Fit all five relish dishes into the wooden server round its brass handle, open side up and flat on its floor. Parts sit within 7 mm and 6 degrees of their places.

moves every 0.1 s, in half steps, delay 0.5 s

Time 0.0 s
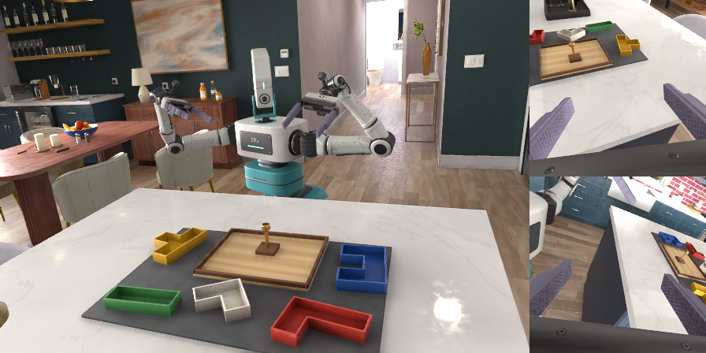C518 R434573670575535443450473418128e384615745 L531576596441547434421485560128e615605639

hold
R500496500 L500496500
R500488500e500488500 L500488500e500488500
R500476500e500476502 L500476500e502476502
R500466500e500466502 L500464500e502464502
R500458500e500458500 L500456500e498456498
R500448500e500450496 L500450500e491454485
R500450500e500452496 L500450500e493454488
R500454500e500454498 L500454500e498454496
R500458500e500458500 L500456500e502456502
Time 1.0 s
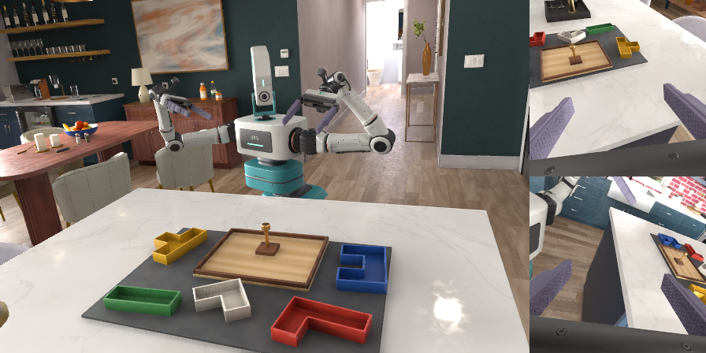C518 R434567670575535443450473418128e384610745 L531571596441547434421485560128e614600638

R500456500e500456500 L500456500e500456500
R500456500e500456502 L500456500e500456502
R500464500e500464502 L500464500e502464502
R500462500e500464500 L500462500e500462498
R500458500e500460500 L498458500e502458502
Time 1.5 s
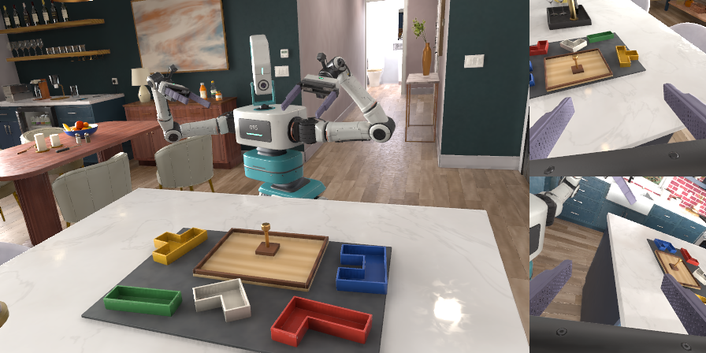C518 R434554670574535443450473418128e384596745 L531558596441547434421485560128e613588636

R500458500e500458500 L500458500e500458500
R500460500e500460500 L500460500e500460500
R500462500e500462502 L500460500e502460502
R500460500e500460502 L500460500e502458502
R500460500e500460502 L500460500e504458506
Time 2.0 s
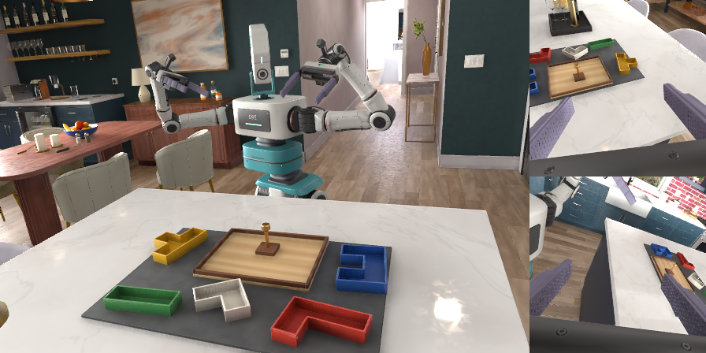C518 R434542670574535443450473418128e384585745 L531546596441547434421485560128e613576636

R500470500e500466504 L500468500e509462517
R500482500e500478504 L500480500e509476515
R500492500
hold
L500500500
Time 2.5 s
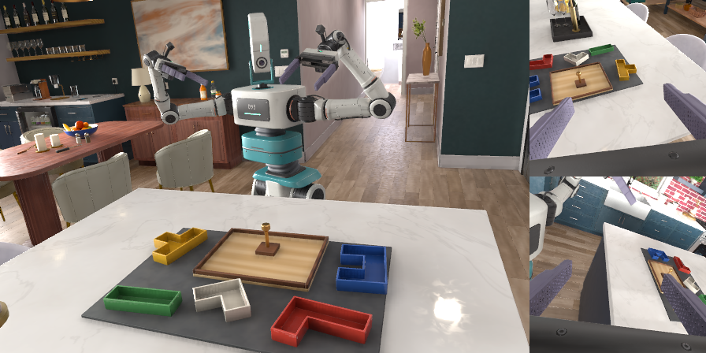C518 R434531670574535443450473418128e384574745 L531535596441547434421485560128e614565637

hold
hold
hold
B500500504
B500500512
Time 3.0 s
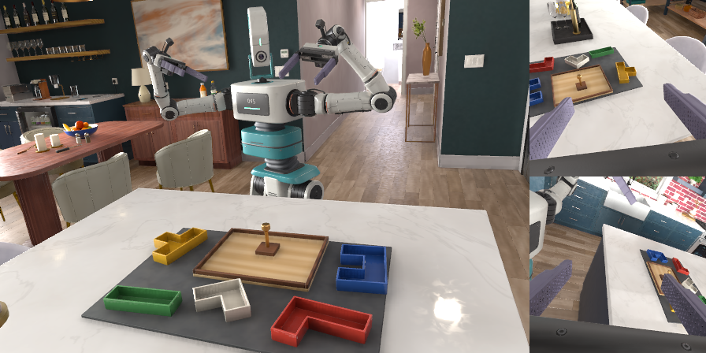C518 R434529670574535443450473418128e384571745 L531533596441547434421485560128e615562639

B500500522
B500500530
L502500500 B500500538
B500500546
B500500553
R502498498 L502500500 B500500559
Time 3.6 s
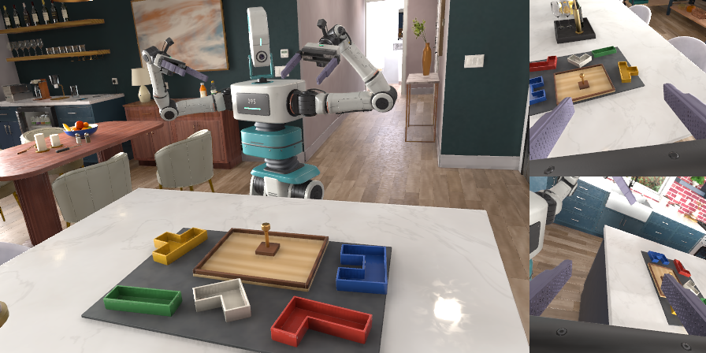C518 R436529668576535446453473416128e383571741 L535533597444547432419485557128e618562642

B500500564
B500500569
R500500500 B500500573
B500500577
L502500501 B500500579
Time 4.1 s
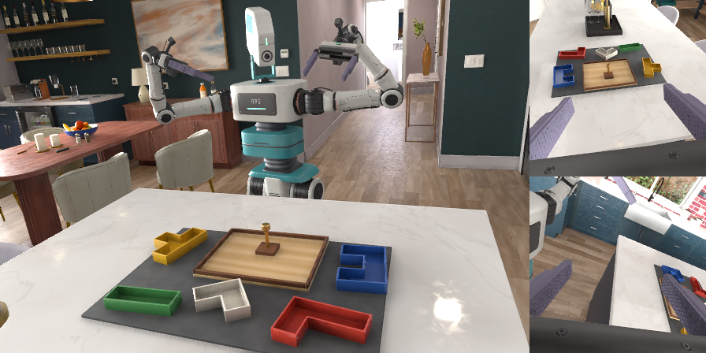C518 R448529654585535461469473409128e383571717 L559533604457547423410485541128e632562664

B500500580
B500500580
B500500579
B500500577
B500500575
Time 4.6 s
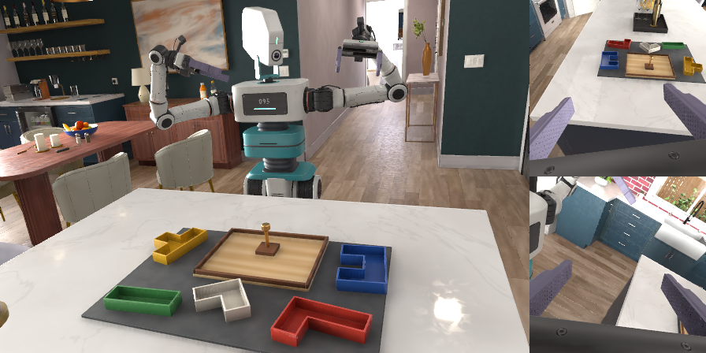C518 R472529639593535487497473404128e392571680 L592533622481547414402485514128e645562700

B500500572
B500500567
B500500561
L499500498 B500500555
B500500549
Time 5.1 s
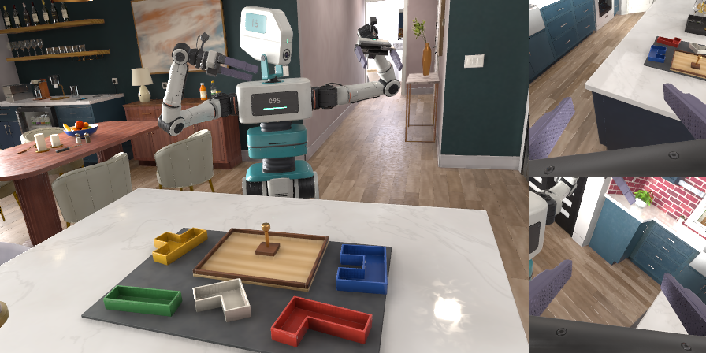C518 R500529631592535515526473407128e411571646 L620533651507547412402485484128e647562742

B500500541
B500500533
R497500499 L499498498 B500500525
B500500517
L499500498 B500500508
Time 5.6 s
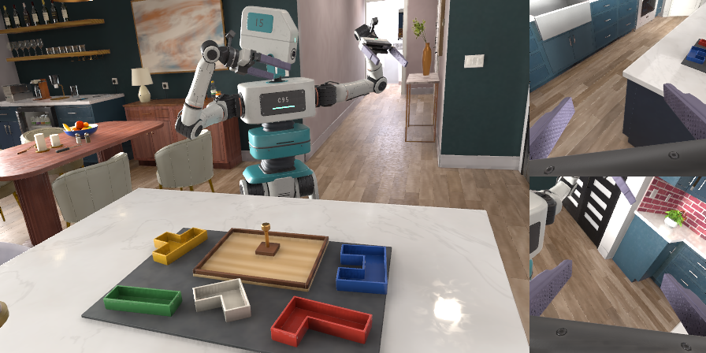C518 R523529631587535536546473416128e432571625 L635533678527547416409485462128e640562772

B503500503
B511500504
B521500509
R502502495 B532500515
B541501519
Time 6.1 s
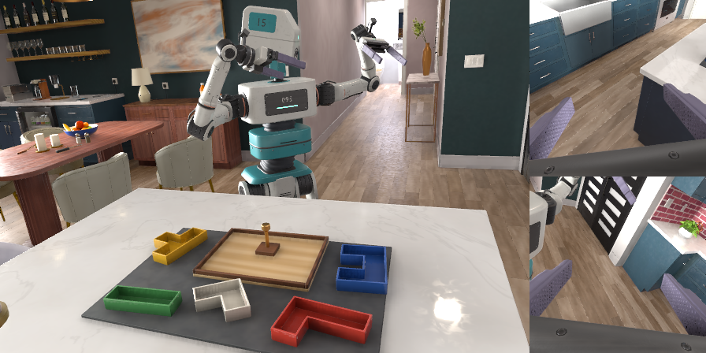C518 R531529632583535543553473420128e441571619 L639532688535547419412485454128e636562782

B548501523
B554501525
B559502528
B563502530
B566502531
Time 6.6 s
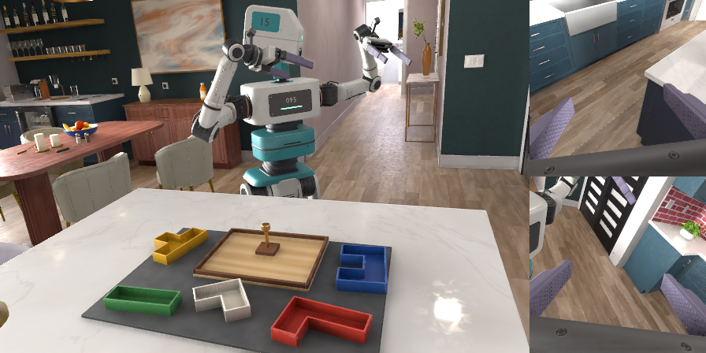C518 R539529620581535546556473422128e451571604 L645532681538547420414485451128e639562775

B567502531
L500500500 B566502531
B563502530
R500500502 B560501528
B555501526
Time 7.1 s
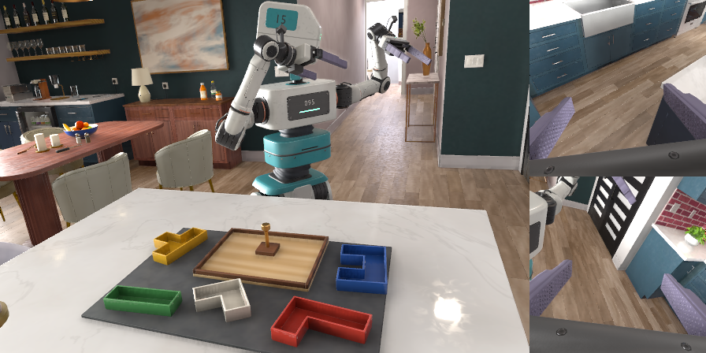C518 R565529593576535555565473429128e479571567 L663532665547547425420485441128e646562758

B548501523
B540501519
L498500502 B532501515
B522500511
B512500506
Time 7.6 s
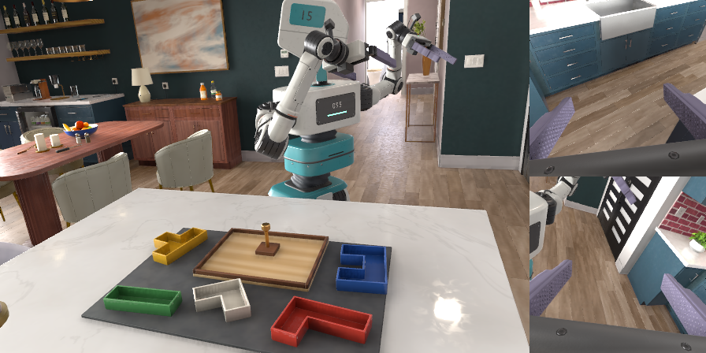C518 R594529568569535564572473436128e511571533 L683533651555547431427485433128e656562741

hold
hold
hold
hold
hold
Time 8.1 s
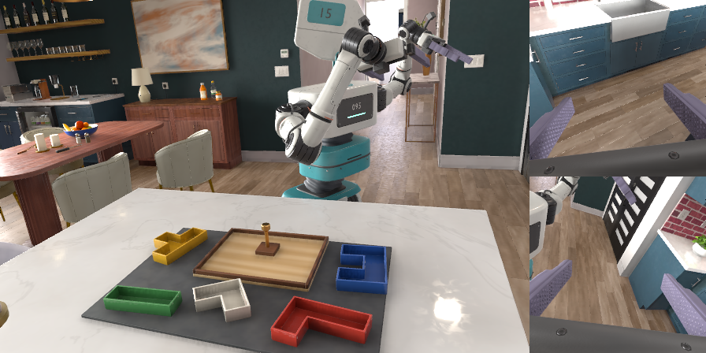C518 R608529558565535567576473440128e527571518 L693533645558547434431485429128e661562734

hold
hold
E497501
E483503
E460508
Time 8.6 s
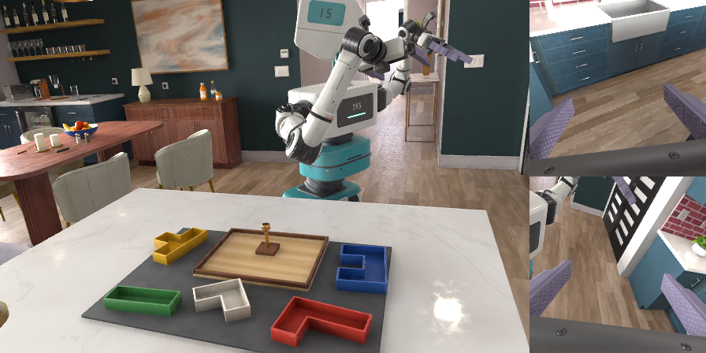C518 R608529559566535567575473440128e527571519 L693533646558547433431485429128e661562734

E432513
E404519
E379524
E359528
E344531
E335533
E331534
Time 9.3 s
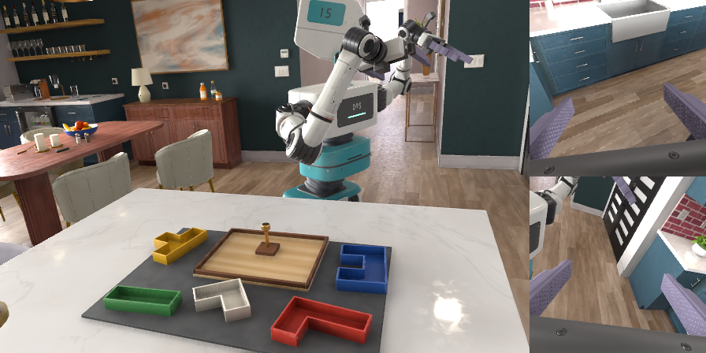C518 R608529559566535567575473440128e527571519 L693533646558547434431485429128e661562734

E334533
E343531
E359528
E379524
E404519
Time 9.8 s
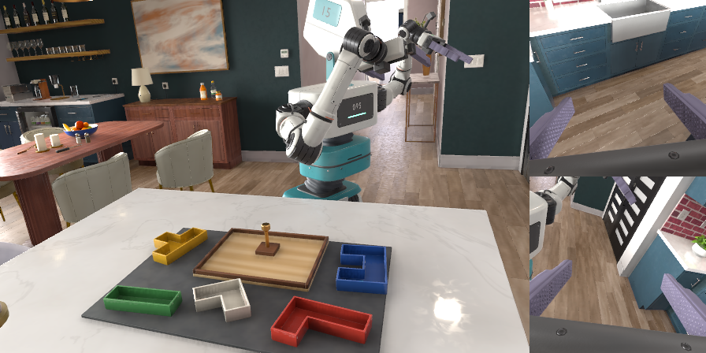C518 R608529559566535567575473440128e527571519 L693533646558547434431485429128e661562734

E433514
E462508
hold
hold
hold
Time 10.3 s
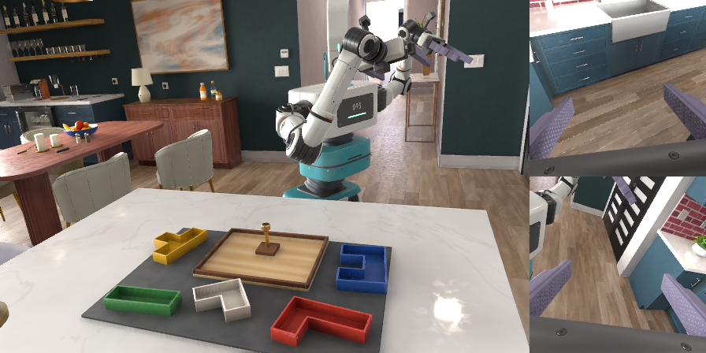C518 R608529559566535567575473440128e527571519 L693533646558547434431485429128e661562734

hold
hold
hold
R499504494502504504460
R497508486502510508460
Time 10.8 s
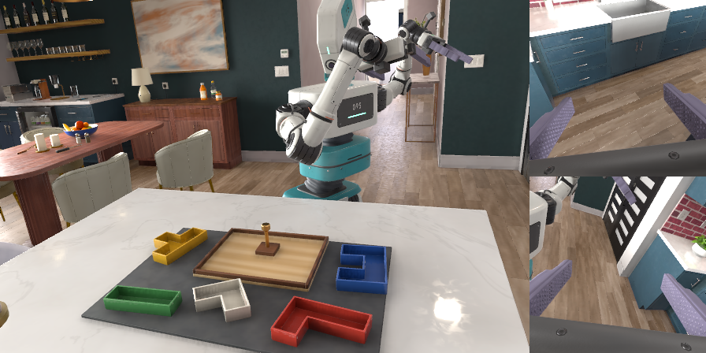C518 R608529559566535567575473440128e527571519 L693533646558547434431485429128e661562734

R495518473506518515460
R492526459509528522500
R485540442514538531460
R480552427515546537460
R476562415517554541460
R471570407520558542460
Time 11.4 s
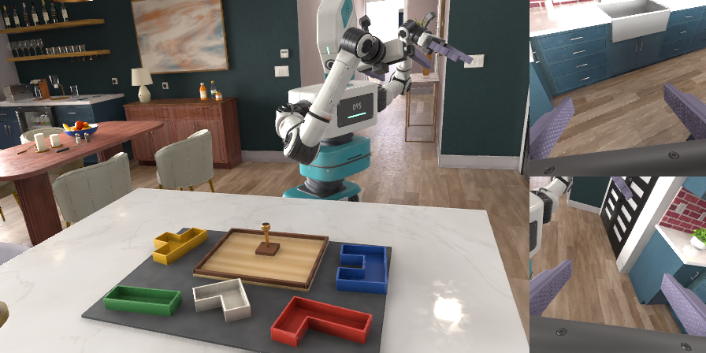C518 R607531555568538563572479434113e524571518 L693533646558547433431485429128e661562734

R465576403519562540460
R461582401518564538462
R457586401517564536500
R451588399519564535500
R447588399517566532500
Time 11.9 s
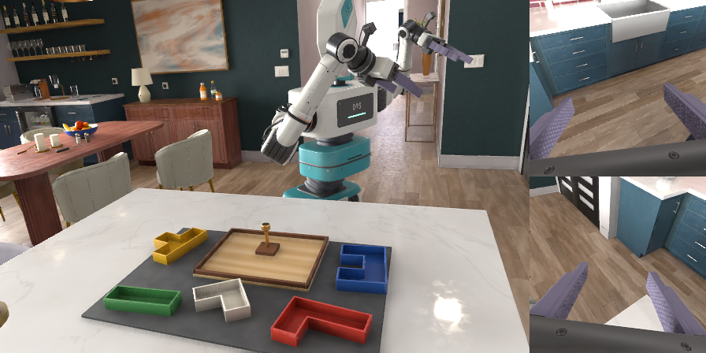C518 R601546535575555536536512408062e507569520 L693533646558547433431485429128e661562734

R443590401514568531500
R440590403511568530500
R438590404509570529500
R437590406505572527500
R435588410501572524500
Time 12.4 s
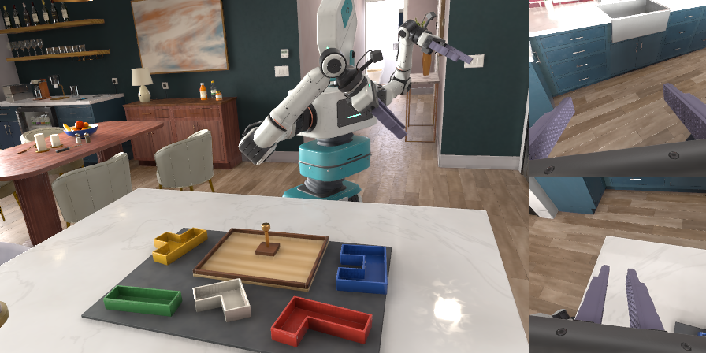C518 R589570507565576504469530410024e493569524 L693533646558547433431485429128e661562734

R433586411499572523500
R433584415496572522500
R439576423492568520500
R446568431491564518500
R456554446490554515500
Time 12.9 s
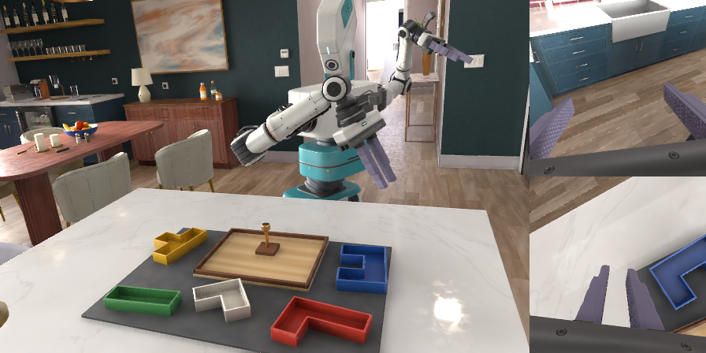C518 R571595480535590476414521454024e489571526 L693533646558547433431485429128e661562734

R468540460489540510500
R482526474492526506500
R489514483494516505500
R496506493
hold
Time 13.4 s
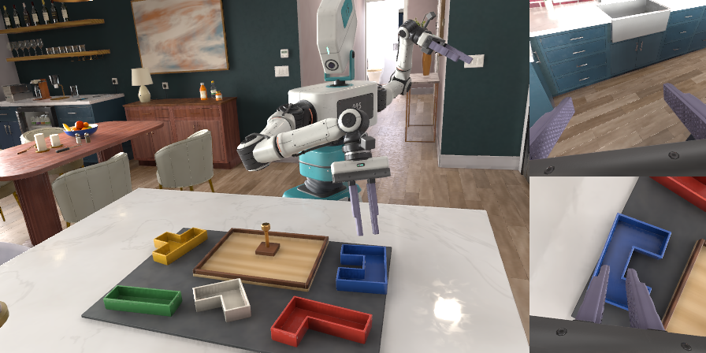C518 R555615460498592460401503513024e495575524 L693533646558547434431485429128e661562734

R500500500500500500500
hold
hold
R504502498
R505508497
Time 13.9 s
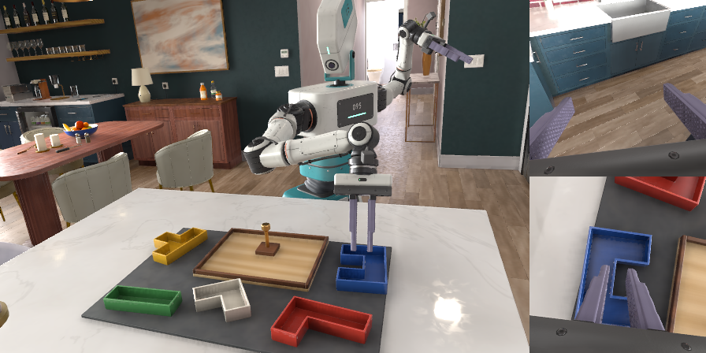C518 R552619456488589457404500527024e497576523 L693533646558547434431485429128e661562734

R505514497500498500500
R505518497
R502522499
R500524500
R500524500
R500524500
R500520500
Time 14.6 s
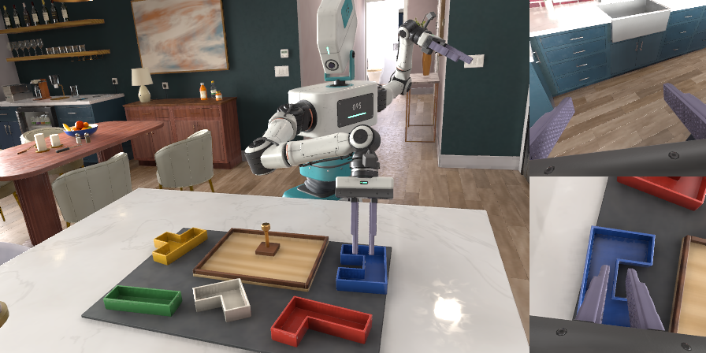C518 R553621455488589457403500526024e498577523 L693533646558547433431485429128e661562734

R500512500
R500506500
hold
hold
hold
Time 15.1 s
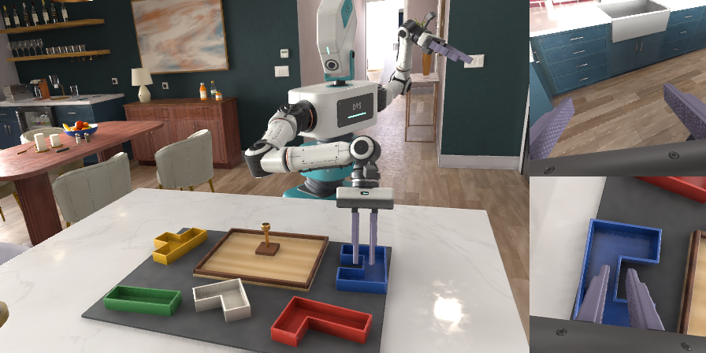C518 R553628455488589457403500526024e498579523 L693533646558547433431485429128e661562734

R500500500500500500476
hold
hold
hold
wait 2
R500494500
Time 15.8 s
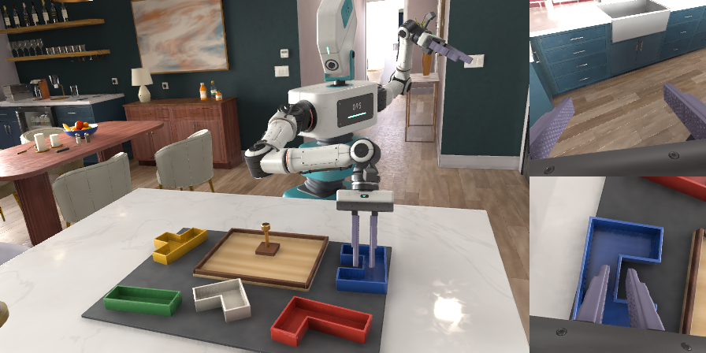C518 R553629455488589457403500526020e497580523 L693533646558547434431485429128e661562734

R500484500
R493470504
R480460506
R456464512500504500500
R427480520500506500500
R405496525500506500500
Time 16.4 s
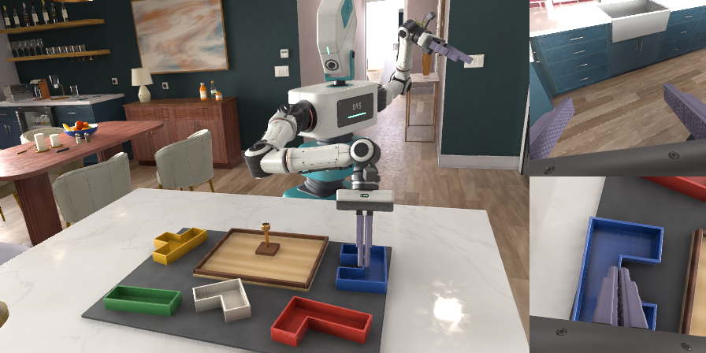C518 R553627455488589457403500526003e498579523 L693533646558547434431485429128e661562734

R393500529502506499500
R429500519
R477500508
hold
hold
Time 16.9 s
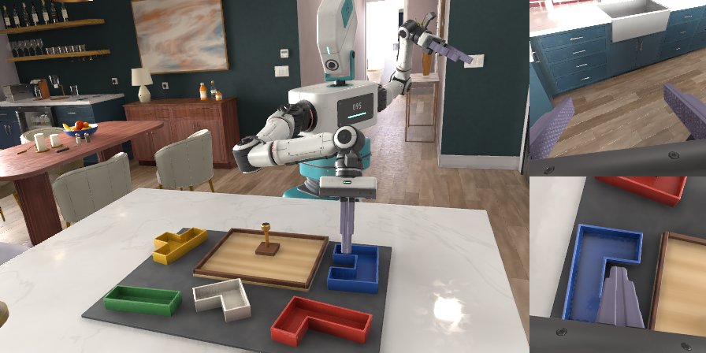C518 R538620460487589456404500529000e484575529 L693533646558547433431485429128e661562734

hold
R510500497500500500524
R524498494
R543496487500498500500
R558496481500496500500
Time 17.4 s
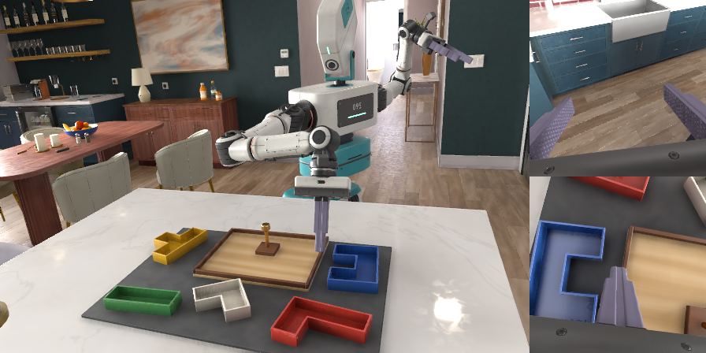C518 R529620462487590457405500531000e477573533 L693533646558547434431485429128e661562734

R567496481
R565496482500498500500
R547498487
R528498492498498501500
R512498496
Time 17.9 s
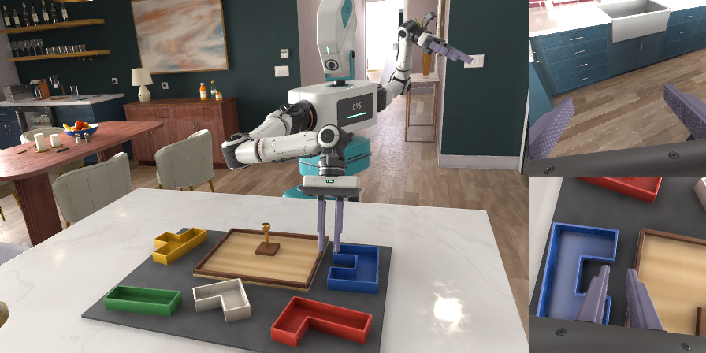C518 R537620460488590458404500529024e484575528 L693533646558547434431485429128e661562734

R504500498
hold
hold
R500510500
R501522502
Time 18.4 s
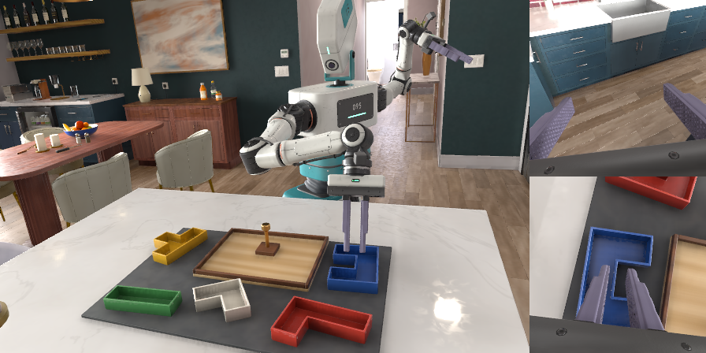C518 R548619456488589457404500528024e495577524 L693533646558547434431485429128e661562734

R500526500
R500526500
R500526500
R500524500
R500518500
R500512500
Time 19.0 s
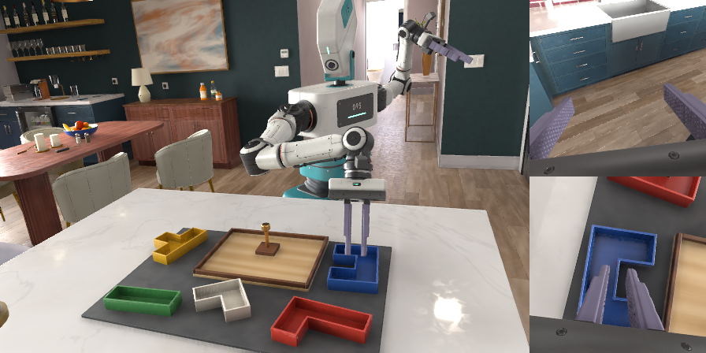C518 R549623456488589457404500527024e494578524 L693533646558547433431485429128e661562734

R500508500
hold
hold
hold
R500498500500500500476
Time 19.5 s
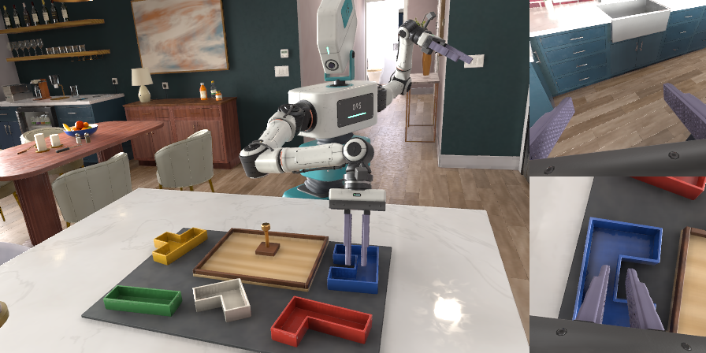C518 R549629456488589457404500527024e494580525 L693533646558547433431485429128e661562734

hold
R500500500
hold
hold
hold
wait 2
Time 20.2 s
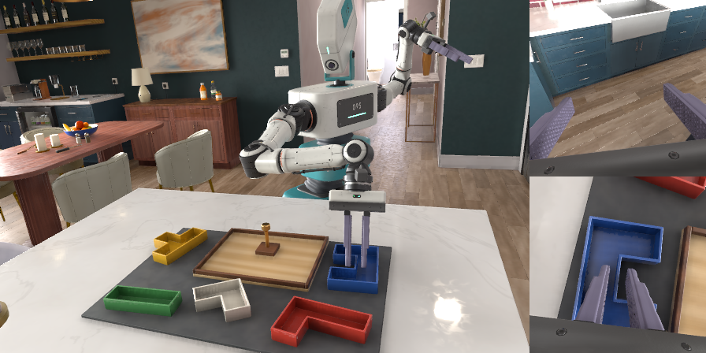C518 R549629456488589457404500527024e494580525 L693533646558547434431485429128e661562734

R498494501
R494482501
R480464501500506500500
R458450506500512500500
R430452514502516499500
R403470522502514499500
R391492528500508500500
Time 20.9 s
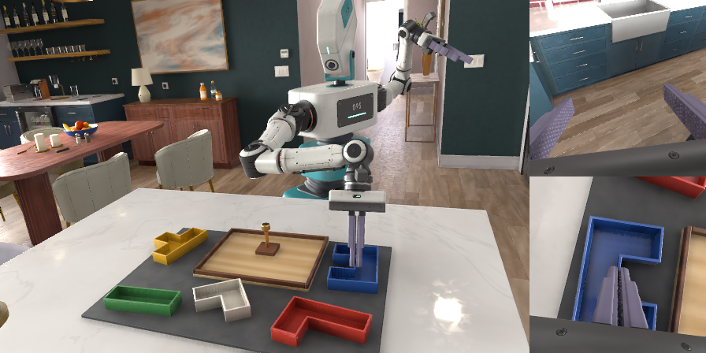C518 R548628457488589457404500527003e493579525 L693533646558547434431485429128e661562734

R392508534500500500500
R411512533500494500500
R441512524500494500500
R466508513503496501500
hold
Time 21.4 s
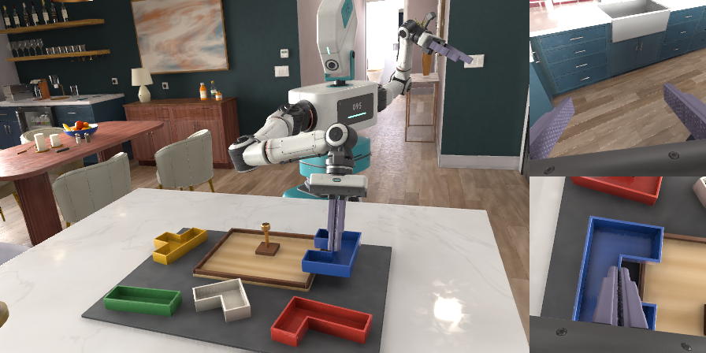C518 R530618460484590459407500538003e478573532 L693533646558547433431485429128e661562734

R498500501
hold
hold
R502506499498500501500
R501514497
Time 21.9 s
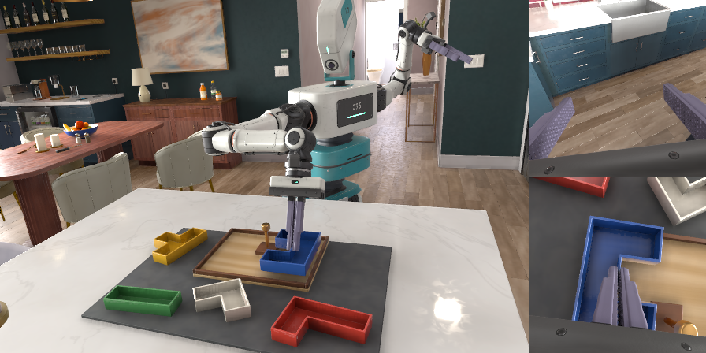C518 R512621466485590458406500534003e465566543 L693533646558547433431485429128e661562734

R499522498
R500526500
R500522500
R501514502
R500506500
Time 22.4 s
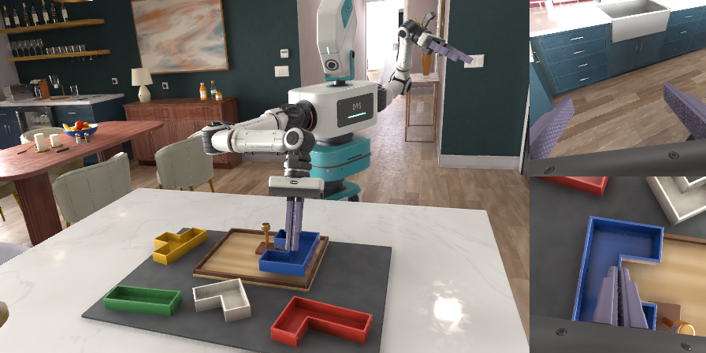C518 R512622466485589458406500534003e465566543 L693533646558547434431485429128e661562734

hold
R500502500
hold
R500504500500500500521
hold
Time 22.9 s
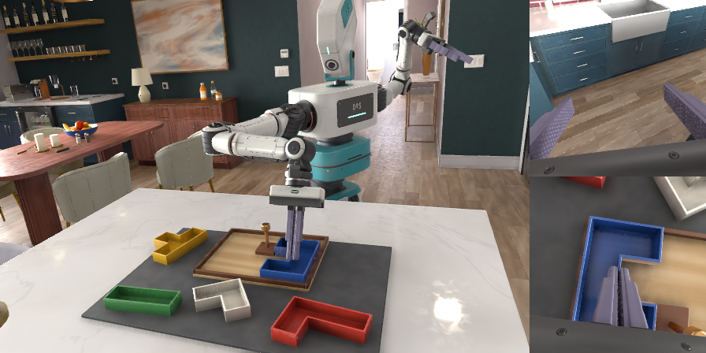C518 R512627466485589458406500534003e465567543 L693533646558547433431485429128e661562734

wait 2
R500500500
hold
R500496500
R500488500
R500478500
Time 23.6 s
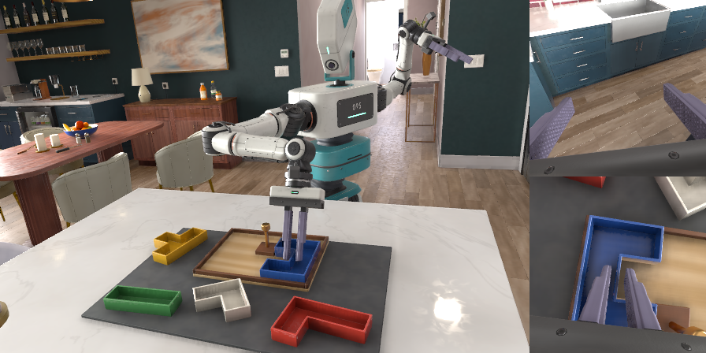C518 R512628466485589458406500534024e465567543 L693533646558547434431485429128e661562734

R500460500
R501450497
R501460484498500501500
R499478464492502502500
R498488431487504505500
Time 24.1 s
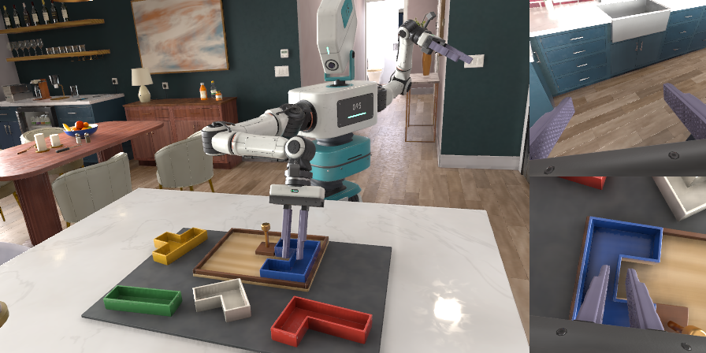C518 R512625466485589458406500534024e465566543 L693533646558547434431485429128e661562734

R498494402481506508500
R499498383478506509500
R499496374474508511500e563526456
R497494370474508511500
R497492370473506512500
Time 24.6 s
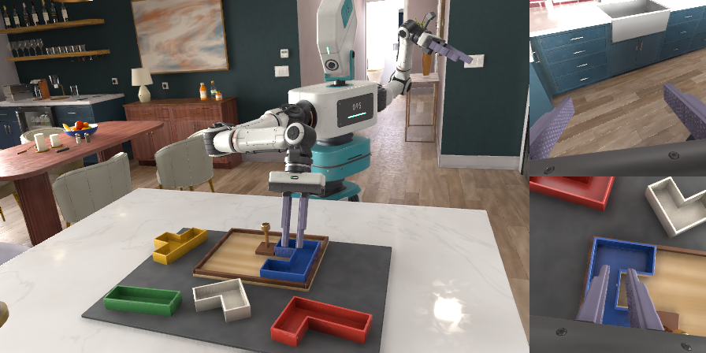C518 R512616458483587453406500535024e469569539 L693533646558547433431485429128e661562734

R498494375473506512500
R499494383474506511500
R501500407480506508500
R500506435485504506500
R498512465491500505500e535496493
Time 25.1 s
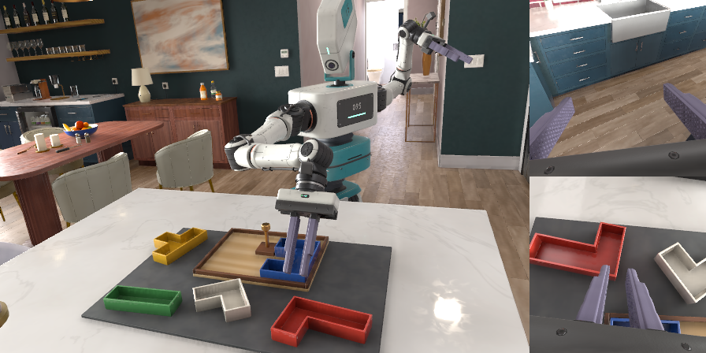C518 R512615424471573438409500542024e488576527 L693533646558547433431485429128e662562734

R498518488495500503500e508498498
R498512496
R499506498
hold
hold
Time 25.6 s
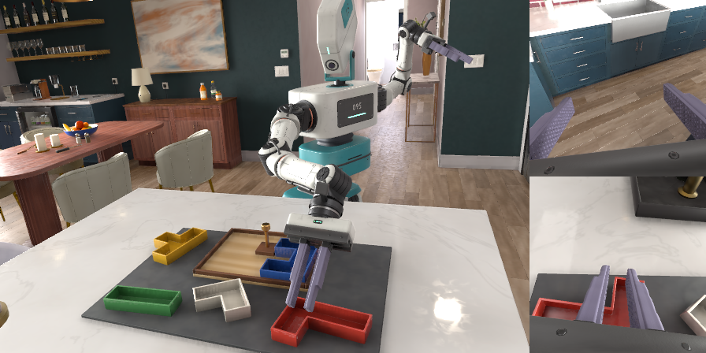C518 R511616403464562430411500546024e509577520 L693533646558547434431485429128e661562734

R499504503
R500508504
R500514504500502500500e496498502
R500516504e499496498
R499520503
R501526502
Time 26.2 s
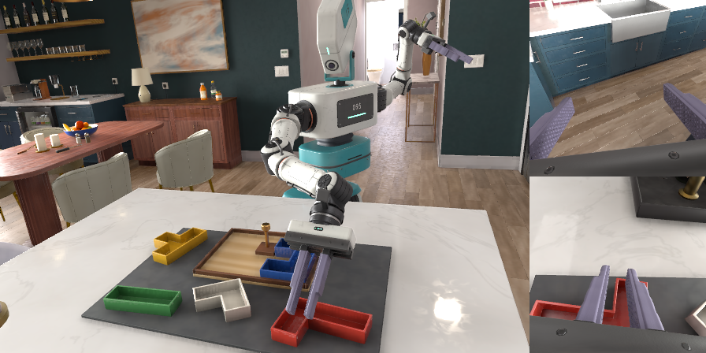C518 R511618402463560429411500546024e509578520 L693533646558547433431485429128e662562734

R500528500
R502524499
R500518500
R498512501
R500506500
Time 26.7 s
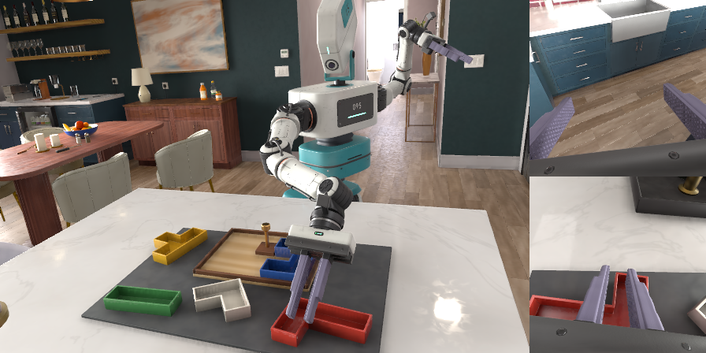C518 R511622403463560429412500547024e508578520 L693533646558547433431485429128e661562734

hold
R500500500
hold
R500500500500500500476
hold
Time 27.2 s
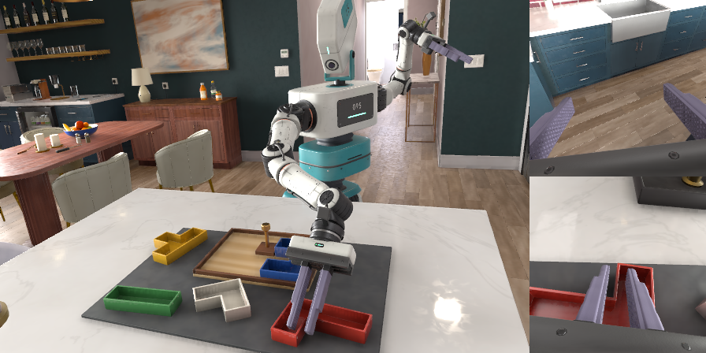C518 R511628403463560430412500547024e509580520 L693533646558547434431485429128e661562734

hold
hold
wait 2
R500498500
R500490500
R498480501
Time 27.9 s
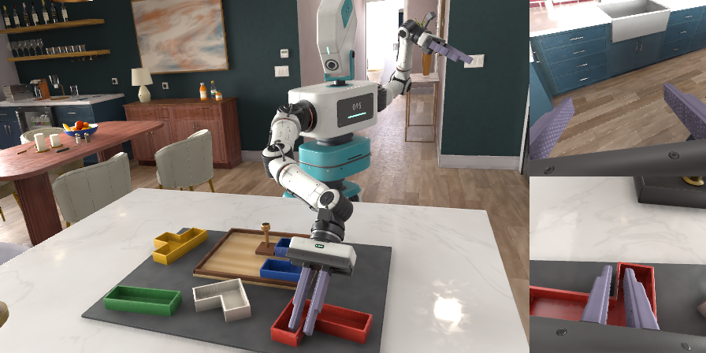C518 R511628403463560429412500547003e509580520 L693533646558547434431485429128e661562734

R493464508500492500500
R488450520500484500500
R480444535502472499500
R474442550502460499500
R468440564502448499500
R464436578502438499500
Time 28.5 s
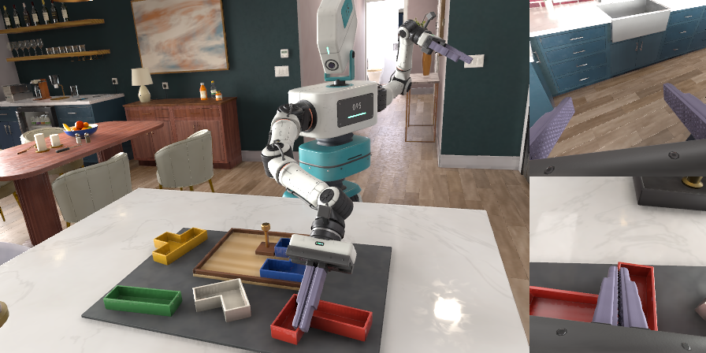C518 R511625403463560429411500546002e505579521 L693533646558547434431485429128e661562734

R464438582502436499500
R467446578502440499500
R469454575502444499500
R468466573500446500500e453478574
R466478572499448498500e465498562
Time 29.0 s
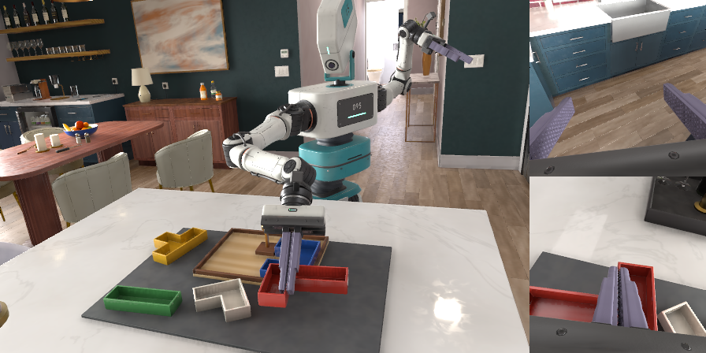C518 R504609416491561421401500512002e470569538 L693533646558547434431485429128e661562734

R463492576499444498500e473518548
R460506584500438500500e483526532
R460522591500434500500e490528516
R458540597502434499500
R461552588501440497500
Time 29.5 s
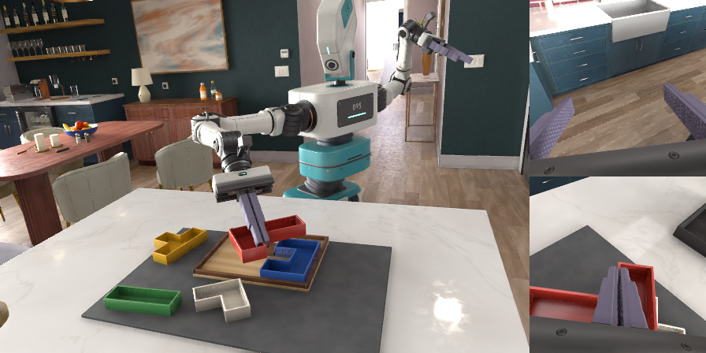C518 R495597438532561428409500459002e453561561 L693533646558547433431485429128e662562734

R467560571499450498500
R477562551500464500500
R487560527501482502500
R494550510501494502500
R499534503
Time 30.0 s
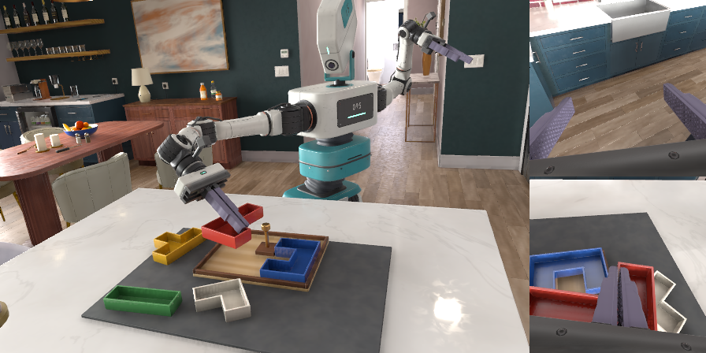C518 R484603462567561457446500416002e451567564 L693533646558547433431485429128e661562734

R500518500
hold
R500502500
hold
hold
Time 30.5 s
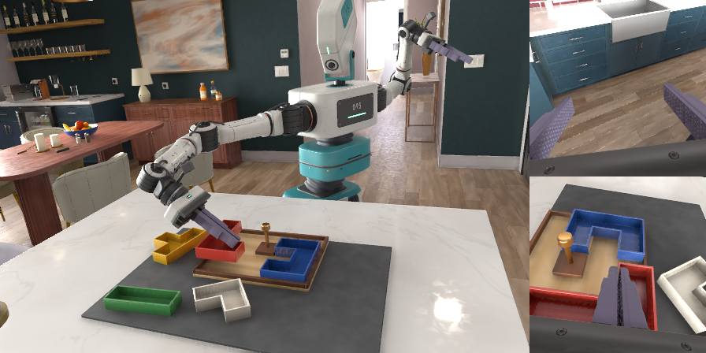C518 R479618471575560473466500406002e453568560 L693533646558547433431485429128e661562734

R498508501
R496518502
R497522499500498500500
R500522500
R500518500
R500514500
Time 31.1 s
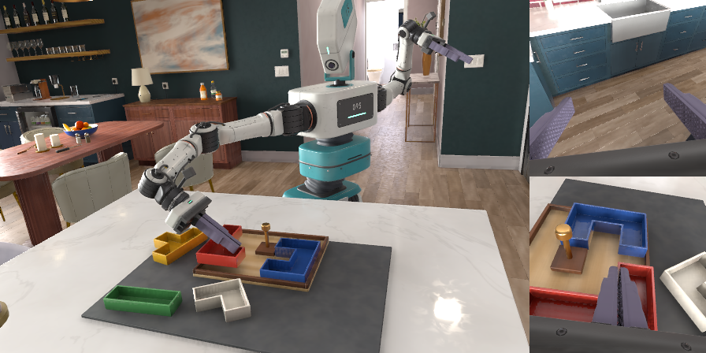C518 R479620471575560473466500406002e453569560 L693533646558547434431485429128e662562734

R500508500
hold
hold
R500502500500500500521
hold
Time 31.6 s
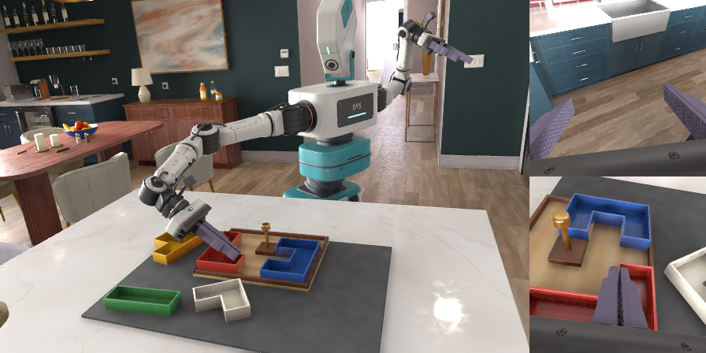C518 R479625471575560473467500406002e454569558 L693533646558547433431485429128e662562734

hold
hold
hold
hold
R500494500
R500484500
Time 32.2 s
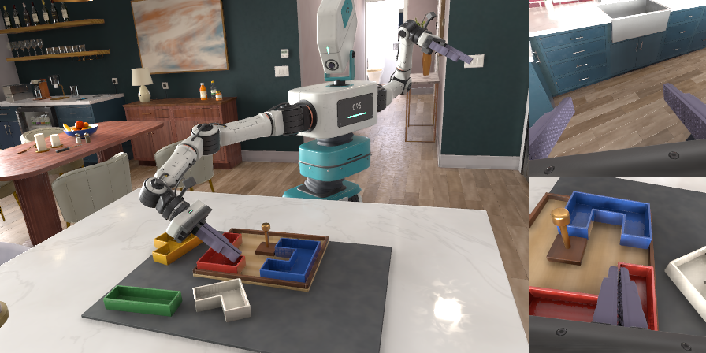C518 R479626471575560473467500406023e454569558 L693533646558547433431485429128e661562734

R500470500
R500456500
R495458491501504502500
R489476474502512504500
R476492449504524507500
R461500417506538511500
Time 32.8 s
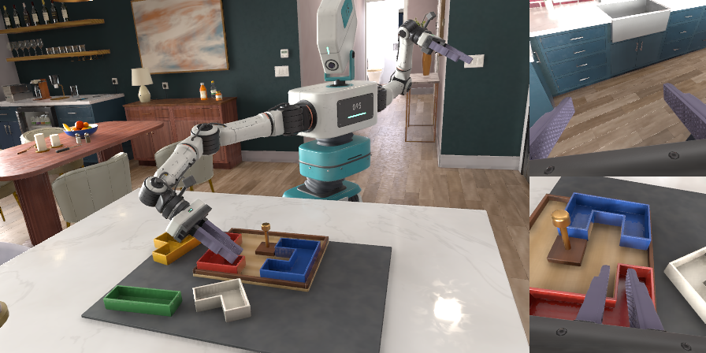C518 R479624471575560473467500406023e454569559 L693533646558547434431485429128e662562734

R451502402507550514500
R448504401511556517500
R449504412513560516500
R456504426515562515500
R461504444515558512500
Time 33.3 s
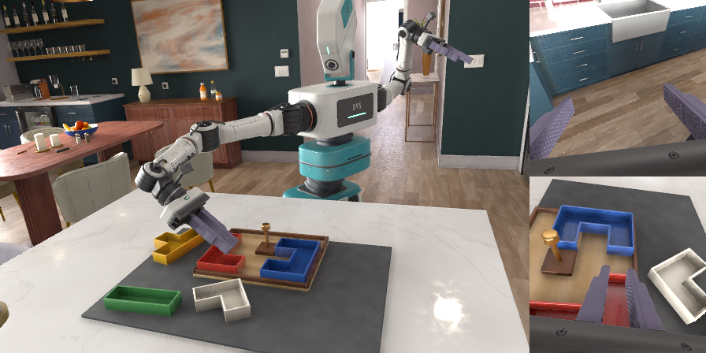C518 R475616463568564465454501411023e455567556 L693533646558547433431485429128e661562734

R467504459515554510500
R477502474513546507500
R489500488509530504500
R493500495504516503500
hold
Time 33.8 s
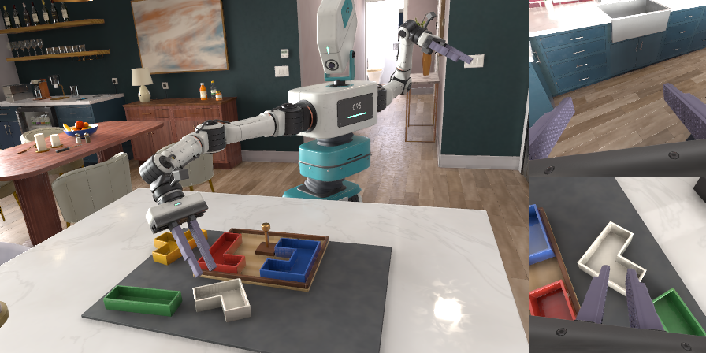C518 R462618440534577447415501447023e461566547 L693533646558547433431485429128e661562734

R498502501500502500500
hold
hold
R500510500
R500522500
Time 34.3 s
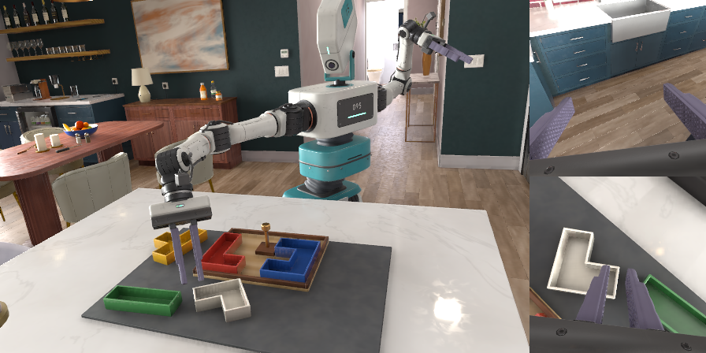C518 R458618435514583446403500475023e464566545 L693533646558547434431485429128e661562734

R500528500
R500528500
R500526500
R500524500
R500518500
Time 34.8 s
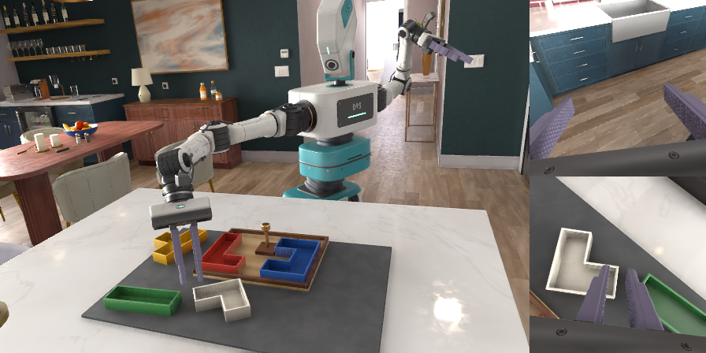C518 R458620435514583446403500475023e463566545 L693533646558547433431485429128e662562734

R500512500
R500508500
hold
hold
R500498500
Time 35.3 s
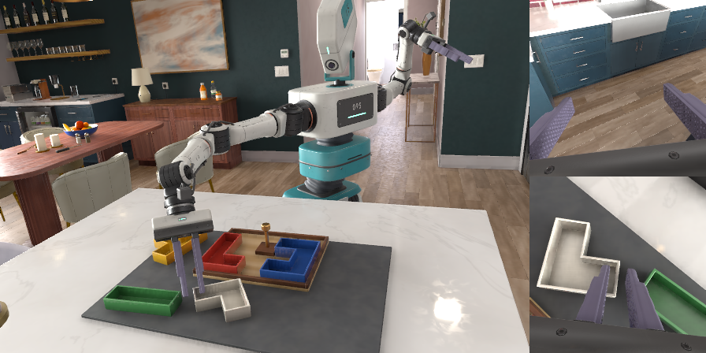C518 R458627435514583446403500475023e463566545 L693533646558547433431485429128e662562734

R500498500500500500476
hold
hold
hold
hold
hold
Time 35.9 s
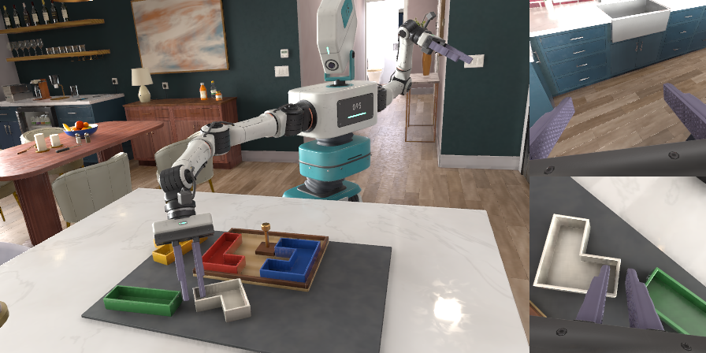C518 R458628435514583446403500475023e464567545 L693533646558547433431485429128e662562734

R500498500
R500490500
R499476503500502500500
R501456515500508500500
R502440533500514500500
R499448559500524500500
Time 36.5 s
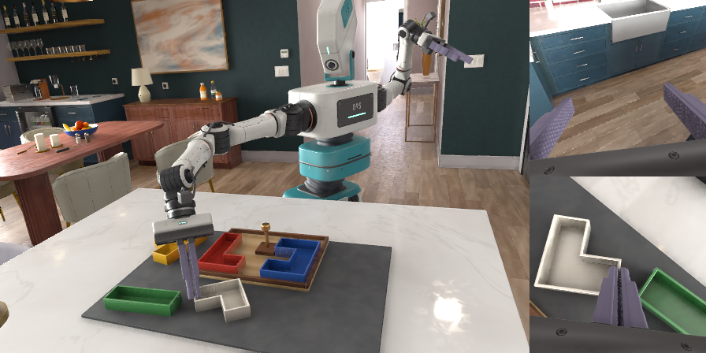C518 R457628435514583446403500475002e464567545 L693533646558547434431485429128e662562734

R501464576499532498500
R506478594501536497500
R509490613501540497500
R513498624502538499500
R520500628504534498500
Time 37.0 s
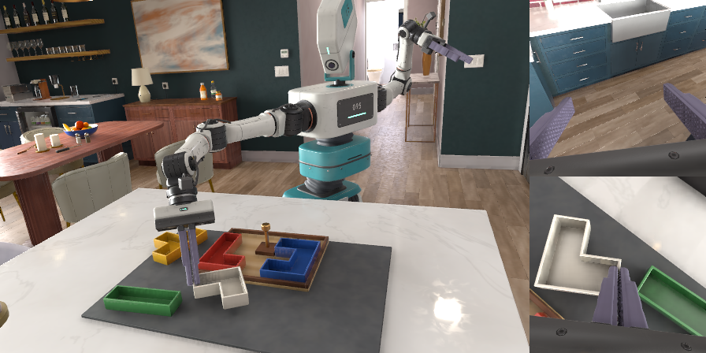C518 R458618440509583445401499484002e456563555 L693533646558547434431485429128e662562734

R523502626503528496500e488476590
R525504625501522497500e494482591
R528506623502514499500e500484590
R533508618504508498500e506488589
R530508600504504498500
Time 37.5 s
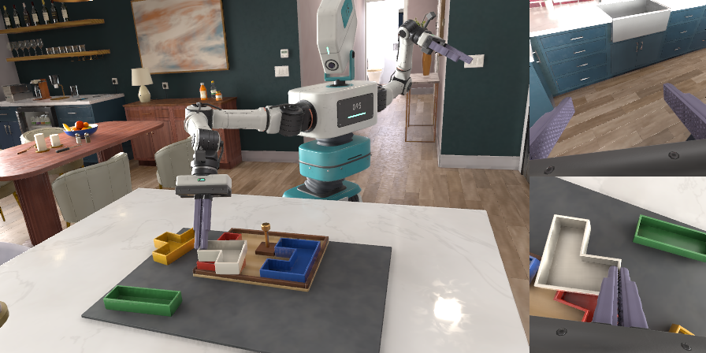C518 R460613469489583445402499519002e447552582 L693533646558547434431485429128e662562734

R523508574
R517510545
R508516520
R503514505
hold
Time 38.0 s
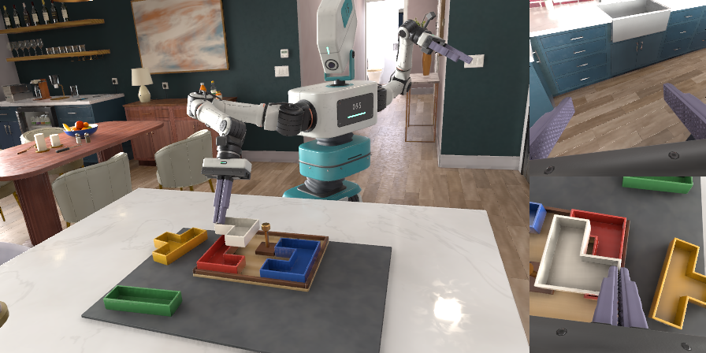C518 R467614502481582447406500534002e447548607 L693533646558547434431485429128e662562734

hold
hold
R500504500
R500512500
R500520500
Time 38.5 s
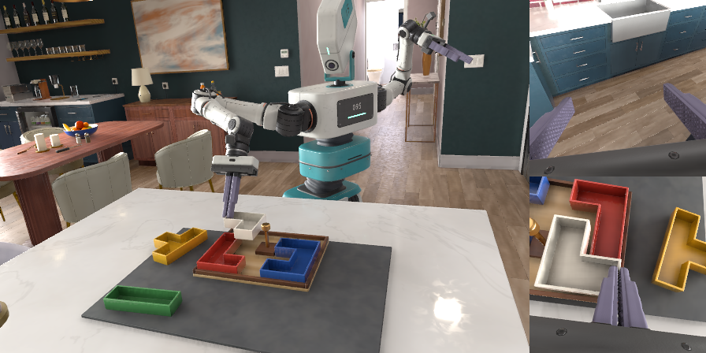C518 R470616511481583448406500534002e448548612 L693533646558547434431485429128e662562734

R500528500
R502532499
R500530500
R500524500
R500516500
R500508500
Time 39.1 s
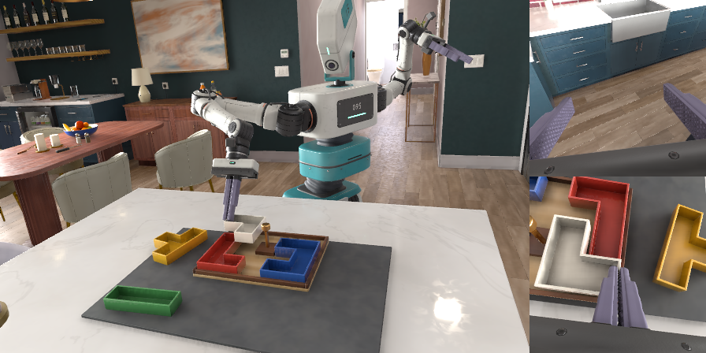C518 R470620511481583448406500534002e448549611 L693533646558547433431485429128e662562734

hold
hold
R500500500
hold
hold
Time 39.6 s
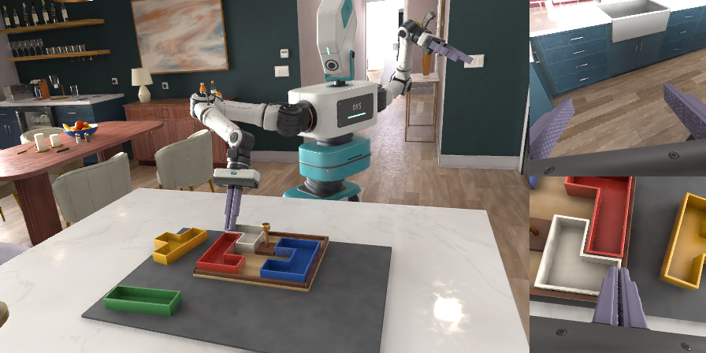C518 R470626510481583448406500534002e447551609 L693533646558547433431485429128e662562734

hold
R500500500500500500521
hold
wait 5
R500492500
R500482500
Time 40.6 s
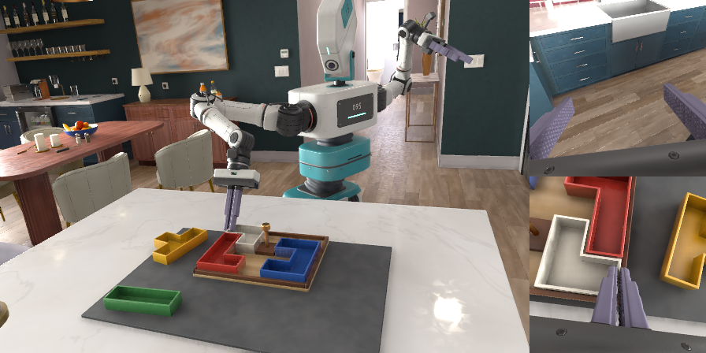C518 R470626511481583448406500534024e447551609 L693533646558547434431485429128e662562734

R499470503
R495460503
R484468504502502499500e500516521
R471486509502506499500e491576523
R464496510502506499500e487632518
R463500508504506498500e498656501
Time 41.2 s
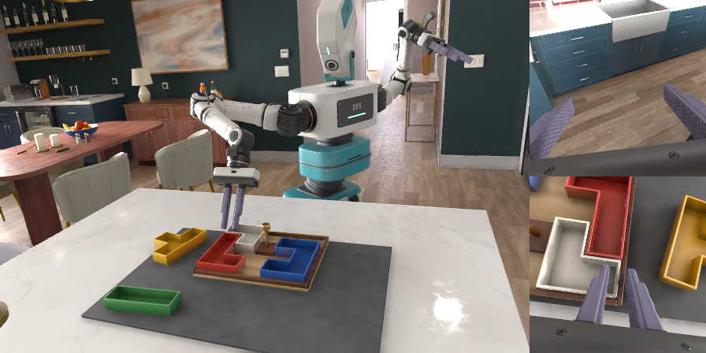C518 R470623511481583448406500534023e448549610 L693533646558547434431485429128e662562734

R464500505504506498500e512662480
R464500505504506500500e527660461
R463502508504506500500e543652444
R446504506506508499500e537604449
R423504504506512499500e508520485
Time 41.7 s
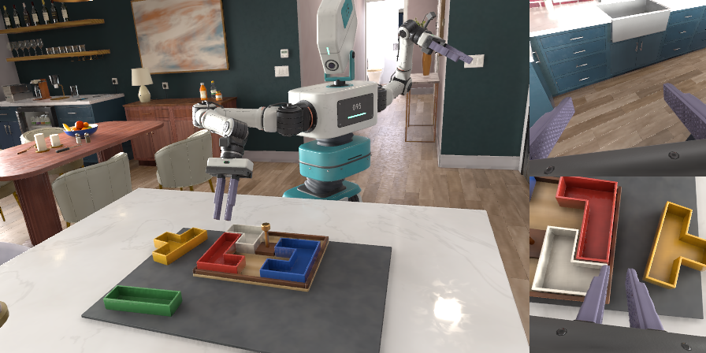C518 R464618513480584449407500537023e447573615 L693533646558547433431485429128e662562734

R405500500506514499500e486470503
R398498495506514499500e484468495
R400500489505512497500e486474482
R404500485505510497500e486476478
R425498485504508500500e488480477
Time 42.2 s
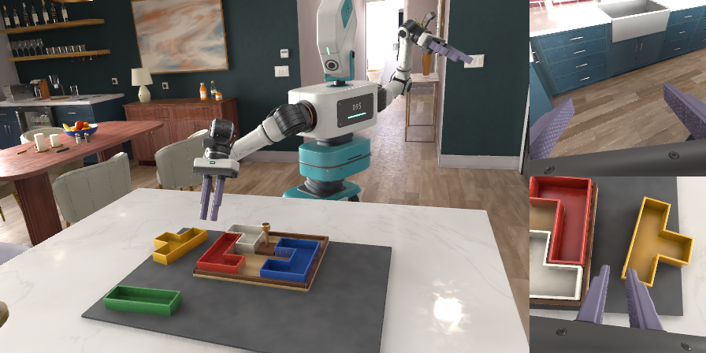C518 R451618514479587454410501543023e454603605 L693533646558547433431485429128e662562734

R451498489501506502500
R476498492
R492498497
hold
R500500500500502500500
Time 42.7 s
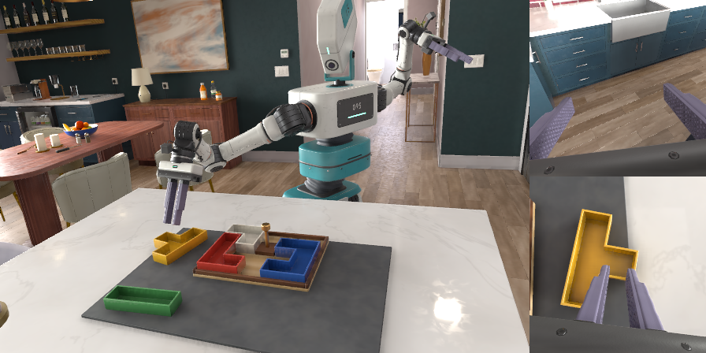C518 R425619512478590463415501552023e450596601 L693533646558547433431485429128e662562734

hold
hold
R500510500
R500522500
R500526500
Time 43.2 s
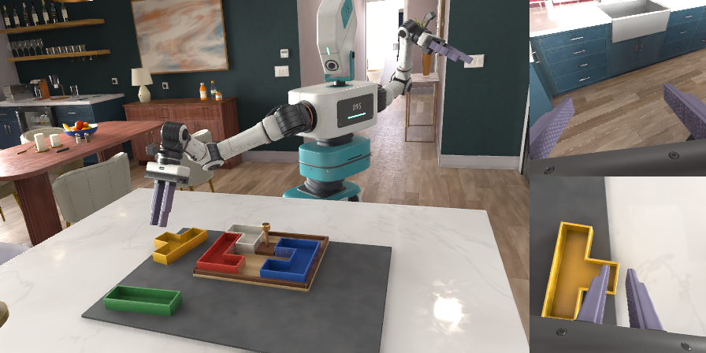C518 R420618511476590463416500554023e449595600 L693533646558547433431485429128e662562734

R500526500
R500526500
R500524500
R500520500e505512502
R500514500e506512499
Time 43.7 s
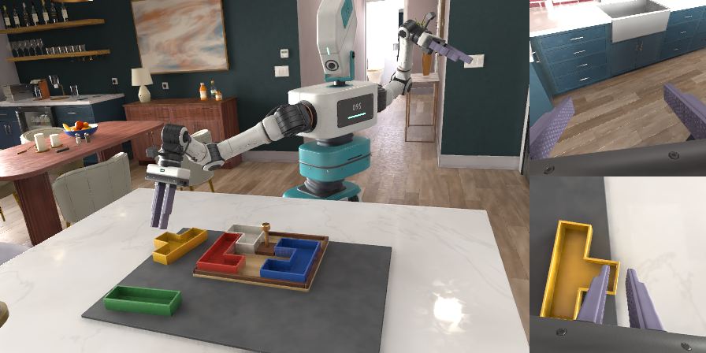C518 R420621511476590463416500554023e450596601 L693533646558547434431485429128e662562734

R500508500
hold
hold
R500500500500500500476
hold
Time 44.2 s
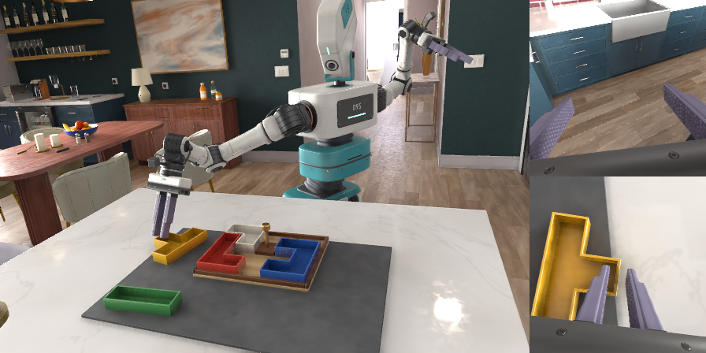C518 R420628511476590463416500554023e451599602 L693533646558547433431485429128e662562734

hold
hold
hold
R500490500
R500478500
R510456493500494500500
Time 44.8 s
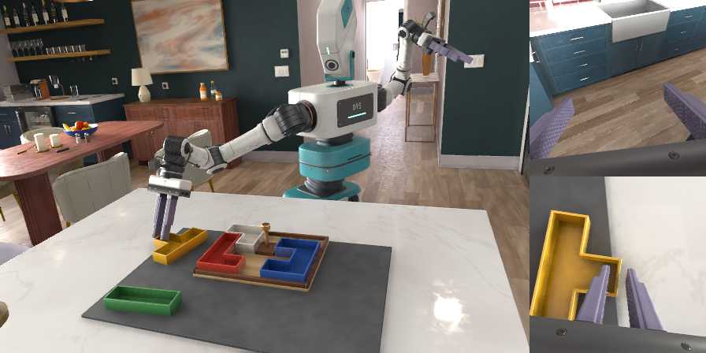C518 R420628511476590463416500554005e451599603 L693533646558547434431485429128e662562734

R520436483500484500500
R541420463500468500500e486468456
R562414445500452500500e488466439
R576418430500442500500e487448437
R586430423500434500500e489436436
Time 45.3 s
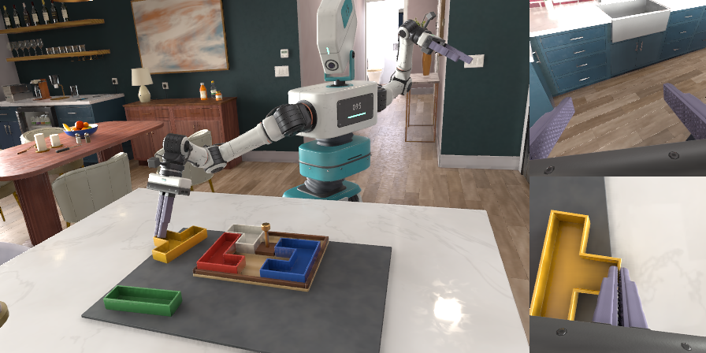C518 R420625511476590463416500554003e450596601 L693533646558547434431485429128e662562734

R592454422499430498500e499454433
R594476421497430499500e508470426
R592490422497430499500e515474425
R592496425497430499500e520470422
R591498428500430500500e531470416
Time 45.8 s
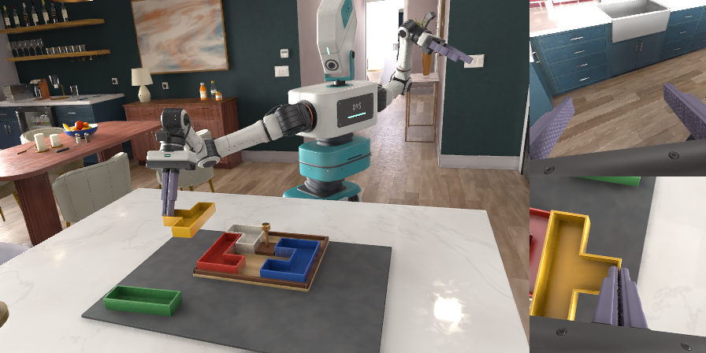C518 R436603497493590457401500515003e447583586 L693533646558547434431485429128e662562734

R589498428498432501500
R587502429498432501500
R585508433498432501500
R571524442498444501500
R554542456498458501500
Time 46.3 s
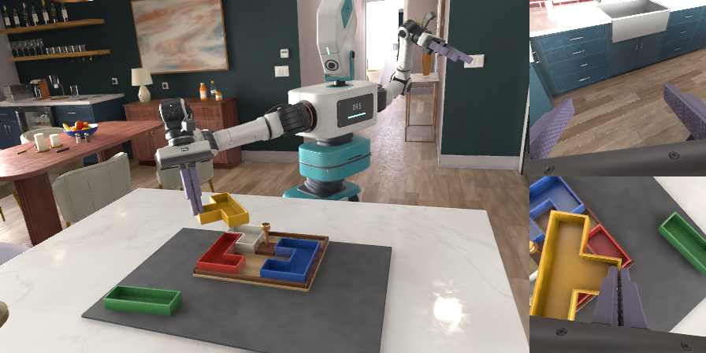C518 R462599476523590463414501449003e452574563 L693533646558547433431485429128e662562734

R530558475499474498500
R512568489499488498500
R501556497
R498534501500500500500
R499516503
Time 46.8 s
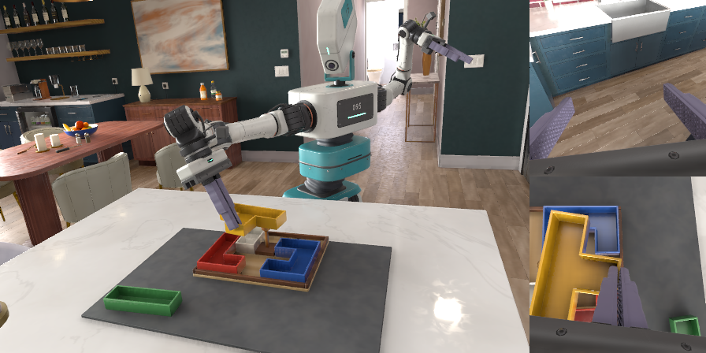C518 R484602458539590482458500409003e468563540 L693533646558547433431485429128e662562734

hold
hold
R498504501
R498512501
R498522501
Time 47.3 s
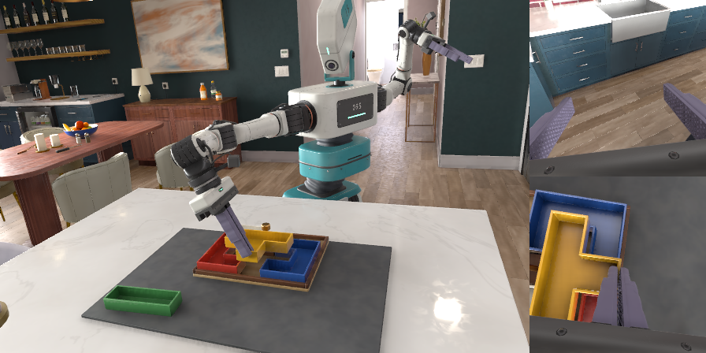C518 R487616455541590485466500406003e468565540 L693533646558547433431485429128e662562734

R499528498
R500530500
R500530500
R500524500
R500514500
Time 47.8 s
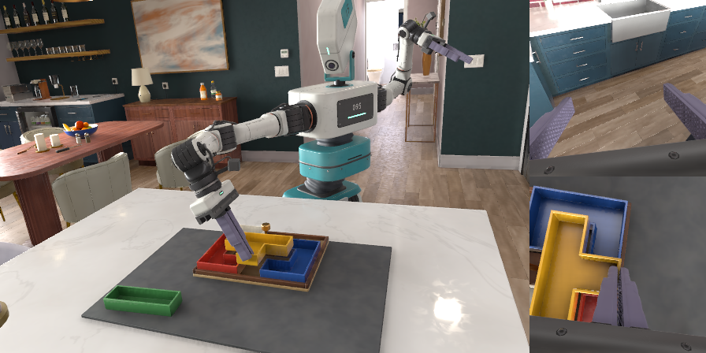C518 R487619456541590485466500406003e468566540 L693533646558547433431485429128e662562734

R500508500
hold
hold
R500500500500500500521
hold
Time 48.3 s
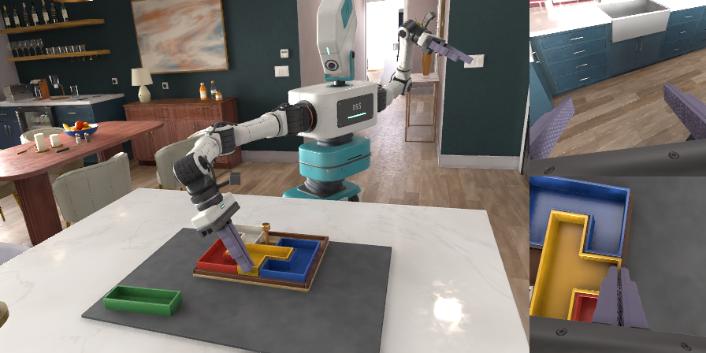C518 R487626455541590485466500406003e468566540 L693533646558547433431485429128e662562734

hold
hold
hold
R500490500
R498478501
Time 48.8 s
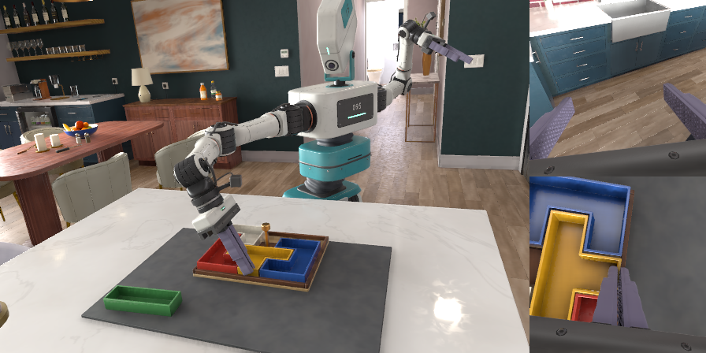C518 R487627455541590485466500406011e468567540 L693533646558547433431485429128e662562734

R500468500
R500464500500502500500
R495476496500508500500
R485490490499516498500
R472496481497532495500
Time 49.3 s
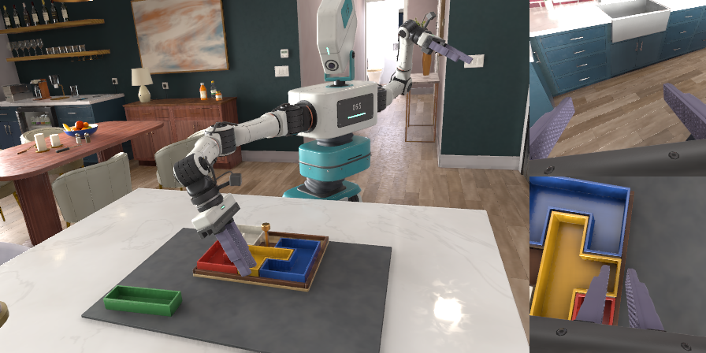C518 R487624456541590485466500406024e468566540 L693533646558547434431485429128e662562734

R461498473496546493500
R452500469495554491500
R447500464494560492500
R445498464492562493500
R443498464490562494500
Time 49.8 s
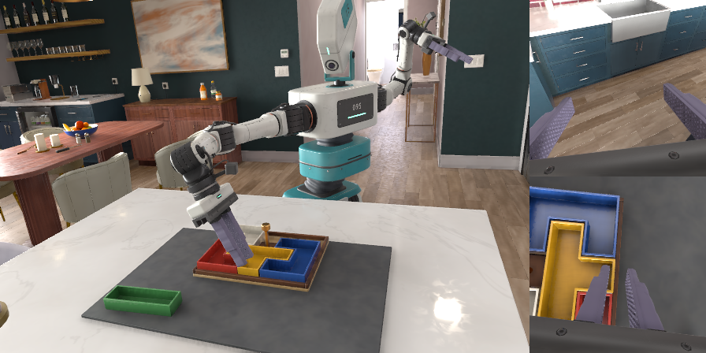C518 R483619453540589479453500412024e466566542 L693533646558547434431485429128e662562734

R441498465489562497500e480510526 Le501500502
R441498465489562497500
R442498467489562497500
R439498471490562498500
R442498472491558500500
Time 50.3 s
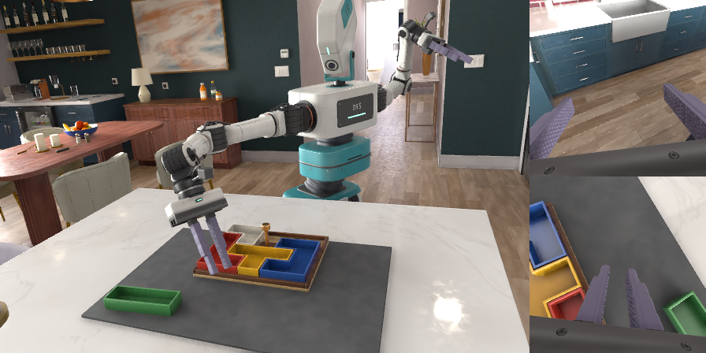C518 R469619444527584453413500450024e459567550 L693533646558547433431485429128e662562734

R449498475491552500500
R461498482492538502500
R477498490496524500500
hold
R497500499
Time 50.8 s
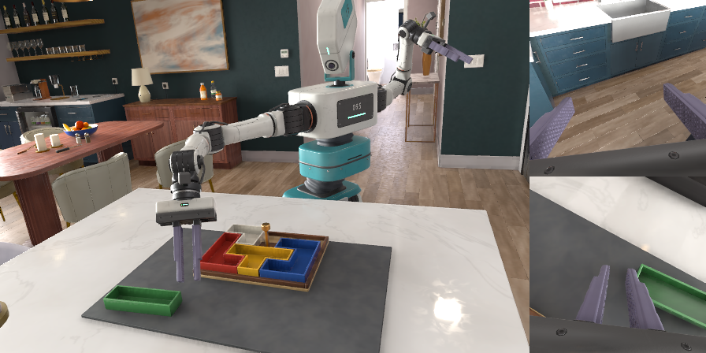C518 R452618435496579439400500506024e458567552 L693533646558547433431485429128e662562734

hold
R500500500498500501500
hold
hold
R500514500
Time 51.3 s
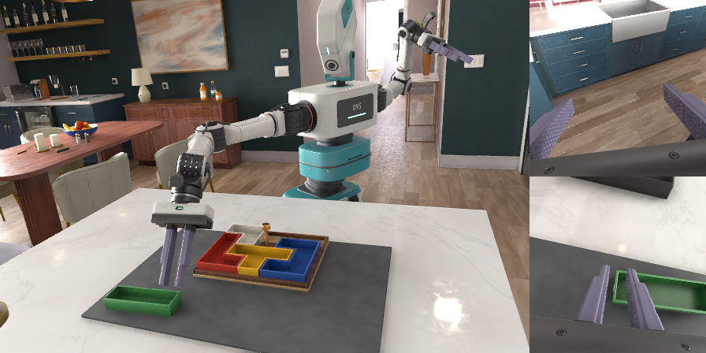C518 R446618432484576438403501526024e460567550 L693533646558547434431485429128e662562734

R498524501
R500528500502500499500
R500528500
R500526500
R498524501
R500518500
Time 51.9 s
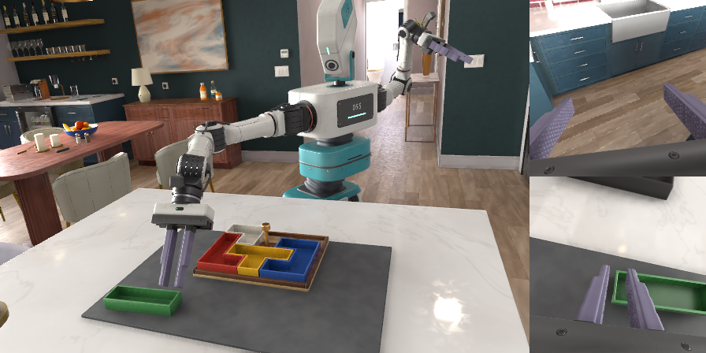C518 R446620432483576437403500526024e459567550 L693533646558547433431485429128e662562734

R502512499
hold
hold
hold
R500500500500500500476
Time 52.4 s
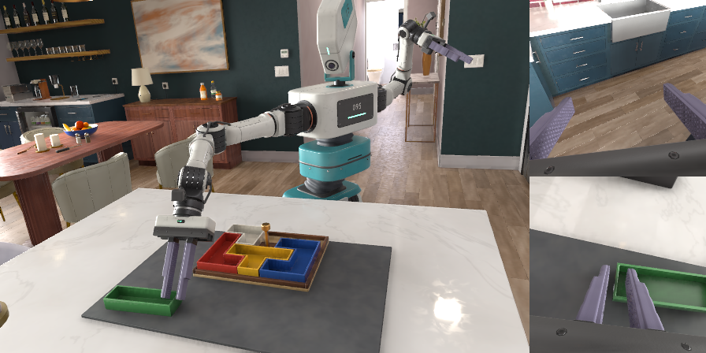C518 R446627432484577438403500526024e460567549 L693533646558547433431485429128e662562734

hold
hold
hold
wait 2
R501494502
R503484501
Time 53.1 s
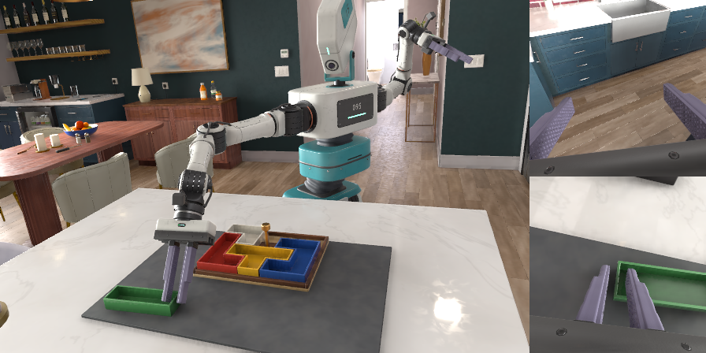C518 R446628432484576438403501526003e460567549 L693533646558547434431485429128e662562734

R512464501
R529442503
R548424509501502502500
R566414513
R580412519500502500500
R589414528500502500500
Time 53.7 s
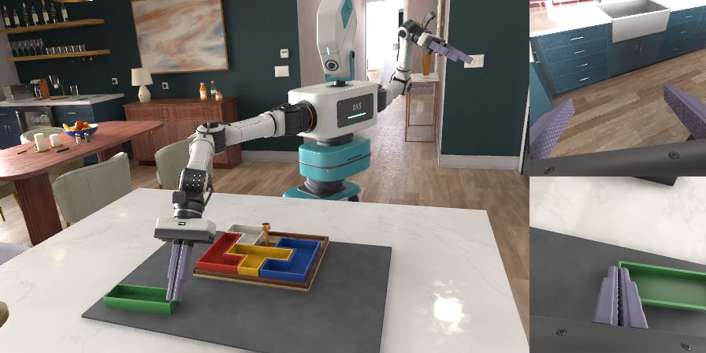C518 R447625432484577438403501526002e460567550 L693533646558547434431485429128e662562734

R594424537500504500500
R597440544
R599464552500502500500
R600484558
R604498565502502499500
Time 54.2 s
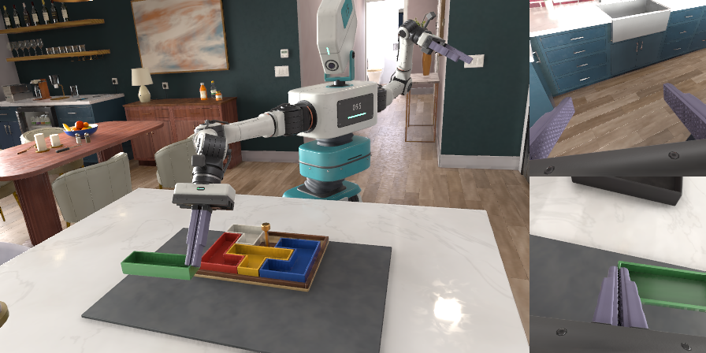C518 R464603436482576438404500528002e459566550 L693533646558547434431485429128e662562734

R605502571
R607504579502502499500
R609504587502502499500
R607512593503502501500
R604526595e542494460
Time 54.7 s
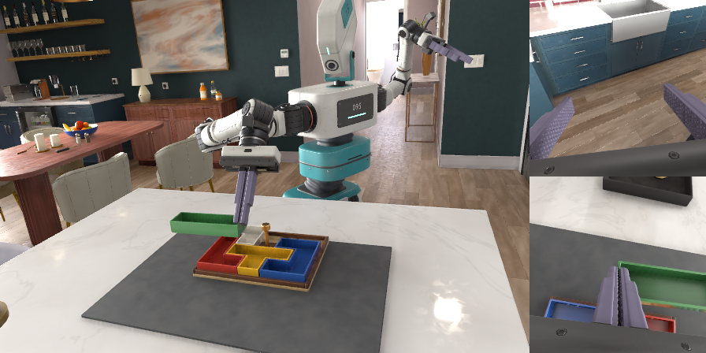C518 R490591450480576438405500530002e461565548 L693533646558547434431485429128e662562734

R590546586503502501500 Le498500501
R570568569e533498472 Le503502496
R546582548
R525582525504500498500
R508570511
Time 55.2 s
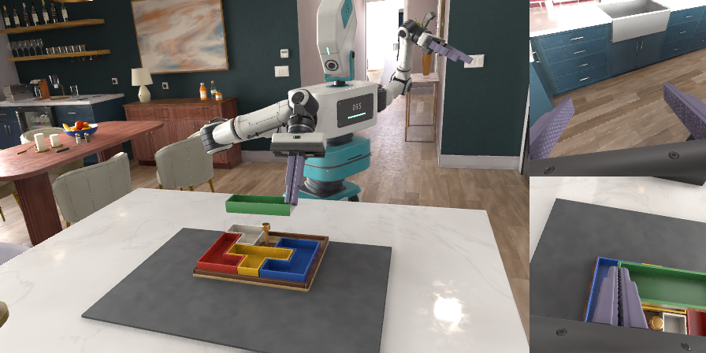C518 R519593473479575438406500533002e468565540 L693533646558547434431485429128e661561734

R502546504
R501524502
hold
hold
R500500500
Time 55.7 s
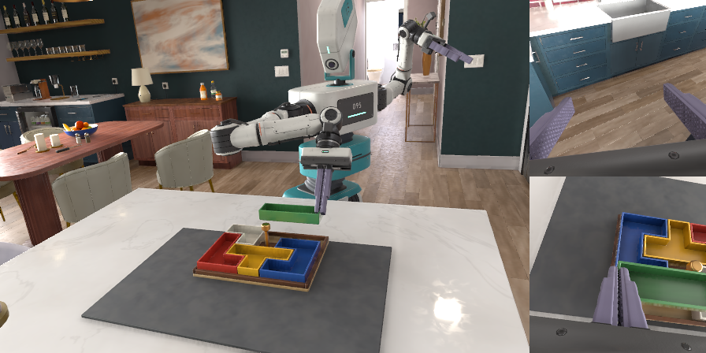C518 R533611487478576439406500534002e473566536 L693533646558547433431485429128e662562734

hold
R500502500
R500506500
R500514500
R500526500
R500532500
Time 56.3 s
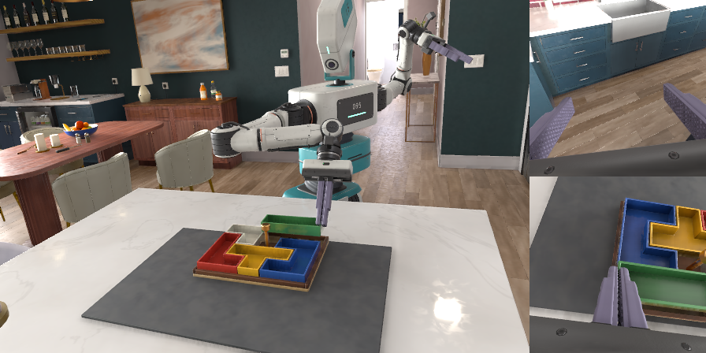C518 R533616487478576439406500534002e473567536 L693533646558547434431485429128e662562734

R500532500
R500528500
R500520500
R501512502
hold
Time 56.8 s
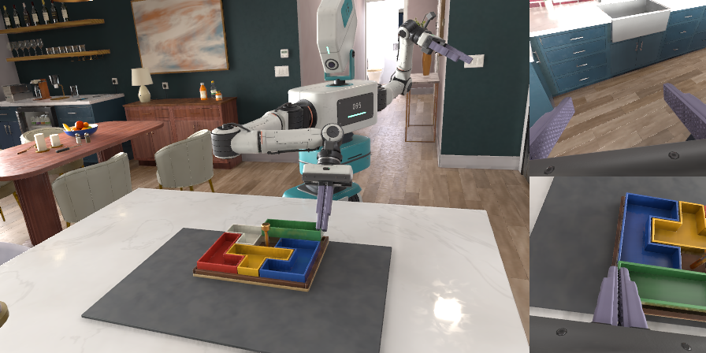C518 R533621487478576439406500534002e473568536 L693533646558547433431485429128e662562734

R500502500
hold
hold
R500502500499500498522
hold
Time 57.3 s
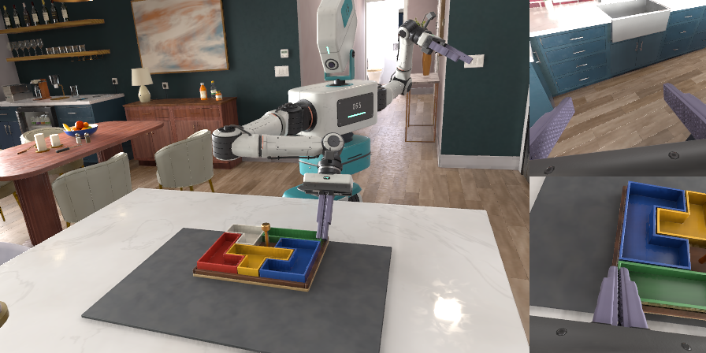C518 R533626487478576439406500534002e473568535 L693533646558547433431485429128e662562734

hold
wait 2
R500500500500500500500
R500496500
R500488500
R499476498
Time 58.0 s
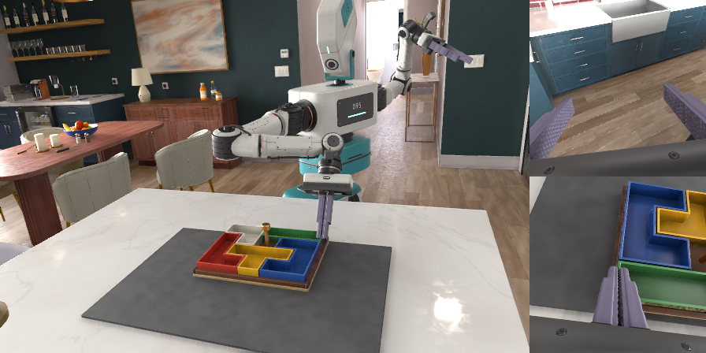C518 R533626487479576439406501534013e473568536 L693533646558547433431485429128e662562734

R500464500
R508454507501504502500
R522446516503512505500e547486464 Le499500498
R534450523503516505500
R541462526501516506500e573478457
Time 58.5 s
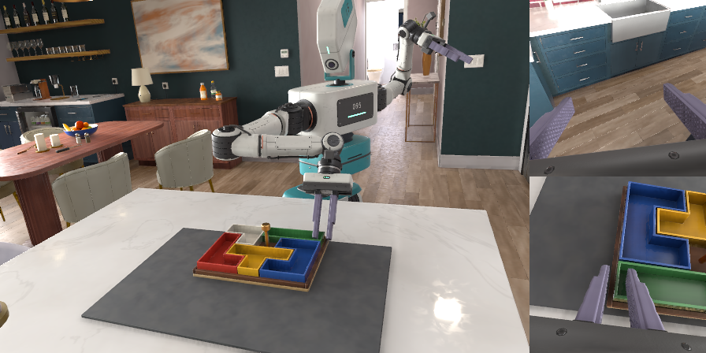C518 R533624487479576439406501534024e473568536 L693533646558547434431485429128e662562734

R543474530503512505500e570454466
R543474530502512504500e566436475
R542468532e558430485
R549464538499494498500e541430497
R550462539497482495500e526436507
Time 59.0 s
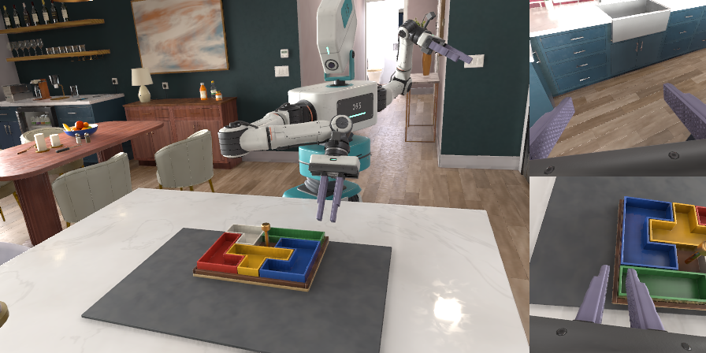C518 R539612491472577442409498542024e485564528 L693533646558547434431485429128e662562734

R535472532498478492500e500454513
R518486518498480492500e485474515
R505496506
R503500501
hold
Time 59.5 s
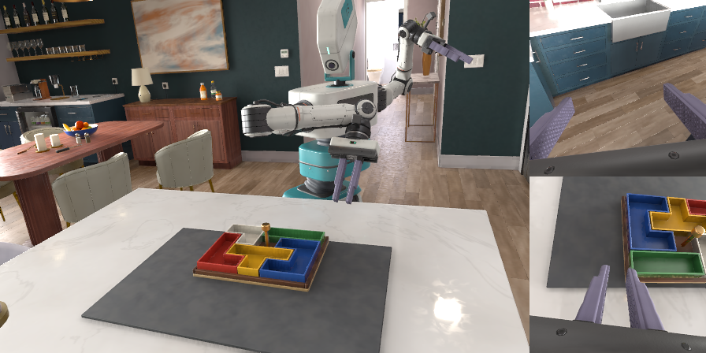C518 R551603500469576443410497544024e499546525 L693533646558547434431485429128e662562734

hold
hold
hold
hold
hold
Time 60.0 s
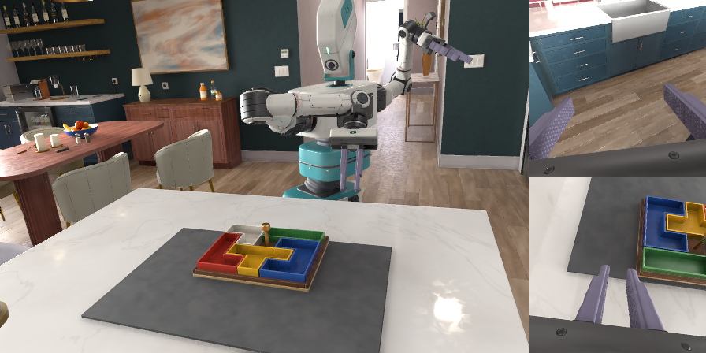C518 R555600504479576439406501534024e497542526 L693533646558547434431485429128e662562734

hold
hold
hold
hold
hold
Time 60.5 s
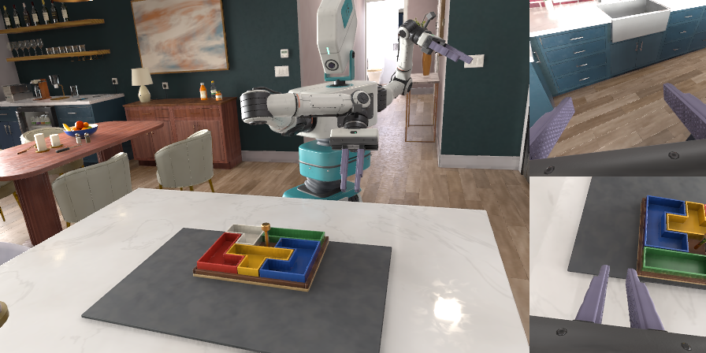C518 R555600504479576439406501534024e497542526 L693533646558547434431485429128e662562734

hold
hold
hold
hold
hold
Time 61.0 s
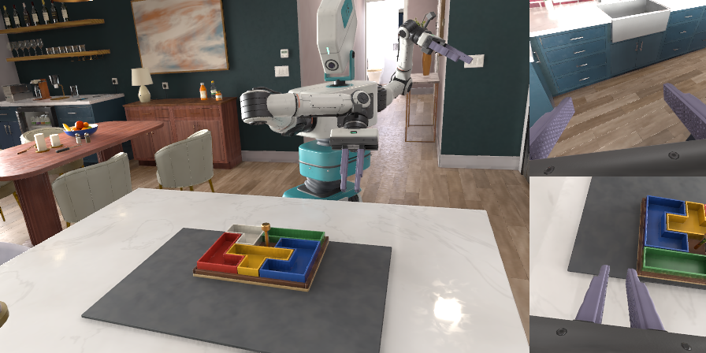C518 R555600504479576439406501534024e497542526 L693533646558547434431485429128e662562734

done
